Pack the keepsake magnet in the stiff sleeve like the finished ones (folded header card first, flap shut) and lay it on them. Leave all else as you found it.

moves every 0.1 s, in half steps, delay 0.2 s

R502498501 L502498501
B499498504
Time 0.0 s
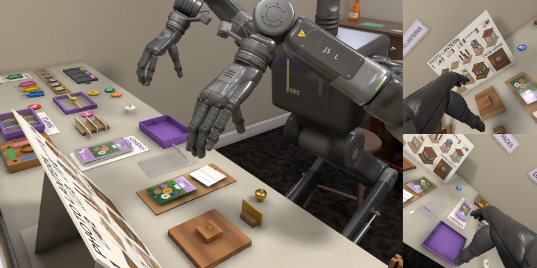C527 R472582502500600500422500438096t515488623i521606624m504606625r487607622l472604602e502525596 L507575397500600500578500563096t515512623i521394624m504394625r487393622l472396602e593561386

B496492514
B492483528
B489475541
B486468552
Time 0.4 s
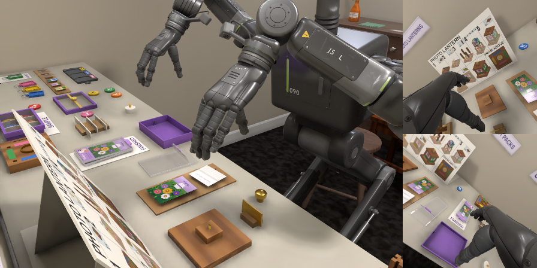C527 R472582500500600500424500435096t515488623i521606624m504606625r487607622l472604602e500525596 L510576396500600501576499565096t515512623i521394624m504394625r487393622l472396602e594561388

L500496504 B484462561
B483458568
B482457571
B482456573
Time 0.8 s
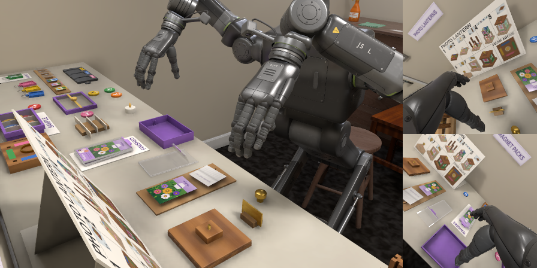C527 R471582496500600500436500423096t515488623i521606624m504606625r487607622l472604602e485525594 L526575399500600500564500577096t515512623i521394624m504394625r487393622l472396602e610561403

B482457571
B483459568
B485463560
B487469551
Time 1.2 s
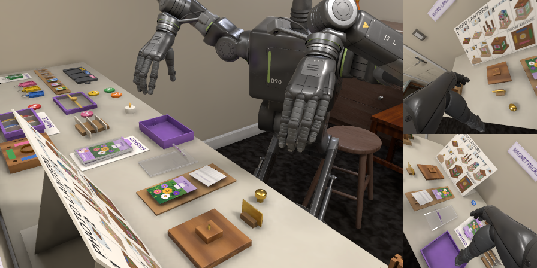C527 R472582488500600500454500411096t515488623i521606624m504606625r487607622l472604602e464525587 L546575406500600500546500589096t515512623i521394624m504394625r487393622l472396602e627561428

B490477539
B493485526
B496492513
hold
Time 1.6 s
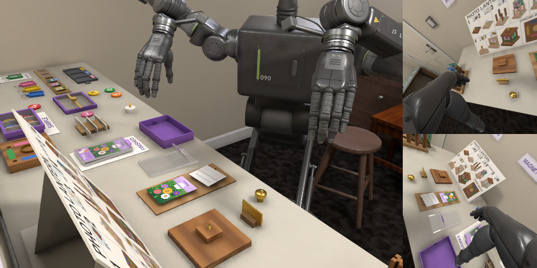C527 R472582484500600500467500406096t515488623i521606624m504606625r487607622l472604602e449525579 L558575413500600500533500594096t515512623i521394624m504394625r487393622l472396602e636562448

hold
hold
hold
hold
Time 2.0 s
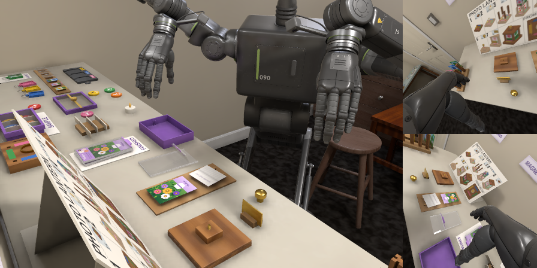C527 R473582483500600500468500405096t515488623i521606624m504606625r487607622l472604602e447525578 L560576413500600500532500595096t515512623i521394624m504394625r487393622l472396602e637562451

hold
hold
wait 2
Li499500500m500510500r500504501
Li497500500m500534493r500524499l501512505
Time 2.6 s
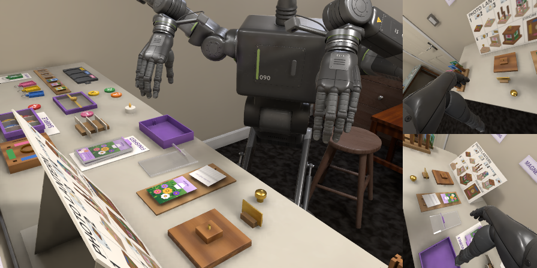C527 R473582483500600500468500405096t515488623i521606624m504606625r487607622l472604602e447525578 L559575414500600500532500595096t515512623i521394624m504394625r487393622l472396602e637561451

Li495500500m501555471r501558481l504543504
Li495500500m502549457r502560455l507563481
Lm502527461r503538450l506550456
Lm501508479l503523457
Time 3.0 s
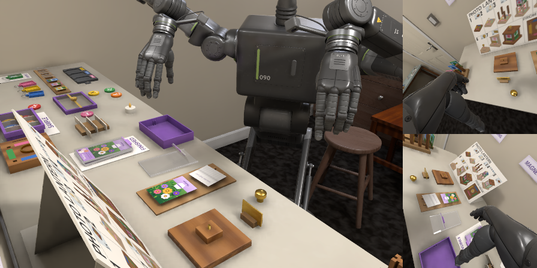C527 R473582483500600500468500405096t515488623i521606624m504606625r487607622l472604602e447525578 L559575414500600500532500595079t515512623i517395624m505441608r488437613l474425609e637561451

Lm500502493l500502475
Lm500501495l500500494
Lm500500496r500500496l500499496
hold
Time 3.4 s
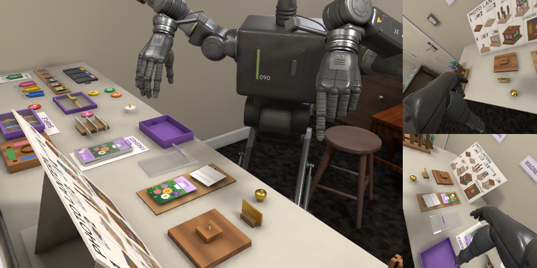C527 R473582483500600500468500405096t515488623i521606624m504606625r487607622l472604602e447525578 L559575414500600500532500595072t515512623i515395624m506456578r490460570l478462562e637561451

Ri499500500m500496500 Lr500500498l501500499
Ri497500500m500476497r500484501l500495502 Lr500500499l501500500
Ri496500500m501449480r500456492l502471507
Ri495500500m502445456r502438465l506442491
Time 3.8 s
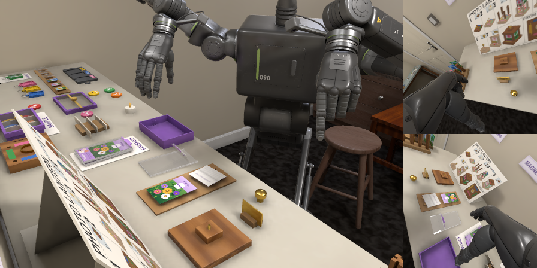C527 R473582483500600500468500405096t515488623i521606624m504604625r487606622l472604602e447525578 L559575414500600500532500595072t515512623i515395624m506456574r490460567l479461560e637561451

Rm502465456r503452448l507441463
Rm501488473r502478457l505467455
Rm501497492l501493466
Rm500499495r500500495l500500489
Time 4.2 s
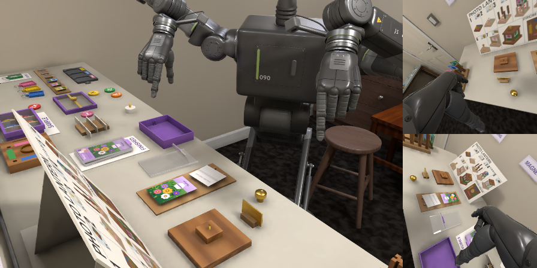C527 R473582483500600500468500405072t515488623i515605624m506545581r490540580l479539583e447525578 L559575414500600500532500595072t515512623i515395624m506456574r490460566l479461560e637561451

Rr500500498l501500496
Rr500500498l500500498
Rl500500498
Rr500500498l500500499
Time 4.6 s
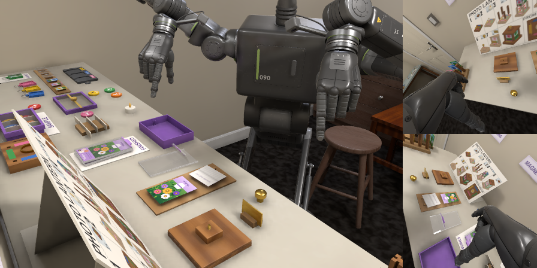C527 R473582483500600500468500405072t515488623i515605624m506544574r490539568l479539561e447525578 L559575414500600500532500595072t515512623i515395624m506456574r490460566l479461560e637561451

hold
Rr500501499
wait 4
R500504493499492503500t500503501i500492502 L490504506502502499500t500497501i500508502
R497512483499484503500t500508502i500486502 L476510511502506499500t500492502i500514502
R497518479500480504500t500511501i500484501 L462518515503510498500t500489501i500516501
R496518477499480505500t500511501i500488500 L454522520502510496500t500489501i500512500
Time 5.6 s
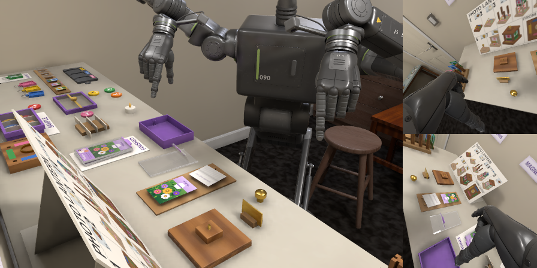C527 R473582482499600500471500404070t515488623i515604624m506544574r490540566l479539560e447525578 L559576414500600501532499595070t515512623i515396624m506456574r490460566l479461560e636561451

R496516477499480505500t500510500i500490500 L450526522504512495500t500490500i500510500
R497516479498480504500t500510500i500495500 L447526521505512497500t500490500i500512500
R499518478498480504500t500510500i500495500 L444528523505514497500t500490500i500512500
R499518478499480505500t500505500i500500499 L444526523504514495500t500490500i500511500
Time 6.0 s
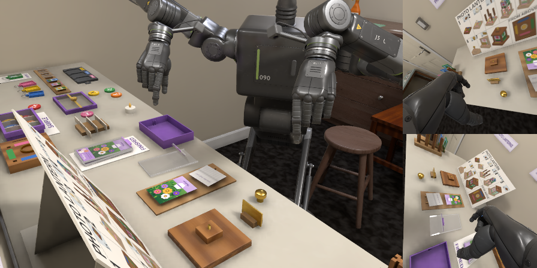C527 R471586477496600499485499401048t515501625i515586626m506544574r490540566l479539560e445527573 L549581418503600503539496592048t515499625i515414625m506456574r490460566l479461560e629563450

R499516478500478504500t500505500i500491500m500500499r500500499l500500499 L446526522504512495500t500491500i500511500
R497516479500478504500t500499500i500498500m501500500 L446526522505512497500t500491500i500506500e454504501
R497516479499480505500t500502499m501500500 L446528522505514497500t500491500i500505500e457504502
R499516478498480504500t500504500i500497500m500500501 L447526524505514497500t500490500
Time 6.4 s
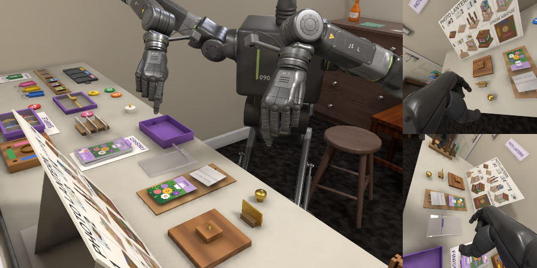C527 R470591472493600498501498400037t515510625i515581625m506544574r490540566l479539560e444529569 L537587422507600507548491587029t515487625i515428626m506456574r490460566l479461560e619565449

R499518478498480504500t500514498i501487498m500500497r500501498l501501498 L446528522505512497500t500497499i500506499
R499518478499480505500t500501500i500501500m499500500r500500501l501500501 L446526522503512498500t501488497i502514496m500500498r500499498l500500498
R499520478499480505500t500498500i500506500r500500501 L447530521503512498500t500496500i499500500m501500500r500500499l500500499
R499522478499480505500 L448532523502512496500t500491499i500505499m500500499r500500499
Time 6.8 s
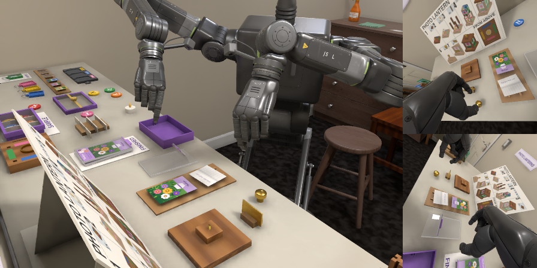C527 R469595466490599496517498401028t515515624i515574625m506544574r490540565l479539559e443531564 L524594427511599510556485582016t515476625i515434626m506456574r490460566l479461560e608566450

R497526479499480505500 L450536522504512495500t499503501i498493502m500500501r500500501l500500501
R497530479500478504500 L452538521505512497500t499502501
R497534479499478503500 L455542519503512498500
R499536478498480504500 L459542517503510498500t500501500
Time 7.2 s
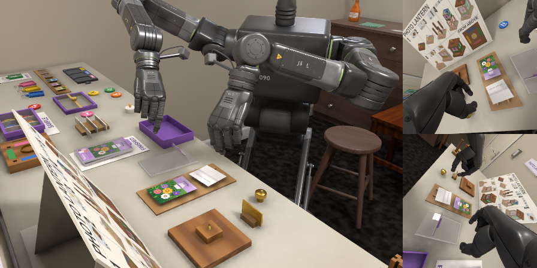C527 R468601461487599494532498405033t515514624i515580625m506544574r490540566l479539560e442534558 L512601432515598512563481576006t515469624i516439624m506456573r490460565l479461559e597569452

R498536480499482505500 L462538517503508498500i500499500e462510515
R499532482499484505500 L467534514502508499500i500499500e469500513
R499526487499488503500 L476524511502506499500e476496511
R501520490498490501500 L484516509502504499500e482496508
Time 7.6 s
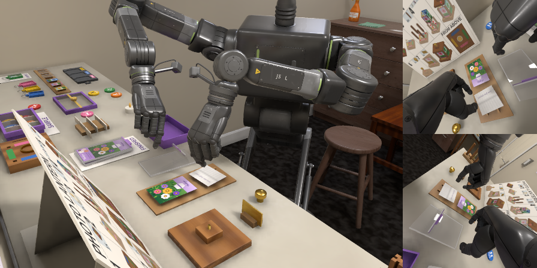C527 R467609456485598492546499411033t515514624i515580625m506544574r490540566l479539560e440538552 L503611436519597514568477570012t515473624i515435626m506456574r490460566l479461560e588573455

R502512496 L491508505e490498506
hold
hold
L504498502
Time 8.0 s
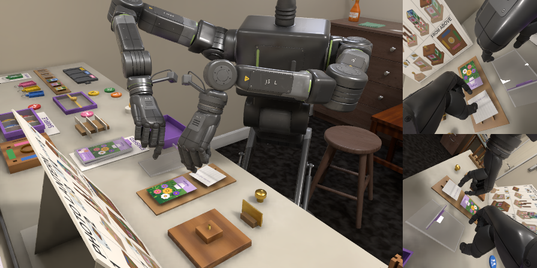C527 R466614454484598490553500415033t515514624i515580625m506544574r490540566l479539560e440541549 L498615437520597514570476567012t515473624i515434626m506456574r490460566l479461560e584572457

hold
hold
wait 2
R504494502 L504496502
L505494501
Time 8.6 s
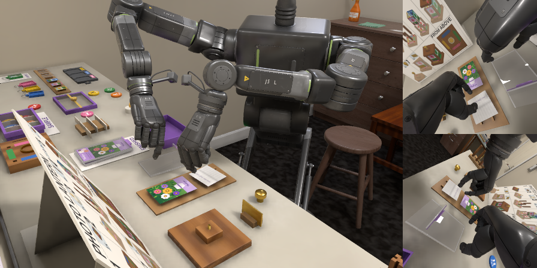C527 R466614454484598490552499415033t515514624i515580625m506544574r490540566l479539560e440541549 L498615437520597514570476567012t515473624i515434626m506456574r490460566l479461560e584572457

hold
R503496501
hold
L501500502
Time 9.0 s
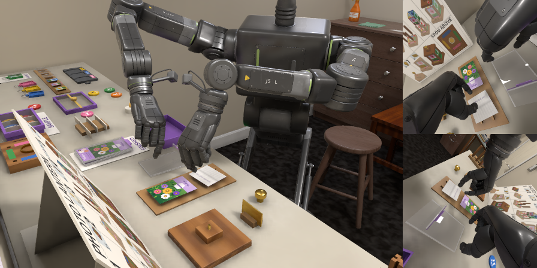C527 R467613454484598490552499415033t515514624i515580625m506544574r490540566l479539560e440541549 L499615437520597514570476567012t515473624i515434626m506456574r490460566l479461560e585572456

L498516504e497500502
L496532505e497500502
L498532504e497504502
L501524502
L505514504
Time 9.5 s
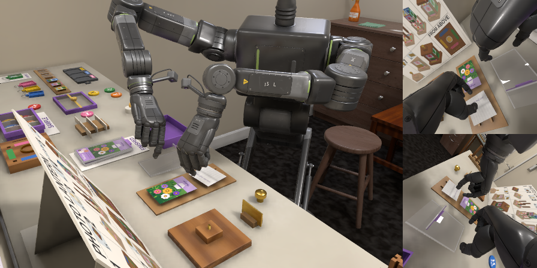C527 R467613454484598490552499415033t515514624i515580625m506544574r490540566l479539560e440541549 L498619438520597514570476567012t515473624i515434626m506456574r490460566l479461560e584572457

L507506505503500498500
L511502507507500492500
L515500510509500488500
L517498513509500488500
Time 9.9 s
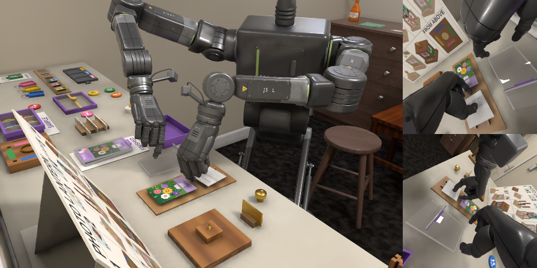C527 R467613454484598490552499415033t515514624i515580625m506544574r490540566l479539560e440541549 L498623438521597515570475567012t515473624i515434626m506456574r490460566l479461560e585573457

L519498512507500489500
L520498514505500493500
L522498515i500499500
L522498515
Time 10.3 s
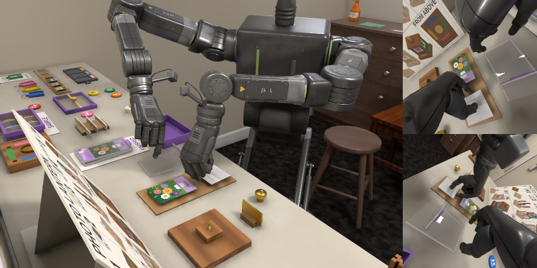C527 R467613454484598490552499415033t515514624i515580625m506544574r490540566l479539560e440541549 L501623440528594521567466565012t515473624i515434626m506456574r490460566l479461560e583573457

L522498515
L520498514
L517498513
L511498507
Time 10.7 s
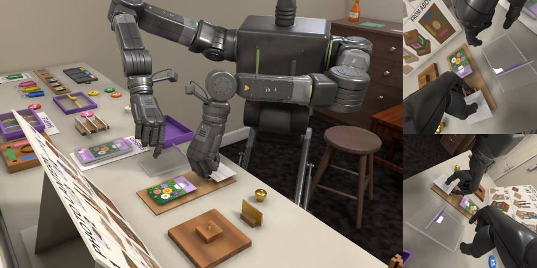C527 R467613454484598490552499415033t515514624i515580625m506544574r490540566l479539560e440541549 L506623444530593522567463565012t515473624i515434625m506456574r490460566l479461560e587573455

L506496503
hold
hold
hold
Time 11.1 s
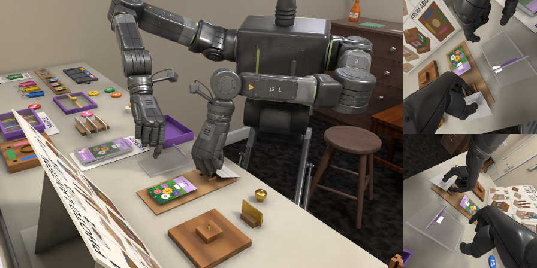C527 R467613454484598490552499415033t515514624i515580625m506544574r490540566l479539560e440541549 L508623445530593522567463565012t515473624i515434625m506456574r490460566l479461560e589573454

L507492500500506500500t500495500i500505500
L512488497500512500500
L512486497i500505500
L508484502t500496500i501506500
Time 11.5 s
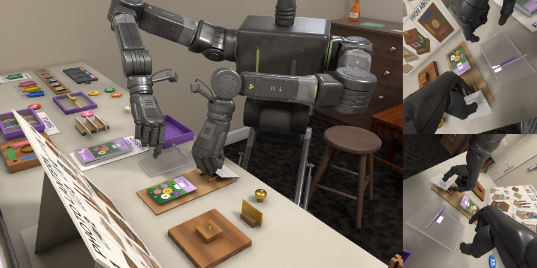C527 R467613454484598490552499415033t515514624i515580625m506544574r490540566l479539560e440541549 L509622445531593521568463563009t515471624i515436626m506456574r490460566l479461560e589573454

L507482505t500496500i501505500
L509482504i501506500
L512482505t500496500i500506500
L510484506t500496500i500505500
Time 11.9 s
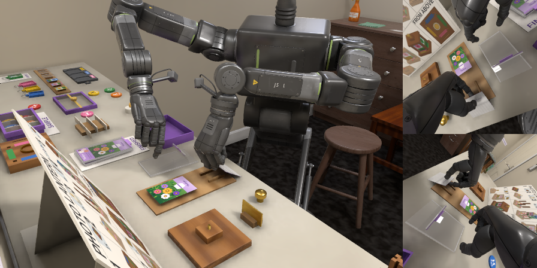C527 R467613454484598490552499415033t515514624i515580625m506544574r490540566l479539560e440541549 L510619445531593520570463561001t515465624i516443626m506456574r490460566l479461560e591572454

L510486506t500496500i501505499
L509488504t500496500e504488500
L506490503t500496500
L506490503t500499499
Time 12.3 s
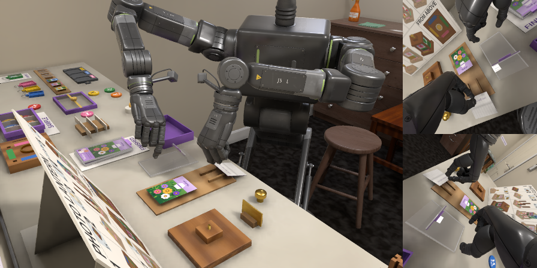C527 R467613454484598490552499415033t515514624i515580625m506544574r490540566l479539560e440541549 L512616446531593520570463561000t515462624i517448626m506456574r490460566l479461560e593571453

Lt500496498i500506498m500500498r500500498l500500499
Lm500500497r500500497l500500498
Lm500500497l501500497
Lm500500497r500500497
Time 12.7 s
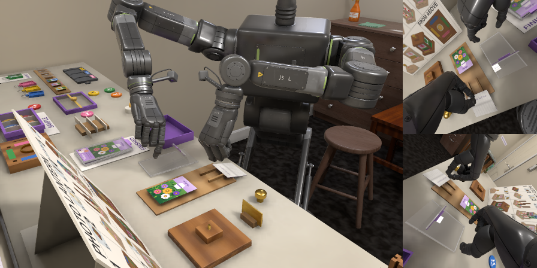C527 R467613454484598490552499415033t515514624i515580625m506544574r490540566l479539560e440541549 L513615446531593520570463561000t515461624i517449625m506456573r490460565l479461559e594569453

Lm500500497l500499498
Lr500499498
L500496500498500501500l500499499
L492480493498494504500
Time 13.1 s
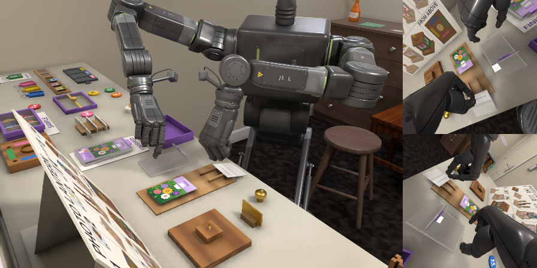C527 R467613454484598490552499415033t515514624i515580625m506544574r490540566l479539560e440541549 L513615446531593520570463561000t515461624i517449625m506456569r490460562l479461556e594569453

L479466484497490506500i501504499l500500499
L469472479495492507500
L465488476493498508500
L473502481489500513500
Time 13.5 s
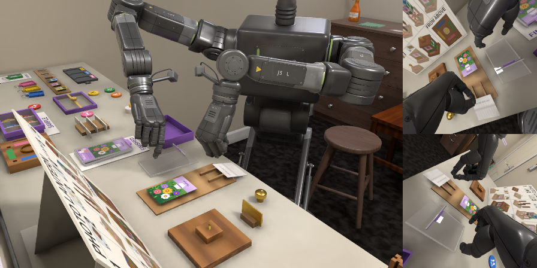C527 R467613454484598490552499415033t515514624i515580625m506544574r490540566l479539560e440541549 L509611444528594520568466565000t515461624i517449625m506456569r491459561l479460555e592567454

L483514487488500519500
L496520493483500523500
L502520499479500528500t500497499i500503499
L507520505477500532500
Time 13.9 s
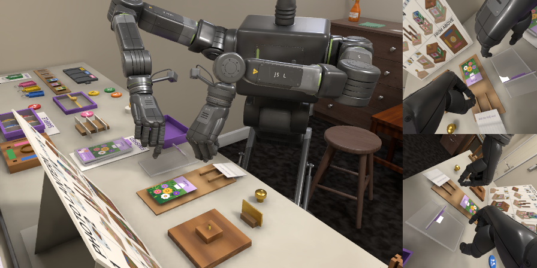C527 R466613454484598490552499415033t515514624i515580625m506544574r490540566l479539560e440541549 L503613439517598513571479567000t515461624i517450625m506456569r491459561l478460555e590568454

L515522510477500532500
L521514516479500531500i501503499e560528488
L524508518479500531500e560528491
L527506519479500531500
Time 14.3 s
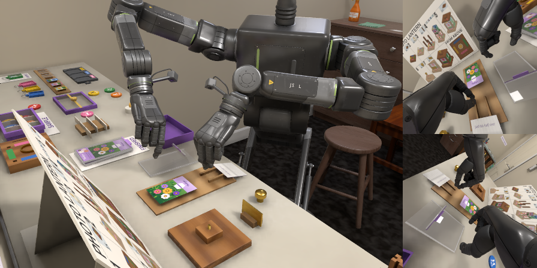C527 R467613454484598490552499415033t515514624i515580625m506544574r490540566l479539560e440541549 L504617440494600495572507569000t515461624i517450625m506456569r491459561l478460555e602575451

L526510517479500531500t500495498
L526512517477500532500i500501499
L523512517478500529500
L517510513484500521500t500495499
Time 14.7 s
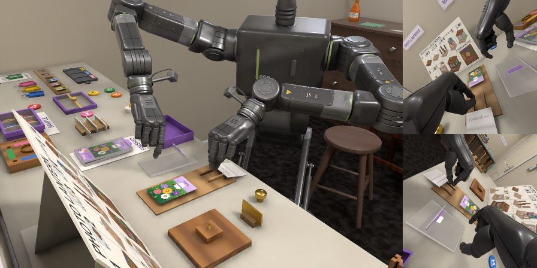C527 R467613454484598490552499415033t515514624i515580625m506544574r490540566l479539560e440541549 L508619443471594480567535565000t515462624i518451625m506456569r491459561l478460555e615583450

L512508509490500515500
hold
L504496500t500495499
L499480498505500493500t500496498i500499500l500500501e488468491
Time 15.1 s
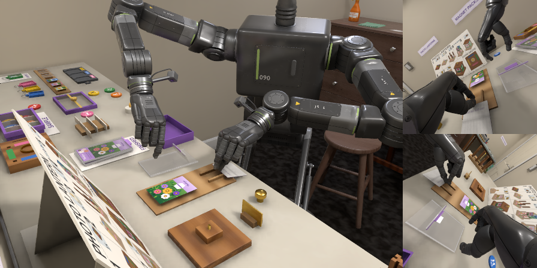C527 R467613454484598490552499415033t515514624i515580625m506544574r490540566l479539560e440541549 L511621445458586470561551561000t515462624i517451625m506456569r491459561l478460555e622593452

L495466496512500484500m500500501
L493450495513500479500r499500501
L493442495514500480500t500495499r499500500
L496458498509500488500m500500499
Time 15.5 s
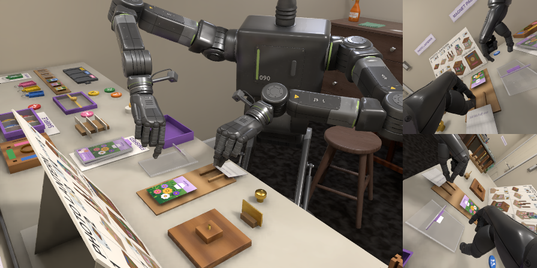C527 R467613454484598490552499415033t515514624i515580625m506544574r490540566l479539560e440541549 L510617444465590475564543563000t515463624i518451625m506456569r490459561l478460556e621588450

L502484499504500495500r500500499l501500499
hold
L503498501t500496498
hold
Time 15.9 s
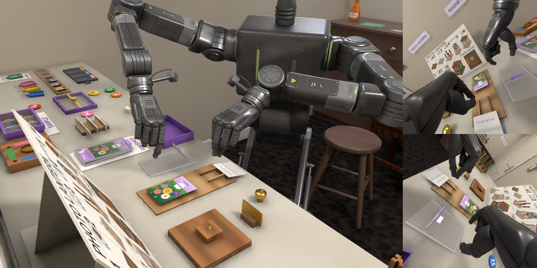C527 R467613454484598490552499415033t515514624i515580625m506544574r490540566l479539560e440541549 L509611444472594480568534565000t514462624i518451625m506456568r490459561l479460555e617579449

hold
L524506521507500489500
L548516539515500478500t500501499i500494501m500500502r500500501l500500501e511478498
L558522545517500474500t500509500i499483502m500500504r500500502l500501503e513478499
L559526542519500473500t500515500i498478501m500500505r500499504l500501504e516486500
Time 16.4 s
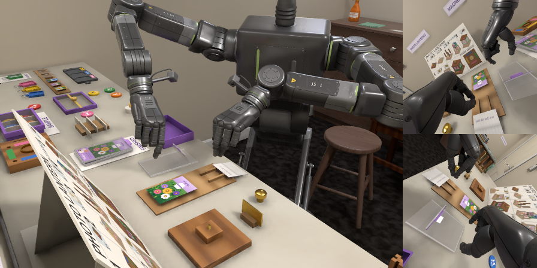C527 R467613454484598490552499415033t515514624i515580625m506544574r490540566l479539560e440541549 L511611446475595482569530566000t514463624i518451625m506456568r490459561l479460555e617578449

L554532538520500475500i498482500m500500504l500501504e512494500
L546534531520500475500t500507500r500500502l500500502
L534532522517500477500i499497500r500501501
L519526512512500484500t500499501
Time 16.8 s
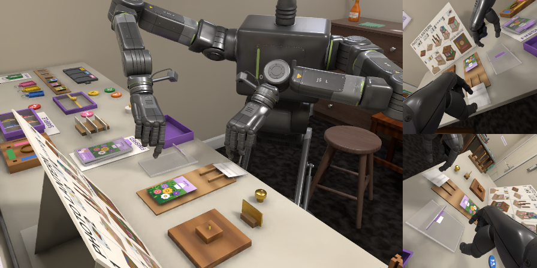C527 R467613454484598489552499415033t515514624i515580625m506544574r490540566l479539560e440541549 L524618455494600496572507569016t514475624i516432626m506456573r490458564l478461559e621575449

L509522508507500492500r500501501
L506516506
L497508499
L492504493
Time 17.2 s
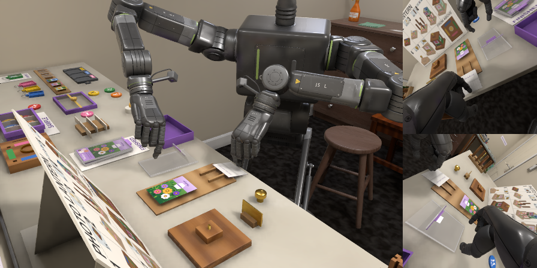C527 R467613454484598490552499415033t515514624i515580625m506544574r490540566l479539560e440541549 L529624459507600505572492569018t514476624i515429626m506456574r490459565l478461559e620576449

L484504488i500499500
L479502487t501499500
L480502489
L485500490i499493501
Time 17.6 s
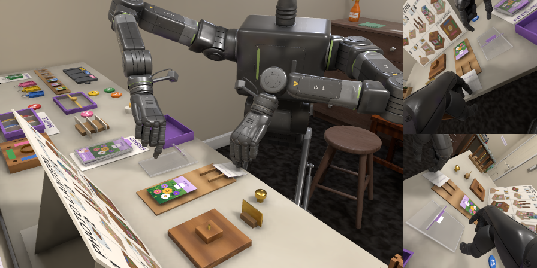C527 R467613454484598490552499415033t515514624i515580625m506544574r490540566l479539560e440541549 L527625457507600505572492569015t514476624i516435625m506456574r490460566l478461559e618577449

L491500492
L494498494500500500500i499492501
L496486498502500496500i499492501
L495474496506500490500i499492501
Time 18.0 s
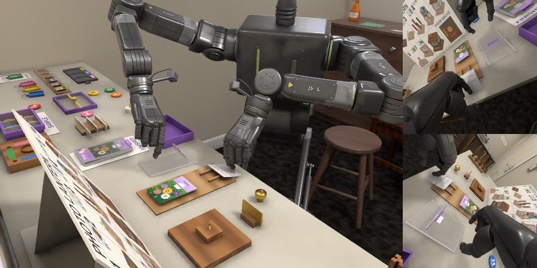C527 R467613454484598490552499415033t515514624i515580625m506544574r490540566l479539560e440541549 L524625455507600505572492569014t515475624i516435625m506456574r490460566l478461559e616577449

L479462484512500484500i500498501
L461458472514500480500i500501500
L445468460515500478500i500503500
L440486456515500478500
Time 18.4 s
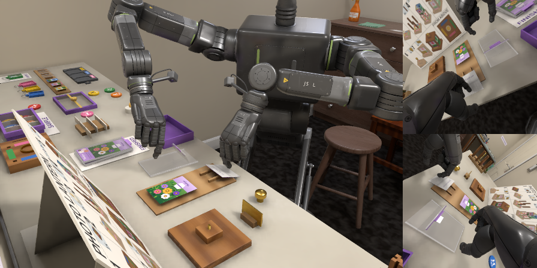C527 R467613454484598490552499415033t515514624i515580625m506544574r490540566l479539560e440541549 L522621454514598510571483568018t515475624i515427626m506456574r490460566l478461559e610573449

L450504464512500484500
L466516473507500492500
L485522486e474506510
L497522495e492506502
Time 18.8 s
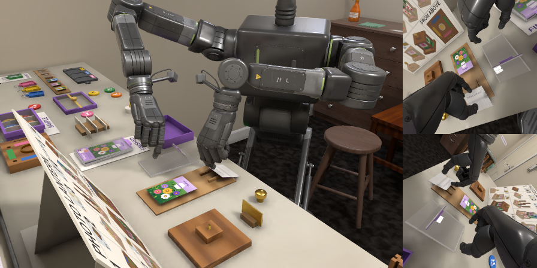C527 R466614454484598490552499415033t515514624i515580625m506544574r490540566l479539560e440541549 L510617446529593521567464565017t515475624i515429626m506456574r490460566l478461559e592570454

L508516502
L510506506
L511500507
L511500507
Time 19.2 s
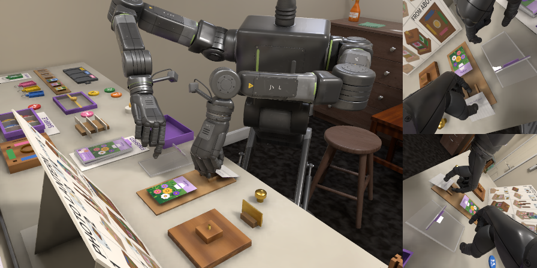C527 R467613454484598490552499415033t515514624i515580625m506544574r490540566l479539560e440541549 L508622444531593522567463564017t515475624i515429626m506456574r490460566l478461559e589571454

hold
hold
L504498502i500501500
hold
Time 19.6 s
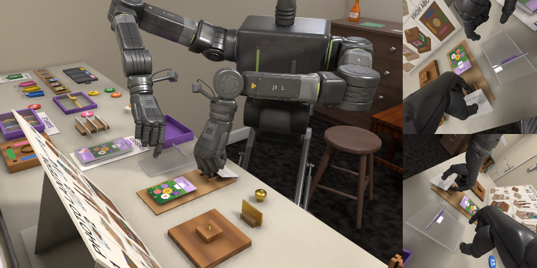C527 R467613454484598490552499415033t515514624i515580625m506544574r490540566l479539560e440541549 L509622445530593521567463565017t515475624i515430626m506456574r490460566l478461559e591571454

Li500502499
hold
Lt500497500i500503500
L504498502t500495500
L506498506t500495500
L507498505t500495500i500503500
L506496503t500496500i500504500
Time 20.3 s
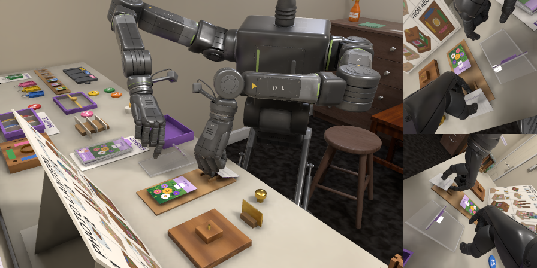C527 R467613454484598490552499415033t515514624i515580625m506544574r490540566l479539560e440541549 L510622445530593522567463565013t515473625i515433626m506456574r490460566l478461559e591571454

L505490504t499496500
L505484504t499496500i500504500
L507482505t500496500i501504500
L510480506t500495500i500504500
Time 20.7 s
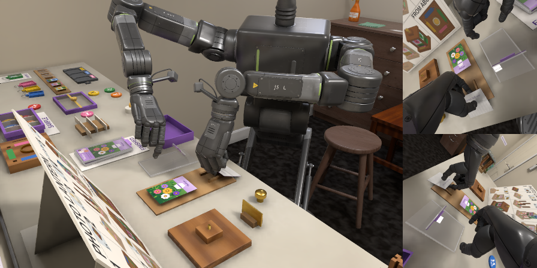C527 R467613454484598490552499415033t515514624i515580625m506544574r490540566l479539560e440541549 L511622446530593522567463565006t515467625i515436626m506456574r490460566l478461559e592571453

L512480505t500495500i500504500
L513482506t500495500i500504500
L513484506t500495500i501504500
L511486507i501504500
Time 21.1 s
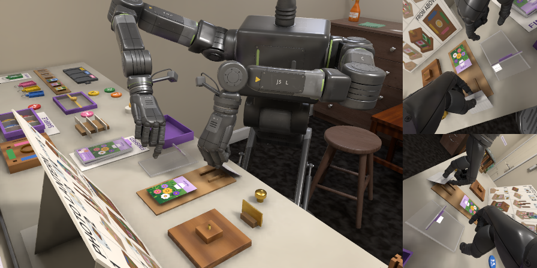C527 R467613454484598490552499415033t515514624i515580625m506544574r490540566l479539560e440541549 L512618447530593521567463565000t515462625i516441626m506456574r490460566l478461559e593570453

L508490507i501505500
L507494505t500496498i500504498
L506496503t501491496i501508496m500500497r500500498l501499498
Lt501487495i501510495r500500497
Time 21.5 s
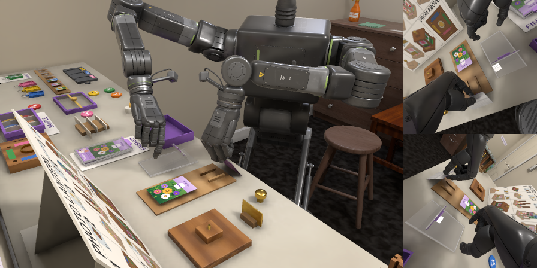C527 R467613454484598490552499415033t515514624i515580625m506544574r490540566l479539560e440541549 L514616448530593521567463565000t515458625i516444626m506456574r490460566l478461559e595568452

Lt501489496i502510496m500500497l501499497
Lm500500497r500500497
Li502511496m500500497r500500497l500500498
Lm500500497l500500498
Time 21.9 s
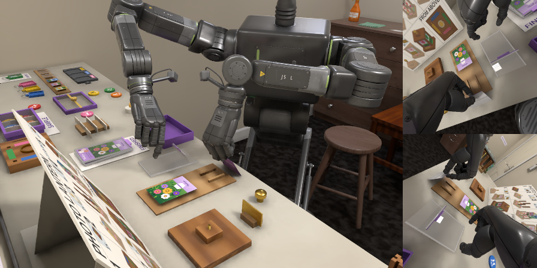C527 R467613454484598490552499415033t515514624i515580625m506544574r490540566l479539560e440541549 L514615448530593522567463565000t515456624i516445625m506456571r490460563l479460557e596568452

L500494500t501491497m500500497r500500497l500500498
L490480494498500504500i501510497m500500497l500499498
L478466485495500507500t501492497i501509497m500500497r500499497l500499498
L464472474495500507500m500500497l500499498
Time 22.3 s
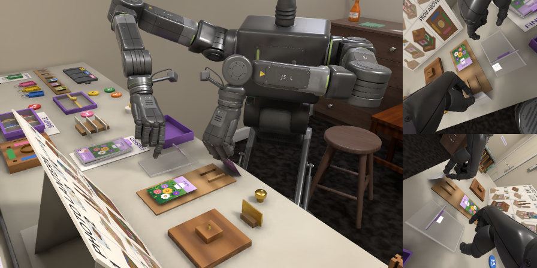C527 R467613454484598490552499415033t515514624i515580625m506544574r490540566l479539560e440541549 L514615448530593522567463565000t515457624i517446625m506456568r490460560l479460555e595568452

L460486470493500508500r500499498l500499498
L468504477491500512500i501508497m500499498r500499498l500499498
L480516486487500517500
L493522492482500524500r499499499e532516488
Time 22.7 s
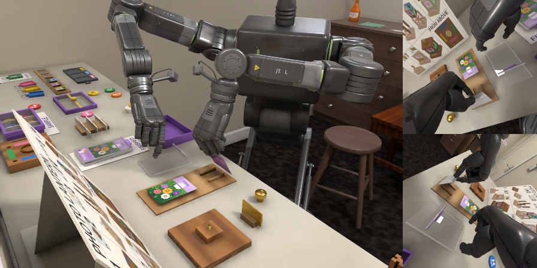C527 R467613454484598490552499415033t515514624i515580625m506544574r490540566l479539560e440541549 L507611443526595518569469566000t515457624i516446625m506456564r490459557l478459552e590566454

L502522499479500528500t501493497r499498499
L510522506479500531500
L515524510477500532500
L519516512477500532500
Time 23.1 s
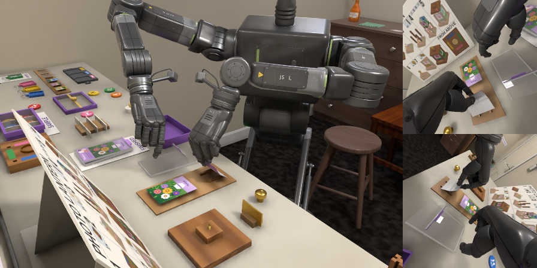C527 R467613454484598489552499415033t515514624i515580625m506544574r490540566l479539560e440541549 L503615440510599506572489568000t515457624i516445625m506455563r490458556l478458551e596569452

L522508518479500531500
L524506518479500531500
L524512518479500531500
L523516517479500531500
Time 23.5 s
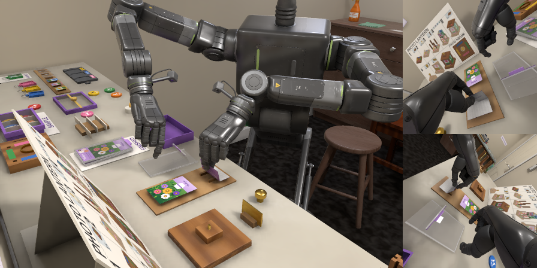C527 R467613454484598490552499415033t515514624i515580625m506544574r490540566l479539560e440541549 L506618442486598489571518568000t515457623i516445625m506455563r490457555l478458551e609577449

L522520515479500528500e542554508
L518518511485500522500
L511516507492500514500
hold
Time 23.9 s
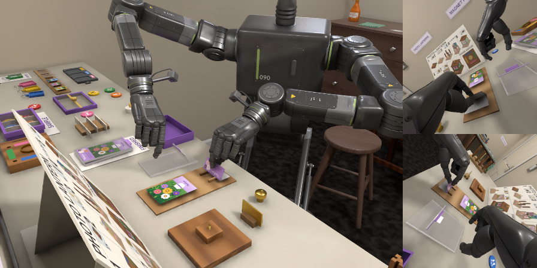C527 R467613454484598490552499415033t515514624i515580625m506544574r490540566l479539560e440541549 L509620445466591475565542563000t514456623i516445625m506455563r490457555l478458551e620587450

L502500499
L500486496504498491500
L498470497511498482500
L497450495515500478500
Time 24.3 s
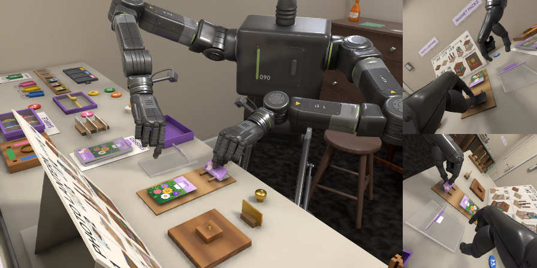C527 R467613454484598490552499415033t515514624i515580625m506544574r490540566l479539560e440541549 L511621446457585470561551560000t514458624i516445625m506455563r490457555l478458551e622591451

L495442496516500479500e475426489
L497458499509500488500t502492498
hold
hold
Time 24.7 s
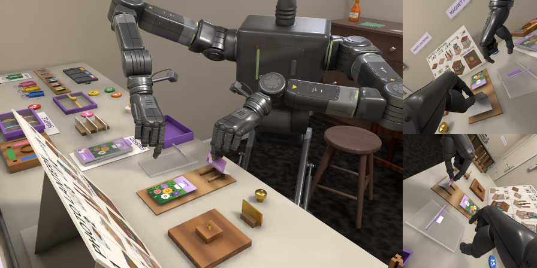C527 R467613454484598490552499415033t515514624i515580625m506544574r490540566l479539560e440541549 L510613445470593479567536565000t514457623i516446625m506455563r490457555l478458551e618579449

hold
hold
hold
R498524501 L487494521500502500500
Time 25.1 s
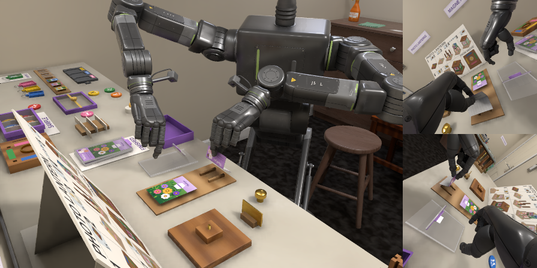C527 R467613454484598490552499415033t515514624i515580625m506544574r490540566l479539560e440541549 L510611445472594480568534565000t515457624i516446625m506455563r490457555l478458551e617577449

R496550500 L469490543501504502500
R496548500 L454490561500504504500
R500530500 L449494568500506504500e436502509
R504518502 L449498571500506504500e435502512
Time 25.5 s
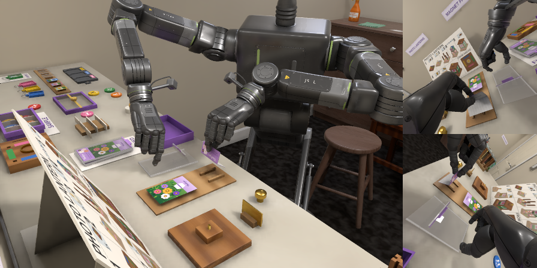C527 R466620454484598490552500415033t515514624i515580625m506544574r490540566l479539560e439543548 L505610451471594481568535564000t515457624i516446625m506455563r490457555l478458551e613577449

R504510502 L453500566500506504500e437506515
L462504554e448510514
L472506539499504503500e462508510
L487504521
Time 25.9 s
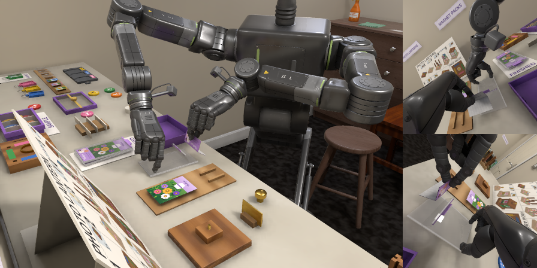C527 R466624453484598489553499415033t515514624i515580625m506544574r490540566l479539560e439544546 L494610466467593482570536561000t515457624i516446625m506455563r490457555l478458551e599578452

hold
L503496501
hold
R501502502 L501498502
hold
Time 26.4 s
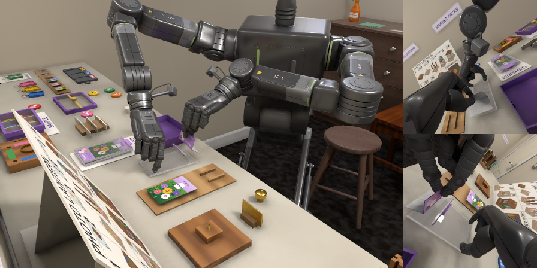C527 R466624453484598490552500415033t515513624i515580625m506544574r490540566l479539560e439544546 L491611469466592482571537560000t515457624i516446625m506455563r490457555l478458551e594579453

Ri499501500
hold
Ri499501501
hold
R502502503500500500500i501499500
hold
L503500501
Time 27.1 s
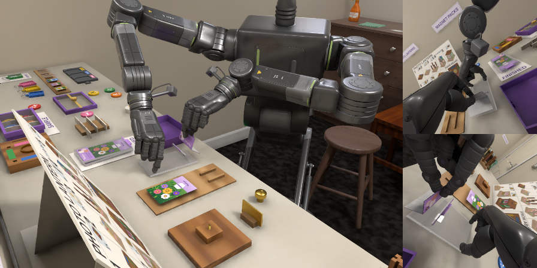C527 R466624453484598489553499415034t515513624i514581626m506544574r490540566l479539560e439544546 L491611470466592482571537560000t515457624i516446625m506455563r490457555l478458551e594579453

L500516500490498510500
L496538500480498521500
L497544502483498519500
L502540503491500512500
L507526505
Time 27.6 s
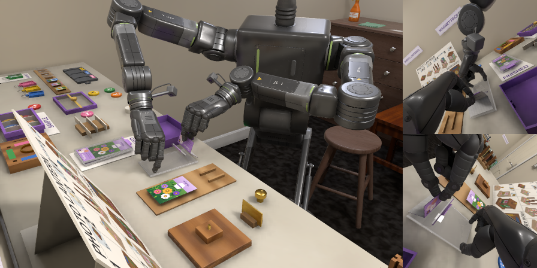C527 R466624453484598490552500415034t515513624i515580625m506544574r490540566l479539560e439544546 L490615469460588476567547558000t515457624i516446625m506455563r490457555l478458551e594584454

L513512506499500503500
L514508508e504502500
L513510506
L510508506499500498500
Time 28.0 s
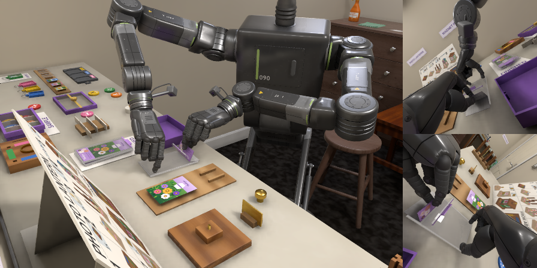C527 R466624453484598490552500415034t515513624i515580625m506544574r490540566l479539560e439544546 L491621470455585472564553556000t515457624i516446625m506455563r490457555l478458551e596591454

Rt501501501 L509510504502500496500
L501508502502500496500
L493504495502500496500
L489502493501500495500
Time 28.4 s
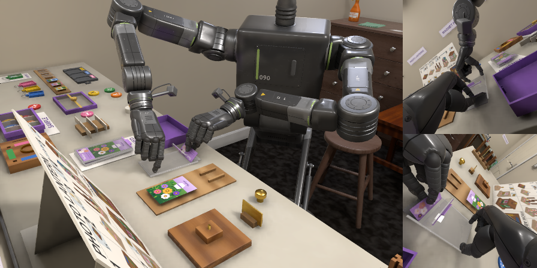C527 R466624453484598489552500415034t515513624i515580625m506544574r490540566l479539560e439544546 L493623471456585472564552556000t515458624i516446625m506455563r490457555l478458551e597591454

R501504502t502500500 L492500493503500494500
L494498497507500489500
L496498498512500484500
Rt502500499 L499496498513500479500
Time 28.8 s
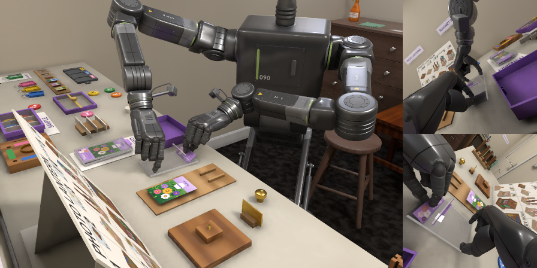C527 R466624453484598490552500415033t515514625i515580625m506544574r490540566l479539560e440544546 L491624470458587474566549557000t515458624i516446625m506455563r490457555l478458551e595590455

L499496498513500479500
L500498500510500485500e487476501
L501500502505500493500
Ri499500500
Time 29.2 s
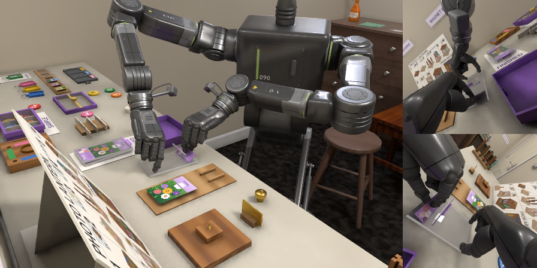C527 R466624453484598490553500415034t515513624i515580625m506544574r490540566l479539560e439544546 L491623470471594481572535561000t515458624i516445625m506455563r490457555l478458551e592585454

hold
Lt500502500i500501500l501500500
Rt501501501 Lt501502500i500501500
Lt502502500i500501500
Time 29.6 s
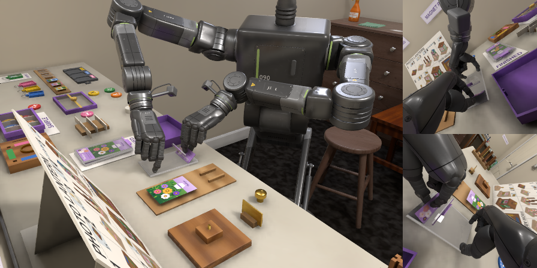C527 R466624453484598489553499415034t515513624i515580625m506544574r490540566l479539560e439544546 L491623470473595483572531561000t515459625i516445625m506455563r490457555l478458551e592583454

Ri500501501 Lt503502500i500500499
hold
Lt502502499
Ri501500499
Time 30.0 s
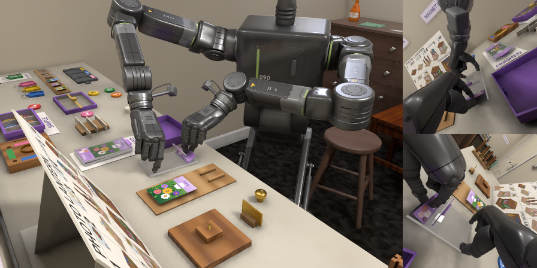C527 R466624453484598490553500415034t515513625i514581625m506544574r490540566l479539560e439544546 L491623470474595483573531561000t516463625i516446625m506455563r490457555l478458551e592584454

Lt499503500i500500501
Lt497506501
hold
Lt497504500
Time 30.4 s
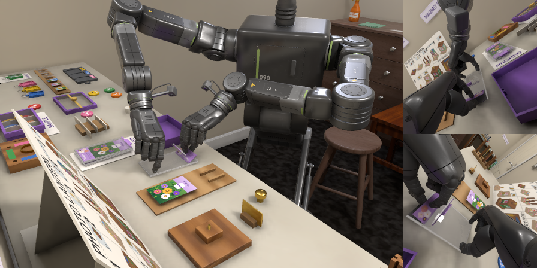C527 R466624453484598490553500415034t515513625i515580625m506544574r490540566l479539560e439544546 L491624470474595483573531561000t517466624i516445625m507455563r490457555l478458551e592584455

hold
hold
L503500501506500490500
L504502502512500481500t500499500
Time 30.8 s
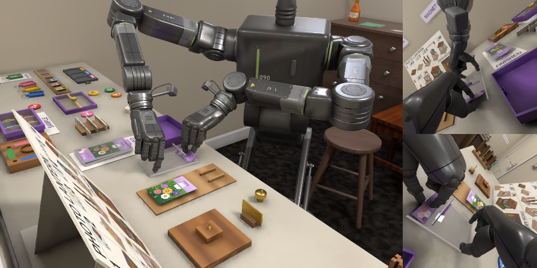C527 R466624453484598490552500415034t515513625i515581625m506544574r490540566l479539560e440544545 L491624470474595483573531561006t514471625i516445626m507455563r490457555l478458551e592584455

L502500503515500478500
Rt501500499 L501500502514500476500
L500498500511500480500
L499498498510500485500
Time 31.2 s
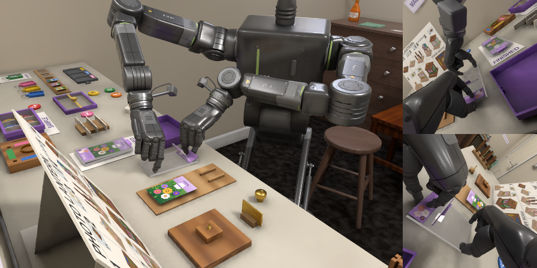C527 R466624453484598490552500415034t515513625i515581625m506544574r490540566l479539560e440544545 L491624470487599492576515563005t514470625i516445626m507455563r490457555l478458551e589581455

Ri500500501
hold
L503498501500500500500
Rt500501501
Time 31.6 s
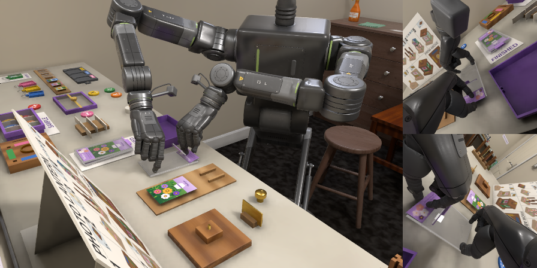C527 R466624453484598489553499415034t515513624i515580625m506544574r490540566l479539560e439544546 L491624470496600497577505564005t514470625i516445626m507455563r490457555l478458551e586579456

Rt499500501i499500500
hold
hold
L503500501500516500500t501492500i500504500m500501511r500503511l501503509
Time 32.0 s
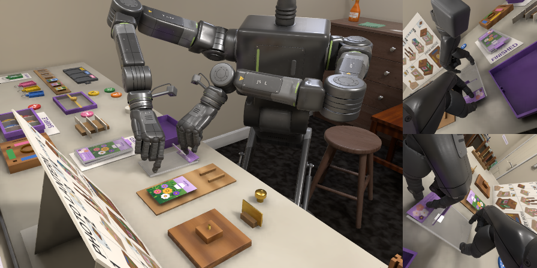C527 R466624453484598489553499415033t515513624i515580626m506544574r490540566l479539560e439544546 L491624470496600497577505564005t514470625i516445626m507455563r490457555l478458551e586579456

L503500501500530500500
Ri501500500 L502498499500522500500t501496499
L501498497t501491497i501508497m500500502r500500502l500500501
L499498498497500502500t501490497i502509497m500500498r500500498l500500498
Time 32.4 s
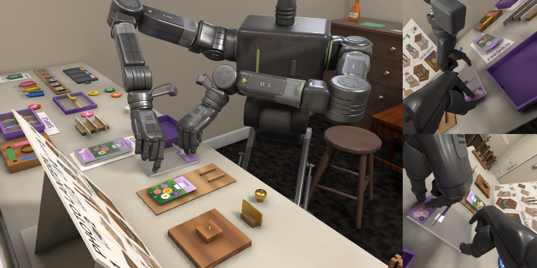C527 R466624453484598490552500415033t515513625i514580626m506544574r490540566l479539560e440544545 L491624470496600498584505553000t515464625i516448626m507456573r490460565l479461559e588579455

L500500500497500506500t501489497i501508497m500500497r500500497e503498498
L501500502492500514500t501488497i501508497m500500497r500500497l501500497
L502500499487500521500t501486496i501509496m500500497r500500497
L503500501484500525500m500500497l501499498
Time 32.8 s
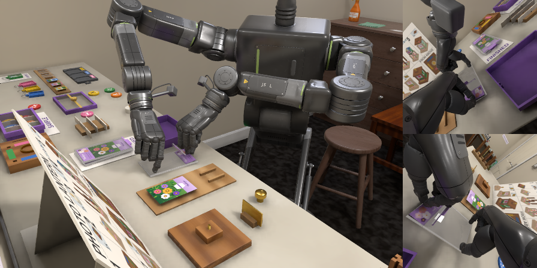C527 R466624453484598490552500415034t515513625i515580626m506544574r490540566l479539560e439544546 L491625470493600496585508552000t515462624i517452624m507456571r490460564l479461557e589579455

L503498501483500526500t502486496i502511496r500499498l500499498
L501498502484500528500t502485494i502514494m500500498r500499498
L501500502484500525500t503484494i503515493m500500498r500499498l500499498
L501500502489500518500t502483494i500516493m500499498r500499498
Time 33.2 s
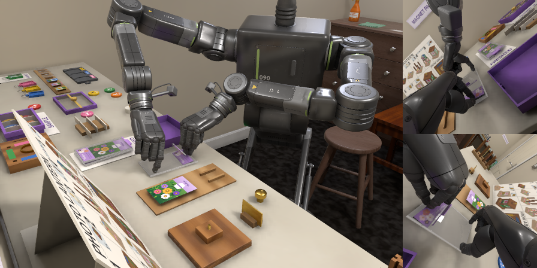C527 R466624453484598490552500415034t515513625i515580626m506544574r490540566l479539560e439544546 L490624469474595484581530550000t514460624i517450625m507456568r490459561l479460555e594584454

L503496501494500510500t503485494i497514493m500499498r500499498
L506490503494500510500t506484494i501517492m500499498r500499498l500500499
Ri500501499 L510486506491500512500t507483493i503518491m500500498r500499498l500500499
L507490505493500508500t507482493i503519491m500500498l500499498e506502499
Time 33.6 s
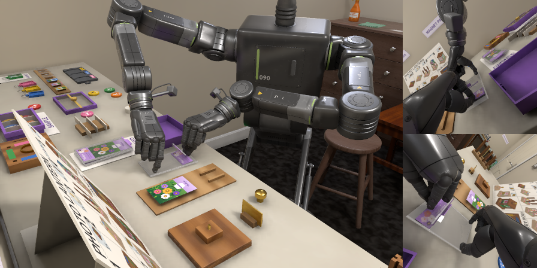C527 R466624453484598490552500415034t515513625i515580626m506544574r490540566l479539560e439544546 L490624469463590477577543547000t510457623i518452625m507455566r490458559l478459553e597589454

Rt501500500 L504496502r500499498
Ri500500501
Lt507498500i500501499m500500502r500500501l501501501
Lt507504502i498494502m500501504r500501504l501502503
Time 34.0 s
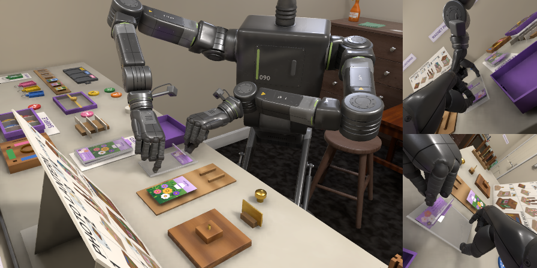C527 R466624453484598490552500415034t515513624i515581625m506544574r490540566l479539560e439544546 L491622470459587474574549546000t508454622i518457623m507455563r490457556l478458551e598590454

Ri500499500 Lt506505502i499493502m500501506r500502506l501502505
Lt507500500i501498501
L509486504499500503500t507501501i501496502l500500502
L522466510495500507500t506508501i499489503m500500503r500500502l500500502
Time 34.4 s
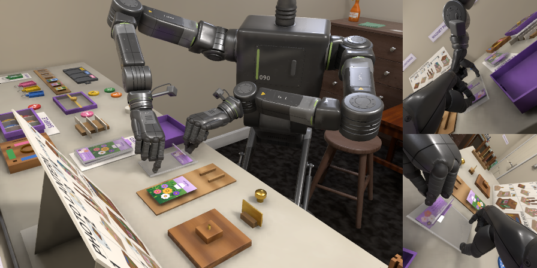C527 R466624453484598489553499415034t515513624i515581626m506544574r490540566l479539560e439544546 L491623470459587474575549546000t508456622i518455623m507456568r490459561l479460555e598590454

L528458493494500510500t505515502i499483503m500500504r500500502l500501502
L528464456497498506500t504518502i498479503m500500504l500501503
Ri500499500 L533478428498496504500t503512501i498485501r500500502l500500502e557478486
L542490420e565480488
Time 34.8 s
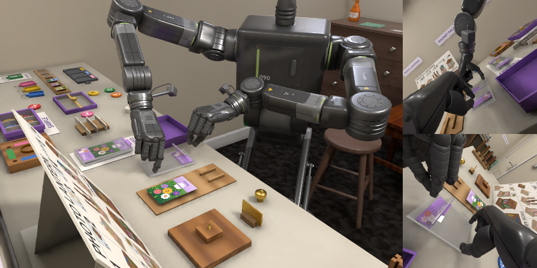C527 R466624453484598489553500415034t515513624i515581625m506544574r490540566l479539560e439544546 L495616468454584472572554544000t512464623i518444626m507456572r490459564l479461558e602589453

L538498418499496503500t501501500i499498499e562490492
L523502415498494504500r500501501e545498497
L498504420t501500501i499500500e516500500
Rt502501500 L472508431499496503500e485502502
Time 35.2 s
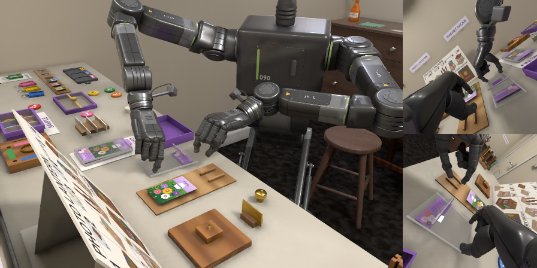C527 R466624453484598490553500415034t515513624i515580625m506544574r490540566l479539560e439544546 L502614450454583469569555546012t513472624i516434626m507456574r490459565l478461559e615586450

L459508445499496503500
L463506459
L477504476498498501500
L492500491
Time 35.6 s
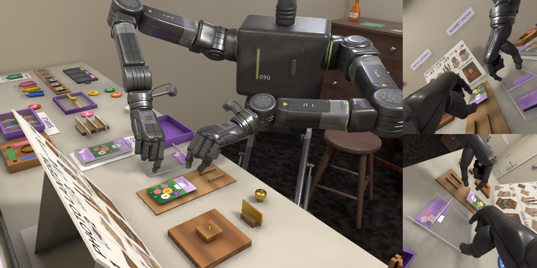C527 R466624453484598489553500415034t515513624i515580625m506544574r490540566l479539560e439544546 L495616436453582467567557547012t514472625i515433626m507456574r490460566l478461559e614586450

hold
hold
hold
L500510500t501500500
L499524498
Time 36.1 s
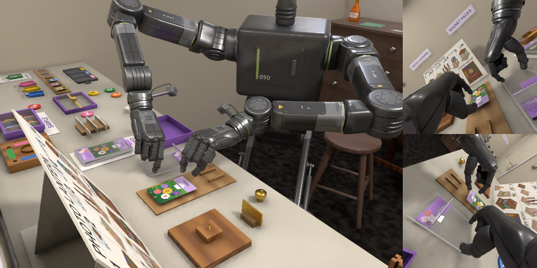C527 R466624453484598490553500415034t515513624i515580625m506544574r490540566l479539560e439544546 L493617434453582467567557547012t514472625i515434626m507456574r490460566l478461559e611587451

Ri501499500 L495524496
L492514493
L481504488
L472500479e469492502
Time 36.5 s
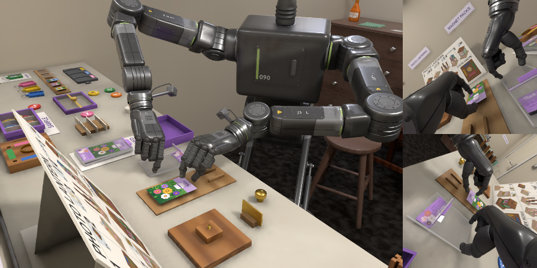C527 R466624453484598490553500415034t515513624i515580625m506544574r490540566l479539560e439544546 L492621433453582467567557548012t515472625i515434626m507456574r490460566l478461559e610590451

L467498475e464490502
L468498477e465494504
L477496483e473498506
L487496489e481498504
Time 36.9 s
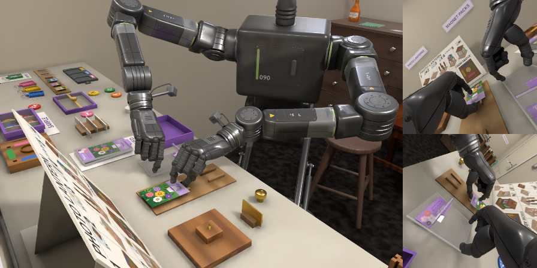C527 R466624453484598489552500415034t515513624i515580625m506544574r490540566l479539560e439544546 L487622429453582467567557547012t515472625i515434626m507456574r490460566l478461559e605589452

L494498494e489500502
L498498497e494500501
L499496498
Ri499500500
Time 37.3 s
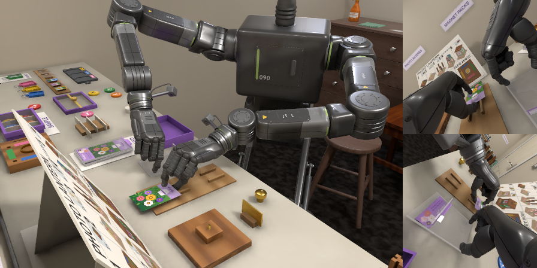C527 R466624453484598489552500415034t515513624i515580625m506544574r490540566l479539560e439544546 L483622426453582467567557547012t515472624i515434626m507456574r490460566l478461559e601588453

hold
hold
Rt501501500
hold
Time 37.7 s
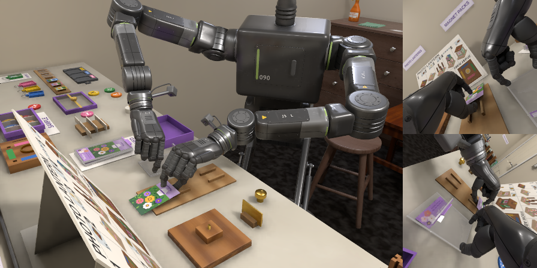C527 R466624453484598490553500415033t515513624i515580625m506544574r490540566l479539560e439544546 L482622426453582467567557547012t515472625i515434626m507456574r490460566l478461559e600588453

hold
L495502499t500495500i500507500
Ri501500500 L491504496500502500500
L491504496t500495500i501507500
L495500496t500495500i501507500
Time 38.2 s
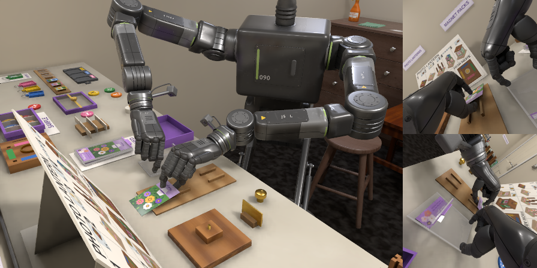C527 R466624453484598490553500415033t515513624i514580625m506544574r490540566l479539560e439544546 L481622426453582467567557547008t515470625i515437626m507456574r490460566l478461559e600588453

L499492498t500496500i501507499
L499482498t500496500i501508499
Ri500501500 L499478498t500497499i501505499
L499478498t500492497i501508497m500500499r500500499l501500499
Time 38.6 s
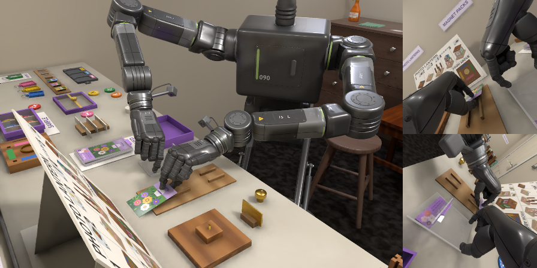C527 R466624453484598490552500415033t515513624i515580625m506544574r490540566l479539560e439544546 L480622425453582467567557547000t515465625i516445626m507456574r490460566l478461559e598588453

L496478498t501487495i502513495m500500497r500500497l501500497
L494476497t501486495i502513495
L493476495t501487495i502513495m500500497r500500497
L493476495m500500497r500500497l500500498
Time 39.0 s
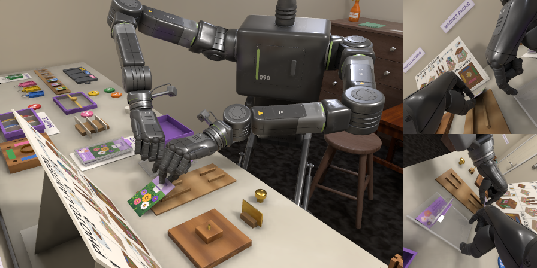C527 R466624453484598490552500415033t515514624i515580625m506544574r490540566l479539560e439544546 L479617424453582467567557547000t515462624i517448625m507456572r490460564l479461557e597585453

L494478494t501488496m500500497l500500498e488478500
Rt501500500 L494480494m500500497r500500497l500499498e491480501
L498480497e494484501
L500478500m500500497r500499497l500499498e497486499
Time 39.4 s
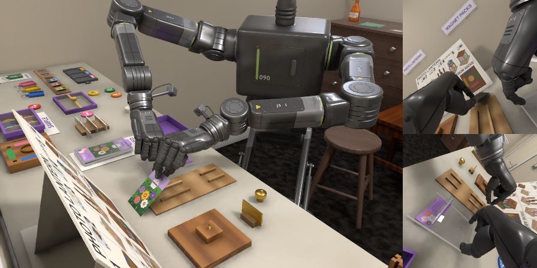C527 R466624453484598490552500415033t515514624i515580625m506544574r490540566l479539560e439544546 L477613423453582467567557547000t515461623i517449625m507456568r490460561l479461555e595582453

L504474502e501484497
L507474505e505484497
L510468506m500499497r499499498l500499498e508480498
Rt501500501 L511470507e508480498
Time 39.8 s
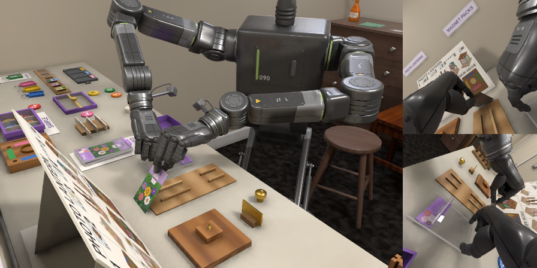C527 R466624453484598490552500415034t515513624i515580625m506544574r490540566l479539560e439544546 L477609423453582467567557547000t515460623i517449625m507456565r491459558l479459553e595578453

L507480505
Lt502491497r500498499
Ri500499500
hold
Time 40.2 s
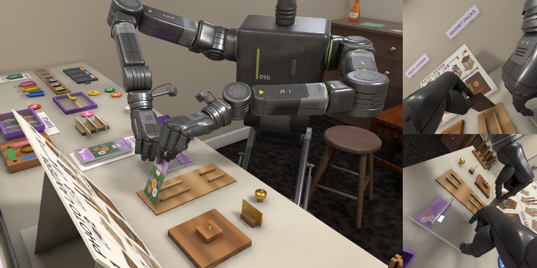C527 R466624453484598490553500415034t515513625i515581625m506544574r490540566l479539560e440544546 L478604424453582467567557547000t515459623i517449625m507455563r490459556l478458551e597575452

hold
L523480517
Rt502500500 L545460534501500502500
L558446545
Rt501500499 L564440551e559462489
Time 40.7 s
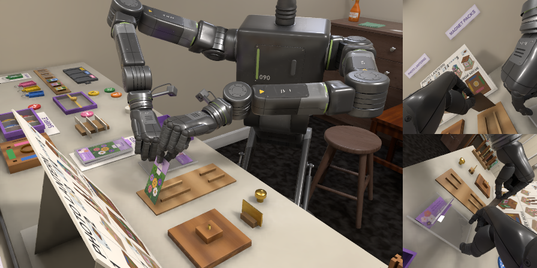C527 R466624453484598490552500415033t515513625i515580625m506544574r490540566l479539560e440543546 L479603425453582467567557547000t515459623i517449625m507455563r490457556l478458551e598574452

L569436555501500502500e558454492
L570438554503498501500
L570436554
L570434557
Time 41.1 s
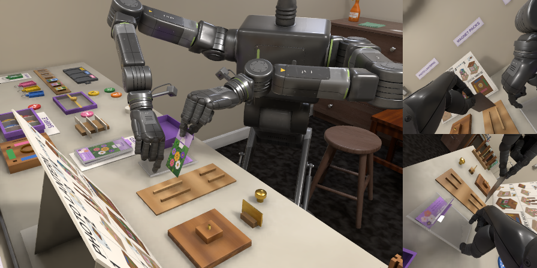C527 R466624453484598490553500415034t515513624i515580625m506544574r490540566l479539560e439544546 L493590435452581467566558547000t515459623i517449625m507455563r490457556l478458551e611567449

L569438555503500501500e551456508
L570438554e553454511
Rt501500501i500500501 L570436554e552454514
L566438559503498501500e544452516
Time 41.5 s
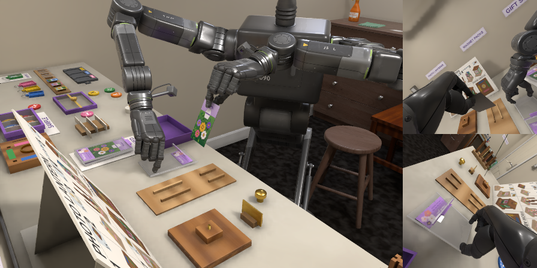C527 R466624453484598489553499415034t515513624i515580625m506544574r490540566l479539560e439544546 L507577447452582468565558549000t515459623i517449625m507455563r490457556l478458551e622558450

Ri500501500 L547444570
L524452581
L488472588502500499500
Rt502501500 L458496584503500501500
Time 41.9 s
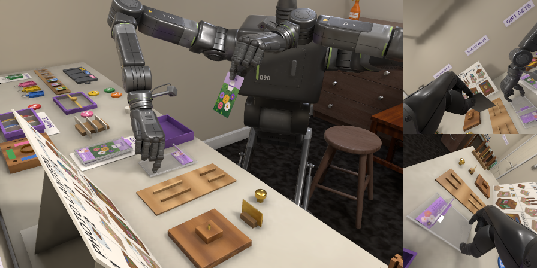C527 R466624453484598489553499415033t515513625i515580626m506544574r490540566l479539560e439544546 L520565460451581468564558550000t515459623i517449625m507455563r490457556l478458551e631548453

L446532566503498501500e403488503
Ri500499500 L446562543503498501500t503491497e412508500
L456584516e436538493
L469594495501500502500e456560488
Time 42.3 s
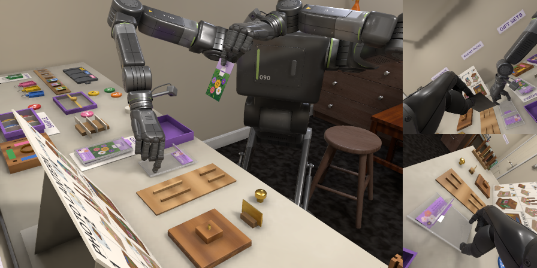C527 R466624453484598490553500415034t515514624i515581625m506544574r490540566l479539560e439544546 L514564477451582469564557551000t515459623i517449625m507455563r490457556l478458551e615542454

L474598487501500502500e468562488
Rt501500500 L475598489e471568489
L474590492501500502500e473566493
L477580492501498502500e476556495
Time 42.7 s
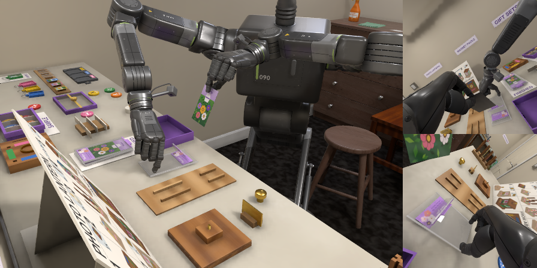C527 R466624453484598490552500415033t515513624i515580625m506544574r490540566l479539560e440544545 L505584477451582470563557552000t516459623i517449625m507455563r490457556l478458551e604552452

L485562495e485542497
L494544497e494532497
L499528498e497520499
Ri501501500 L502518499e498512501
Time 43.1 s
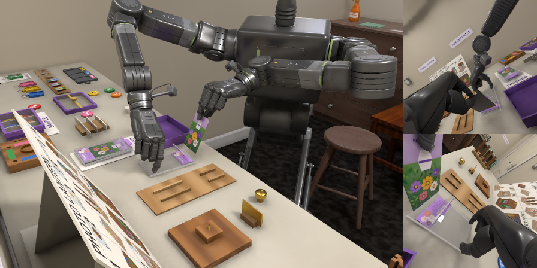C527 R466624453484598490553500415033t515513624i515580625m506544574r490540566l479539560e439544546 L500602476451582470563557553000t516459623i517449625m507455563r490457556l478458551e599565451

hold
L503502501
hold
hold
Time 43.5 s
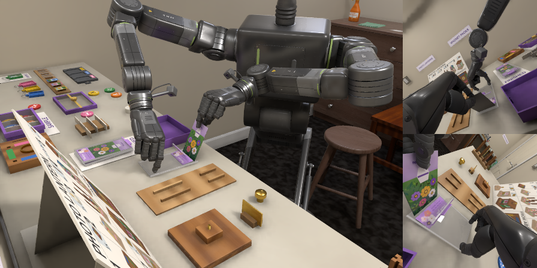C527 R466624453484598490552500415034t515513624i515580625m506544574r490540566l479539560e440544546 L500607475451582470563557553000t516459623i517449625m507455563r490457556l478458551e599568452

hold
hold
L504502502t503494498i502510496
L510508506t502496499i501508497
L521516513t502497499i501506497
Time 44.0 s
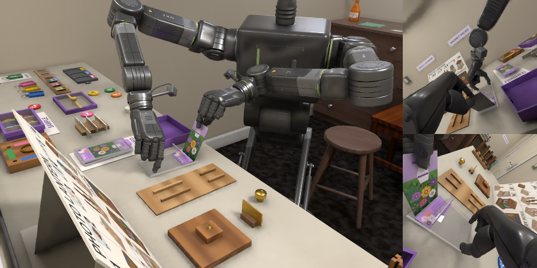C527 R466624453484598490552500415034t515513624i515581625m506544574r490540566l479539560e440544546 L500607475451582470563557553000t516459623i517449625m507455563r490457556l478458551e599568452

Ri499500500 L529524518t502497499i501505498
L530534520t502497499i501503499m500500501r500500501l500500501
L529540518t501497499m500500502r500501502e503526498
L523540512t501497499i500503499m500501503l501501502e502524499
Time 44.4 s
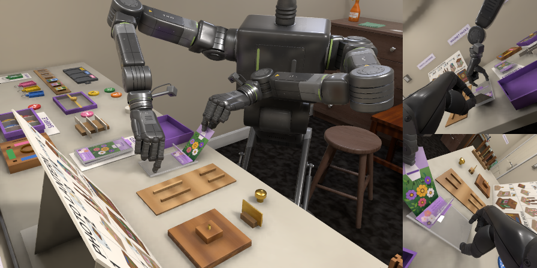C527 R466624453484598490552500415034t515513624i515581625m506544574r490540566l479539560e440544546 L504612478451582470563557553000t516462624i517449625m507455563r490457556l478458551e600571451

L515538510i500503499r500501502e502524499
L507532505t501496499m500501502l501501502e501522502
L503526501i500502499r500500502e499518503
Rt501500501 L494516497m500500501e496508500
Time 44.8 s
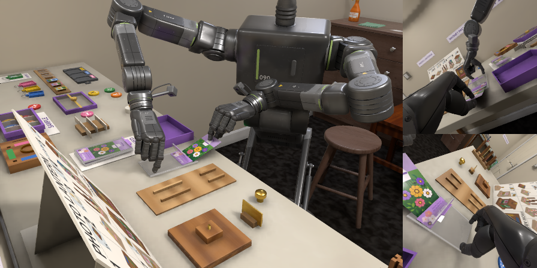C527 R466624453484598490553500415034t515513624i515581625m506544574r490540566l479539560e439544546 L508620481450582470563557553000t516465624i517448625m507456566r490458558l479459553e600577451

Ri501499501 L486510492502500499500m500500501
L482502489
L482500489
Rt501499500i500500499 L485500490m500500501
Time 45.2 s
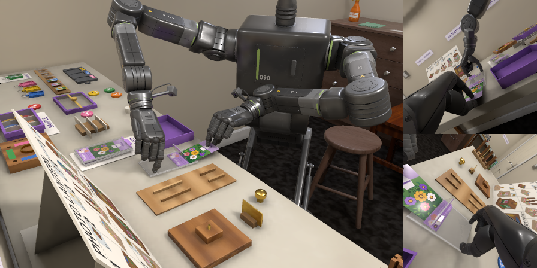C527 R466624453484598490553500415033t515513625i515580626m506544574r490540566l479539560e440544545 L506624479451582471563557553000t516466625i516447625m507456567r490458560l479460554e600579451

L488500491
Rt501499499 L493498495
hold
hold
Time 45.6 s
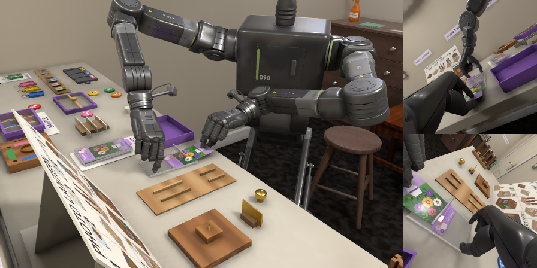C527 R466624453484598490552500415033t515513625i515580625m506544574r490540566l479539560e440544546 L503624477451582471563557553000t516466625i516447625m507456568r490458560l479460554e599580452

hold
Rt501500500
L504500502t500497499i500502500
Ri500500501 L507502505t500501500i500501500
L511500507i500499500
L511498507t500503500i500499499
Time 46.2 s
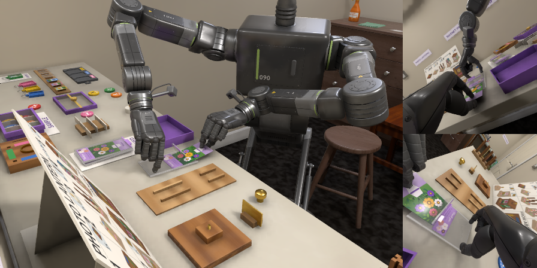C527 R466624453484598490553500415034t515513624i515580625m506544574r490540566l479539560e439544546 L503624477451582471563557553000t516466625i516446626m507456568r490458560l479460554e598580452

L510498506496506498500t500503500i500498499
Rt501500501 L510496506489516493500t500504500i500498499e510472494
L509494504487518494500t500510500i499490500m500500502r500500502l500500502e510470497
L504494502494510497500t499510500l500502503e504484500
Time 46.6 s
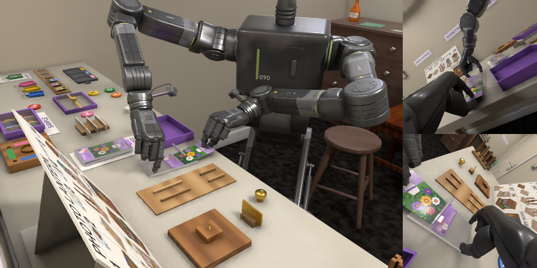C527 R466624453484598489553499415034t515513624i515580626m506544574r490540566l479539560e439544546 L504624478451582471563557553001t516466624i516444626m507456568r490458560l479460554e599580452

Lt498509500m500500502r500500503
L500498500m500500502l500501503
Lm500500502r500500502
Lt498505501m499500502r500500502
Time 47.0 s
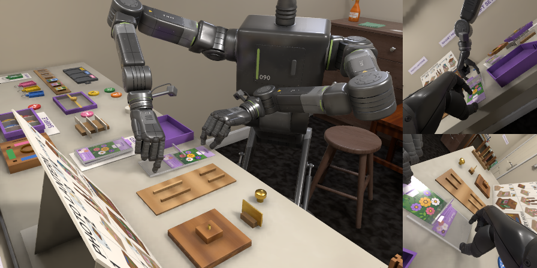C527 R466624453484598489553500415034t515513625i515580626m506544574r490540566l479539560e439544546 L505623479451582470570558543012t516473624i515435625m507456570r490458562l479461557e601575451

Ri501501499 Lm499500502l501500501
Ri500501499 L498500497m500500502r500501501
L489500488m500500502r500501501
L478500482t498504501i500501500
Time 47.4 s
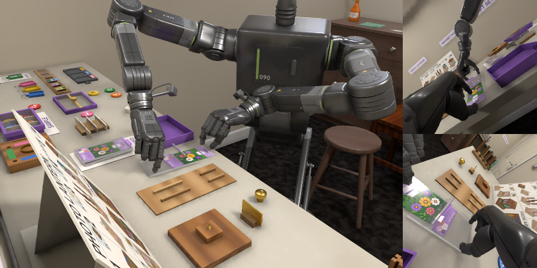C527 R466624453484598490553500415034t515513625i515580625m506544574r490540566l479539560e439544546 L505623479451582470570557543014t515474624i515434625m506456573r490458564l479461559e601575451

Ri500499500 L472500479r500501501
Rt501500499 L466500478t499503501e483494503
L465500476
L465502476t500502501
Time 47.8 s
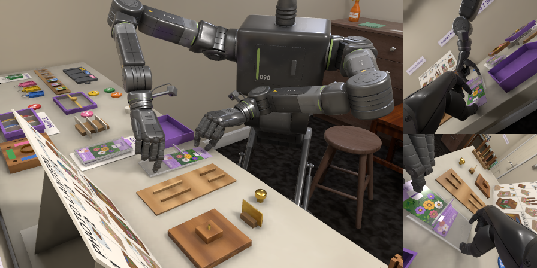C527 R466624453484598490553500415034t515513625i515581625m506544574r490540566l479539560e440544545 L500623475451582470570557543014t514475624i515435625m506456574r490460566l479461559e600575451

L466502478
Ri500500501 L479500487503500494500t501502501
Rt501500501 L499498498511500482500
L513496506516500475500t501502500e493450504
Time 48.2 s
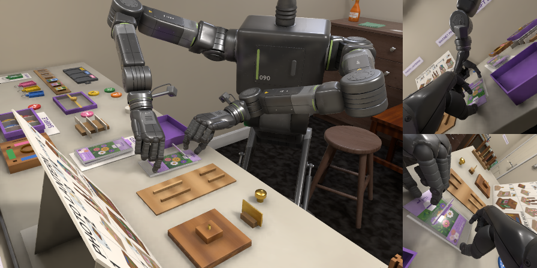C527 R466624453484598489553500415034t515513624i515580625m506544574r490540566l479539560e439544546 L493623471452583471570556543014t514474625i515435625m506456574r490460566l479461559e596574452

L519494512516500472500t501502500
L519496512518500471500t501500500
L519498512518500471500t501497500
L518500511518500471500t500496499
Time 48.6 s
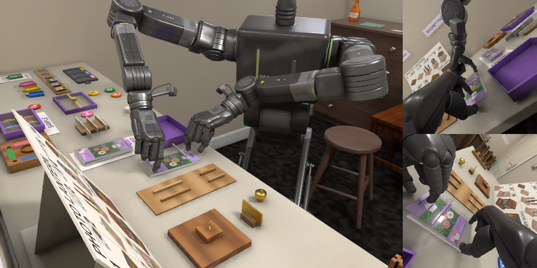C527 R466624453484598489553499415033t515513624i515580626m506544574r490540566l479539560e439544546 L496623473469593480579537548015t515476625i515435625m506456574r490460566l479461559e595565453

Rt500501500 L515504510520500470500
L509506504520500470500e482468513
Ri500501499 L500504500519500468500
L493502495514500476500
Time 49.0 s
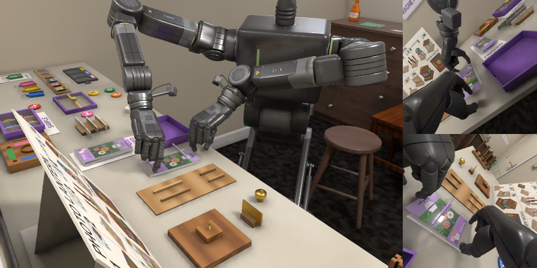C527 R466624453484598489553499415033t515513624i515580626m506544574r490540566l479539560e439544546 L500624475490599494585511552011t515472624i515435625m506456574r490460566l479461559e593557454

L487500494507500489500
Rt500499500 L486500492
L485500490i499498500e491516501
L487500489e495520499
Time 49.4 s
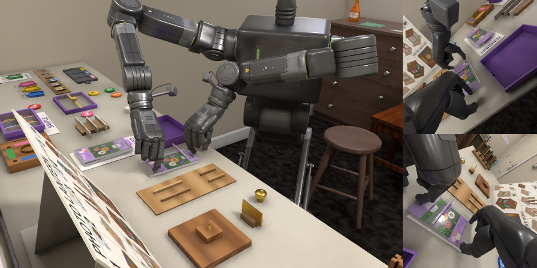C527 R466624453484598490552500415033t515514624i515581625m506544574r490540566l479539560e440544546 L498625474505600503585495552010t515472624i516436625m506456574r490460566l479461559e589554457

L489500493i499497501e496520498
L493498495i499496501e495518499
Li499496501
hold
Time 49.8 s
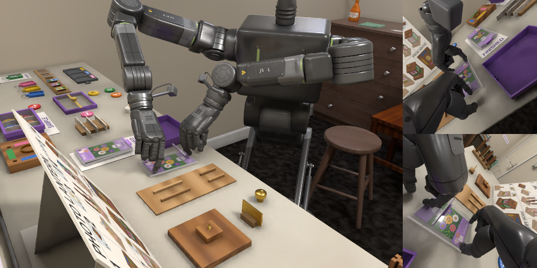C527 R466624453484598490552500415034t515513624i515581625m506544574r490540566l479539560e440544545 L495625472504600503585495552010t515472624i515436625m506456574r490460566l479461559e587557457

hold
hold
R498502501503500494500 L505484501492500514500
R498502501507500489500t501500500 L505468501483500526500i500497501
R498502501508500486500 L499458498481500532500i501500500
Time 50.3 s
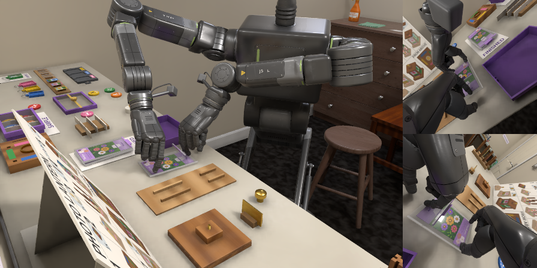C527 R466624453484598490552500415034t515513624i515581625m506544574r490540566l479539560e440544545 L495625472504600502585495552011t515472624i515435625m506456574r490460566l479461559e587558457

R500502500508500486500 L487458494483500531500i500501499
R501502502i500499501 L471470482484500525500i500502499
L460486475488500519500
L465502479e478516506
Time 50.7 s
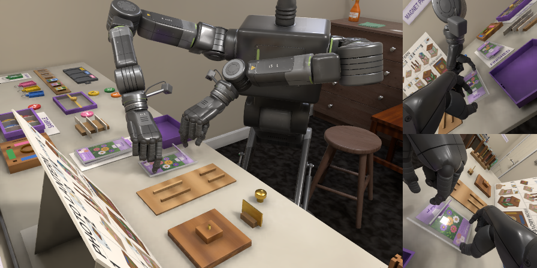C527 R465624453493600496552500415034t515513624i515581625m506544574r490540566l479539560e438548545 L493617471483598490584520551012t515472624i515434626m506456574r490460566l479461559e592557455

L475514484e482512506
L489524493e488516503
Rt499500500 L503526501e497516499
L519516510502500499500
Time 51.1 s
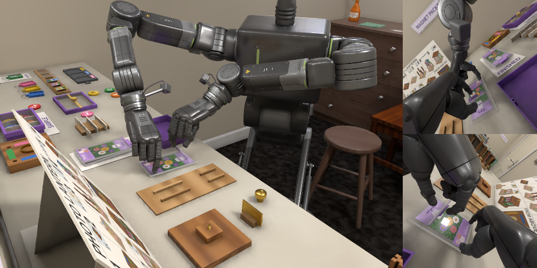C527 R466624453494600496552499415034t515513624i515580626m506544574r490540566l479539560e438548545 L485617466476596485582529550011t515472624i515435625m506456574r490460566l479461559e589560455

L531504517505500493500
Ri501500500 L530498520508500486500
L523494517509500483500
Rt500501501 L519496512511500482500
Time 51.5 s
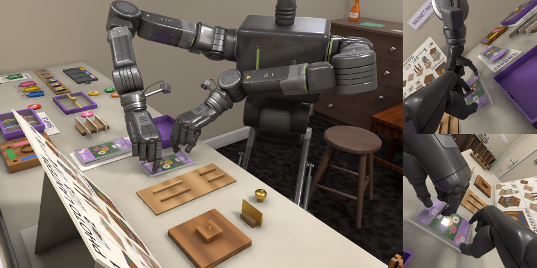C527 R466624453494600495552499415034t515513624i515580626m506544574r490540566l479539560e438548545 L488621467478597486582526550011t515472624i515435625m506456574r490460566l479461559e590562455

L518502511512500484500
L515506510510500485500
L513508506508500486500
Rt501500500 L509508504507500489500
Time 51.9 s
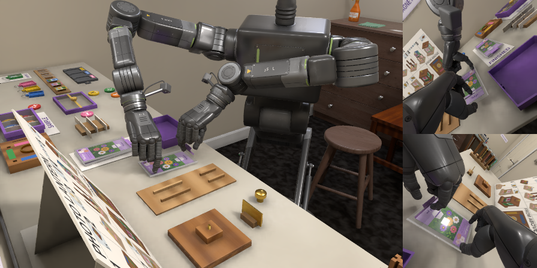C527 R466624453494600496552500415033t515513625i516580626m506544574r490540566l479539560e438548545 L492621471490599494585512552011t515472624i515435625m506456574r490460566l479461559e590558455

R502502503t501500499 L506506503507500492500e493492504
R502494503 L504506502503500494500
R502486503i499500499 L504508502
R501484502 L504506502
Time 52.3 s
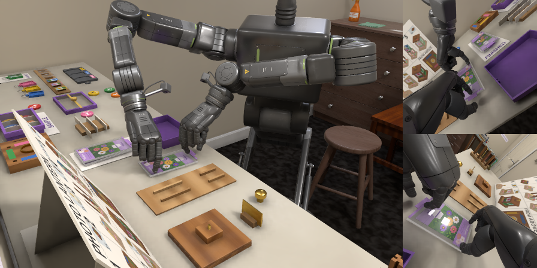C527 R466624453494600496552500415033t515513625i516580626m506544574r490540566l479539560e438548545 L494623472499600500585501552011t515472624i515435625m506456574r490460566l479461559e589557456

R503490501
hold
Ri500500501 Li500500501
Rt499497500i500503501 L504502502500500500500t500499501i500501501
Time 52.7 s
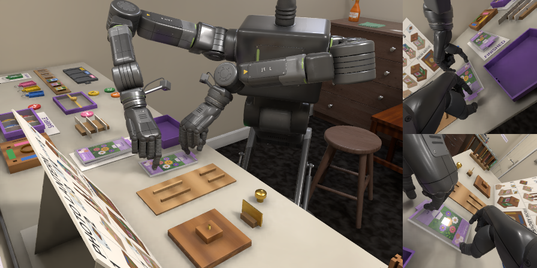C527 R465622453494600496552500415033t515514624i515580625m506544574r490540566l479539560e438548546 L494624472500600500585501552011t515472624i515435625m506456574r490460566l479461559e588557456

R506492506499500498500t499491500i500508500 L506496503499500503500t500496500i500504500
R512488509t500486500i501513500 L507488505497500506500t500499500i500501500
R519488512t500483500i500517500 L500482500493500511500t500492498i501510498m500500499r500500499
R525492516i500514500 L493484495490500515500t501485496i502515495m500500497r500500497l500500498
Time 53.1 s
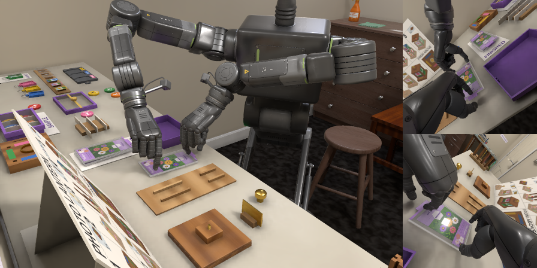C527 R466621454495600496552499415041t515508624i515585625m506544574r490540566l479539560e438548546 L495624472498600499585502552008t515470624i515437626m506456574r490460566l479461559e589557456

R527494519t500491500 L488492491490500515500t500500501i500501500m500501500r499500500l500500501
R529496518 L486498492492500514500t500501500i500499500m500500501r500500501l500500501
R526498517 L490500494494500510500t499507502i498492503r500500502
R525498516 L496500498495500507500
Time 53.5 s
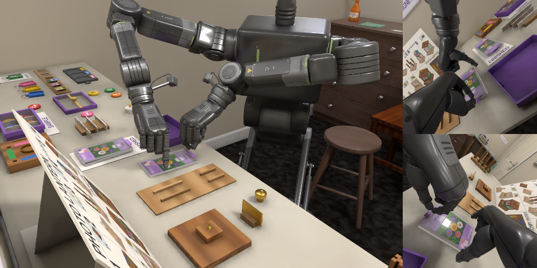C527 R471620457495600496552499415065t515492624i515600625m506544574r490540566l479539560e438546548 L492621470488599492584514552000t515463623i516445624m506457573r490460565l479461559e590557455

R524498514 L500500500
R520500511 L500500500i500498500
R515500510 L500500500
R510500506
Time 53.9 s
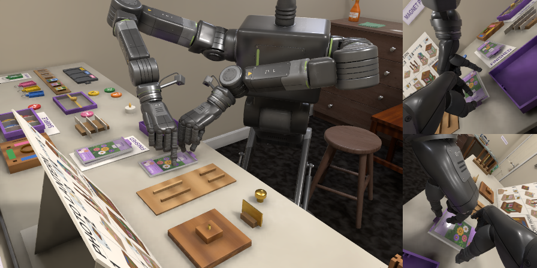C527 R476620460495600496552499415065t515491624i515600625m506544574r490540566l479539560e439543549 L491622469484598490584519551005t515468624i515439626m506456574r490460566l479461560e590559455

hold
R504498502
hold
hold
Lm499506499
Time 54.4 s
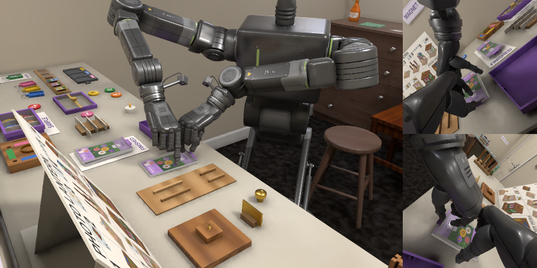C527 R477621461495600496552499415065t515491624i515600625m506544574r490540566l479539560e439543549 L490622469484598490584519551005t515468624i516439625m506456574r490460566l479461560e590560455

hold
Lm500506499
Lm500504500
Lm500503502
Lm500502502
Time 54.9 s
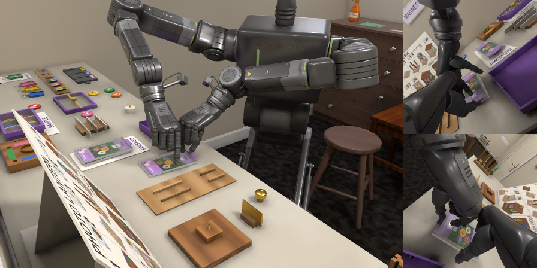C527 R477621461495600496552499415065t515491624i515600625m506544574r490540566l479539560e439543549 L490622469484598490584519551003t515468624i516439625m506462574r490460566l479461560e590560455

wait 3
R504500502 L503502501
R504502502 L503504501501502502500
R504504502 L503506501
R503504501 L503506501500500500500
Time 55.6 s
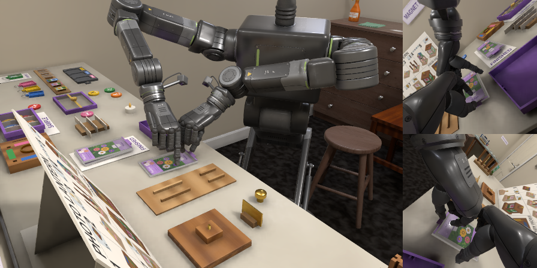C527 R477621461495600496552499415065t515491624i515600625m506544574r490540566l479539560e439543549 L490622469484598490584519551001t515468624i516438625m506465576r490460566l479461560e590560455

R503504501 L503506501
R503504501 L504508502
R503504501 L505510501
R503504501 L505510501
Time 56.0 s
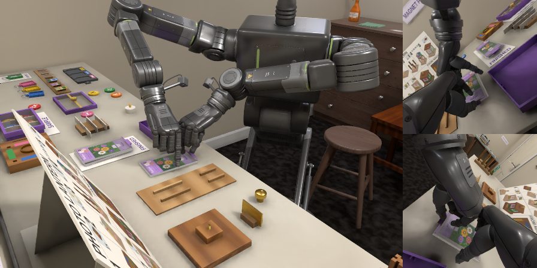C527 R478622461495600496552499415065t515491624i515600625m506544574r490540566l479539560e439543549 L491623469483598490584519551001t514467624i516438625m506465576r490460566l479461560e590561455

R500504500
R501502502 L504508500
R503500501
hold
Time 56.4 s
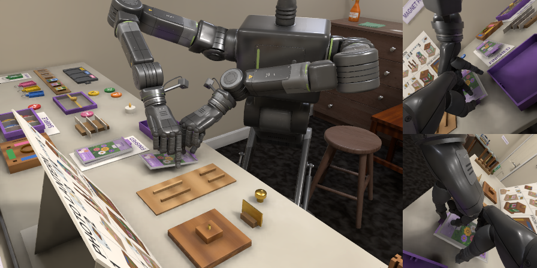C527 R478624461495600496552499415065t515491624i515600625m506544574r490540566l479539560e439543548 L491624470483598490584519551000t514466624i516438625m506465576r490460566l479461560e590561455

L503508501
Lt500503501
R501498502t500504500i500499500
R504500502t500509500i500494500
Rt500512500i500491500
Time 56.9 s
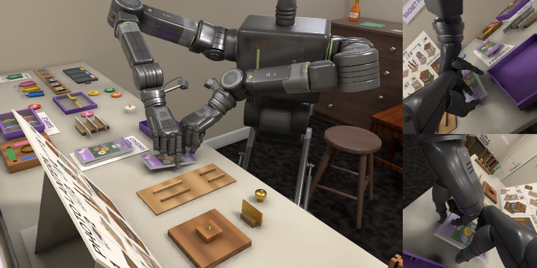C527 R478624461495600496552499415065t515491624i515600626m506544574r490540566l479539560e439543548 L491624470483598490584519551000t514466624i516438625m506465576r490460566l479461560e590561455

Rt500509500i500502499
Rt500503501i501500500m500500499r500500499l500500499
Rt501510502i501491502m500500497r500500497l500500498
R503496501t501519502i501481503l501500497
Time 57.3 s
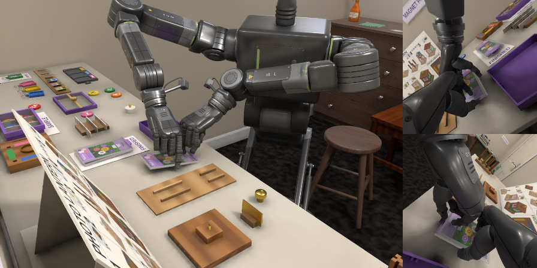C527 R478624461495600496552499415054t515501624i515596626m506544574r490540566l479539560e439543548 L491624470483598490584519551000t514465624i516438625m506465576r490460566l479461560e590561455

Rm501500497r500500497
Rt501521499i501481501m501500497r500500497l501501497
Rt501520499m500500497r500500497
Rm500500497r500500497l500500498
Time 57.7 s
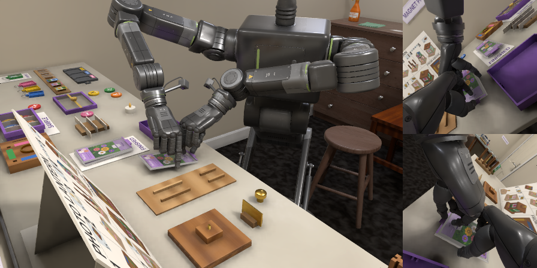C527 R478624461495600496552499415051t515502626i515594627m506544571r490540563l479539557e439543548 L491624470483598490584519551000t514465624i516438625m506465576r490460566l479461560e590561455

Rm500500497r500500497l500500498
hold
Rm500500497r500501497l500501498 L504506500t500502501
L505496501498500504500t500501500
R503496501 L508484502497500506500t500501500e506494499
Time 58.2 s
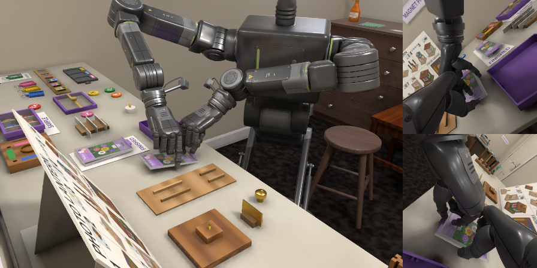C527 R478624461495600496552499415051t515502625i515593627m507544566r490540559l479540553e439543548 L491624470483598490584519551000t514465624i516438625m506465576r490460566l479461560e590561455

R507488505i500482501m500501498r500501499l500501499 L518472511495500507500t500502500i500498500e514486496
R514480508 L532464519493500508500t500507500i499493500m500497498e523480496
R515478510 L543460526493500508500t500513501i499488500m500496501
R514476508r499501499l500501499 L551452524495498507500t501518501i500484500m500494499
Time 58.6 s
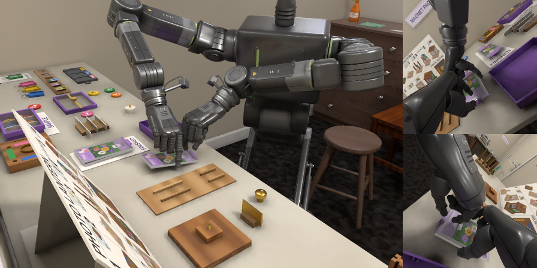C527 R478623462495600496552499415051t515503625i515594627m506544563r490541557l478541552e439543548 L493620471479597488583524550000t514467624i516437625m506465576r490460566l479461560e592560454

R503470505502500499500 L552440498498496504500t501519500i500483500
R490456503502500496500 L552426466501494502500t501519500i500482500m500497498e564450498
R475440505503500494500 L559428445500492500500t500517500i500485500m500497500
R462432510503498494500 L565442437500492500500t500511500
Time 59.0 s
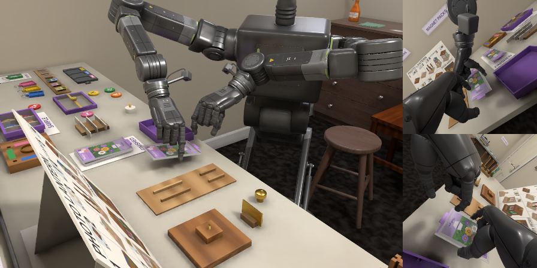C527 R480617463495600496552499415051t515503625i515594627m506545563r490542556l478542551e440541550 L504608472475595484581530551033t515487625i515418626m506459574r490460566l479461560e601554453

R444446519502498496500 L571466431500492500500
R428468523502498496500 L577486426500492500500e596498502
R418486526504498495500 L579492425502492499500i500499500e593498509
R415496526504500495500 L575486427500492500500
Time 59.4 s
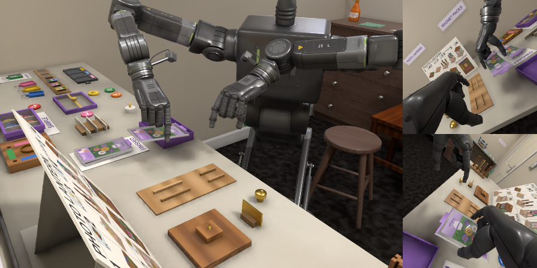C527 R469606466499600498553499415051t515503625i515594627m506545563r490542556l478542551e437544559 L518599458476595483577530556054t515500625i515406626m506456575r490460566l479461560e620548452

R415500528504500495500 L565482437499494498500
R415498526504498495500 L551480452499496498500
R416510523504498495500 L528486477
R421524515502500496500 L510496494500498500500
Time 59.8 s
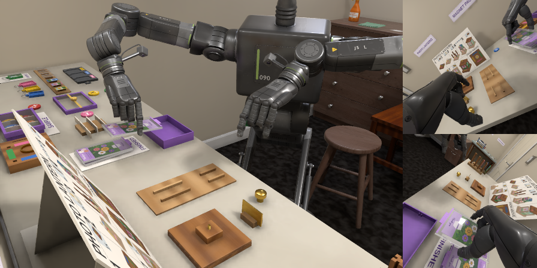C527 R451605472504600501554499416051t515503625i515594627m506545563r490542556l478542551e434552567 L533596443477596482575529560055t515501625i515406626m506456575r490460566l479461560e639548454

R435536503502500496500
R451542496503498498500
R468536493505498497500 L503498501
R481522495502500496500
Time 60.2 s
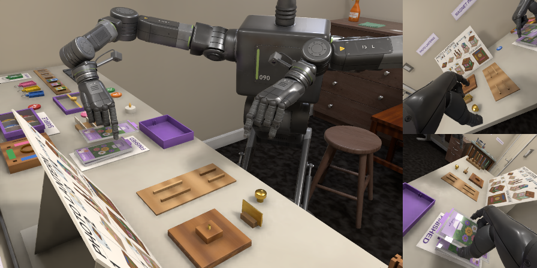C527 R434611474508600503554498416051t515503625i515594627m506545563r490542556l478542551e434555567 L535595441477596482574529561055t515501625i515406626m506456575r490460566l479461560e643548455

R490510499
hold
hold
hold
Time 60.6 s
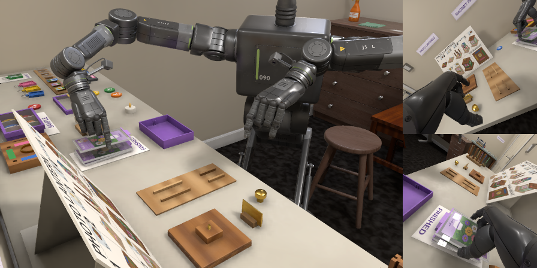C527 R430616473510599505555499416051t515503625i515594627m506545563r490542556l478542551e433556562 L535595441477596482574529561055t515501625i515406626m506456575r490460566l479461560e643548456

hold
Rt499520500r500501500
R503498501
R503510501
R503524501
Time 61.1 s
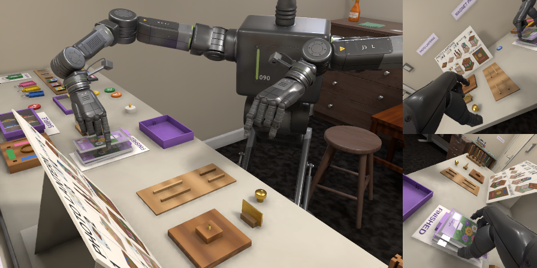C527 R430616473509599505555499416051t514503625i515594627m506545563r490543556l478542551e433556562 L535595441477596482574529561055t515501625i515406626m506456575r490460566l479461560e643548456

R501526502
R501518502t502520500
R503510501500500500500
R504504502
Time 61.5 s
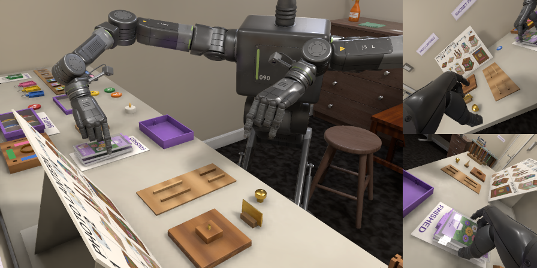C527 R430621473509599505555499416051t513503625i515594627m506545563r490543556l478542551e433557561 L535595441477596482574529561055t515501625i515406626m506456575r490460566l479461560e643548456

R504502502
hold
hold
hold
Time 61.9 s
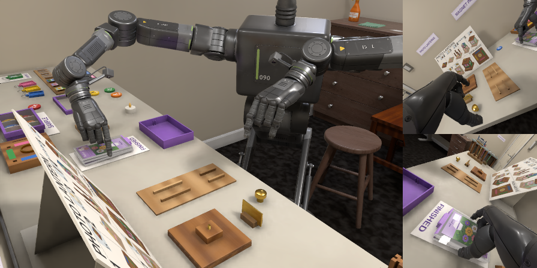C527 R430622473509599505555499416051t514503625i515594627m506545563r490543556l478542551e433558561 L535595441477596482574529561055t515501625i515406626m506456575r490460566l479461560e643548456

Rt501510500i501491501
R503498501t499500500i500500501
Rt500499500i500501500
Rt500499500i500501500
Rt500499501i500501500
Rt500498501i500502500
Rt501491499i500507498m500499504r500498503l501498502
Ri500507498m500498507r500497504l500499502
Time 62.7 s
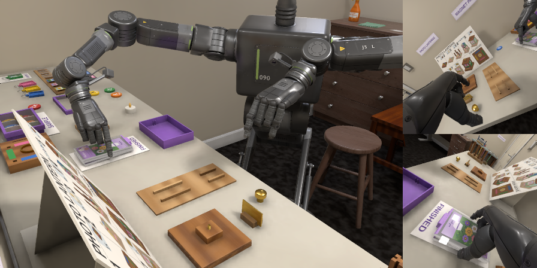C527 R431623473510599505555499416057t514499625i515597626m506545563r490543556l478542551e433558561 L535595441477596482574529561055t515501625i515406626m506456575r490460566l479461560e643548455

Rm500499509r500498506l501498505
Rt500497499l500499503
Rm500501504l501498503
Rt500499500m500500502r500500502l501499503
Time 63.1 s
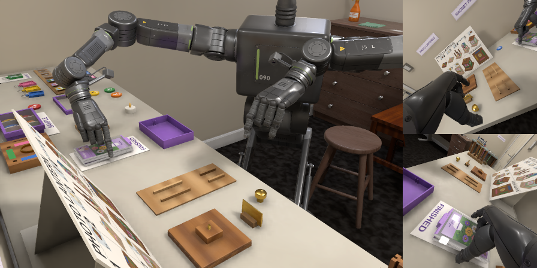C527 R431623473510599505555499416067t515491624i515603625m506543571r490540561l478540555e433558561 L535595441477596482574529561055t515501625i515406626m506456575r490460566l479461560e643548456

Rm500500502r500500502
Rr500500502l500500502
Rr500500502
R501494502l500500501
R501490502l500500501
R503482501
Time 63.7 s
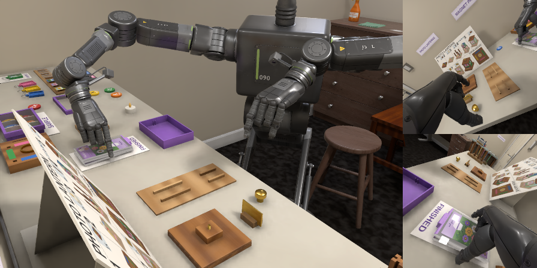C527 R430623473510599505555499416069t515490624i515604624m506543574r490540565l479539558e433558561 L535595441477596482574529561055t515501625i515406626m506456575r490460566l479461560e643548456

R503472501
R504460502
R511446507
R522432515
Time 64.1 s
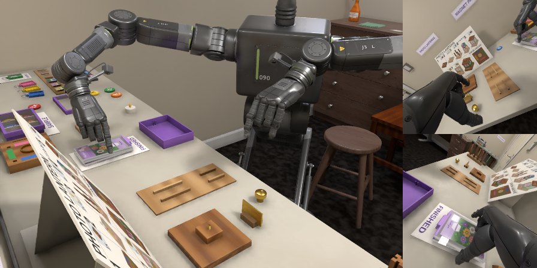C527 R430618473509599505555499416069t515490624i515604624m506543574r490540566l478539559e433557561 L535595441477596482574529561055t515501625i515406626m506456575r490460566l479461560e643548456

R535426524
R547426533
R548436535
R538450529
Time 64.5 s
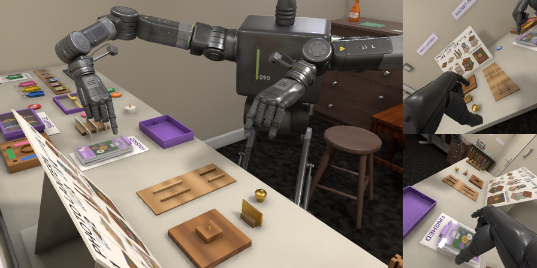C527 R436604477509599505555499416069t515490624i515604624m506543574r490540566l478539559e434554567 L535595441477596482574529561055t515501625i515406626m506456575r490460566l479461560e643548456

R524466518
hold
R505494501
hold
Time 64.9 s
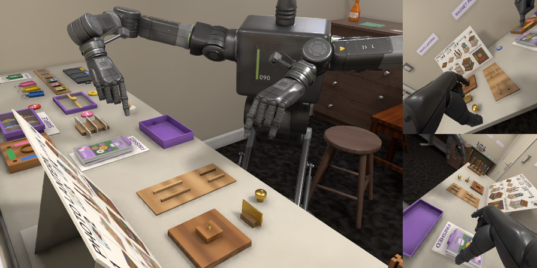C527 R443595482509599504555499416069t515490624i515604624m506543574r490540566l478539559e434555574 L535595441477596482574529561055t515501625i515406626m506456575r490460566l479461560e643548455

hold
hold
hold
hold
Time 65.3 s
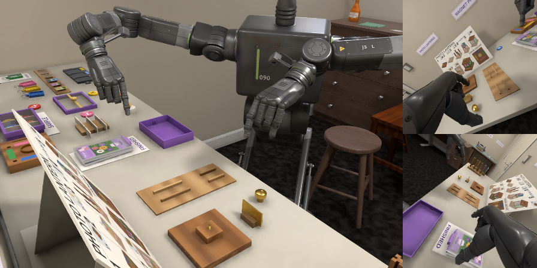C527 R443595482510599505555499416069t515490624i515604624m506543574r490540566l478539559e434555574 L535595441477596482574529561055t515501625i515406626m506456575r490460566l479461560e643548455

hold
hold
hold
hold
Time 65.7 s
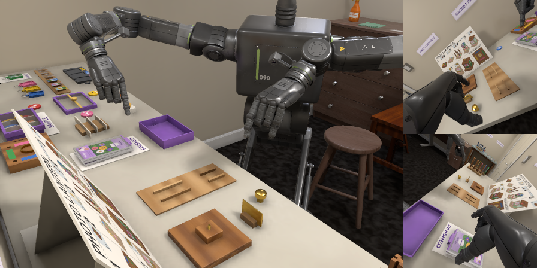C527 R443595482510599505555499416069t515490624i515604624m506543574r490540566l478539559e434555574 L535595441477596482574529561055t515501625i515406626m506456575r490460566l479461560e643548455

done
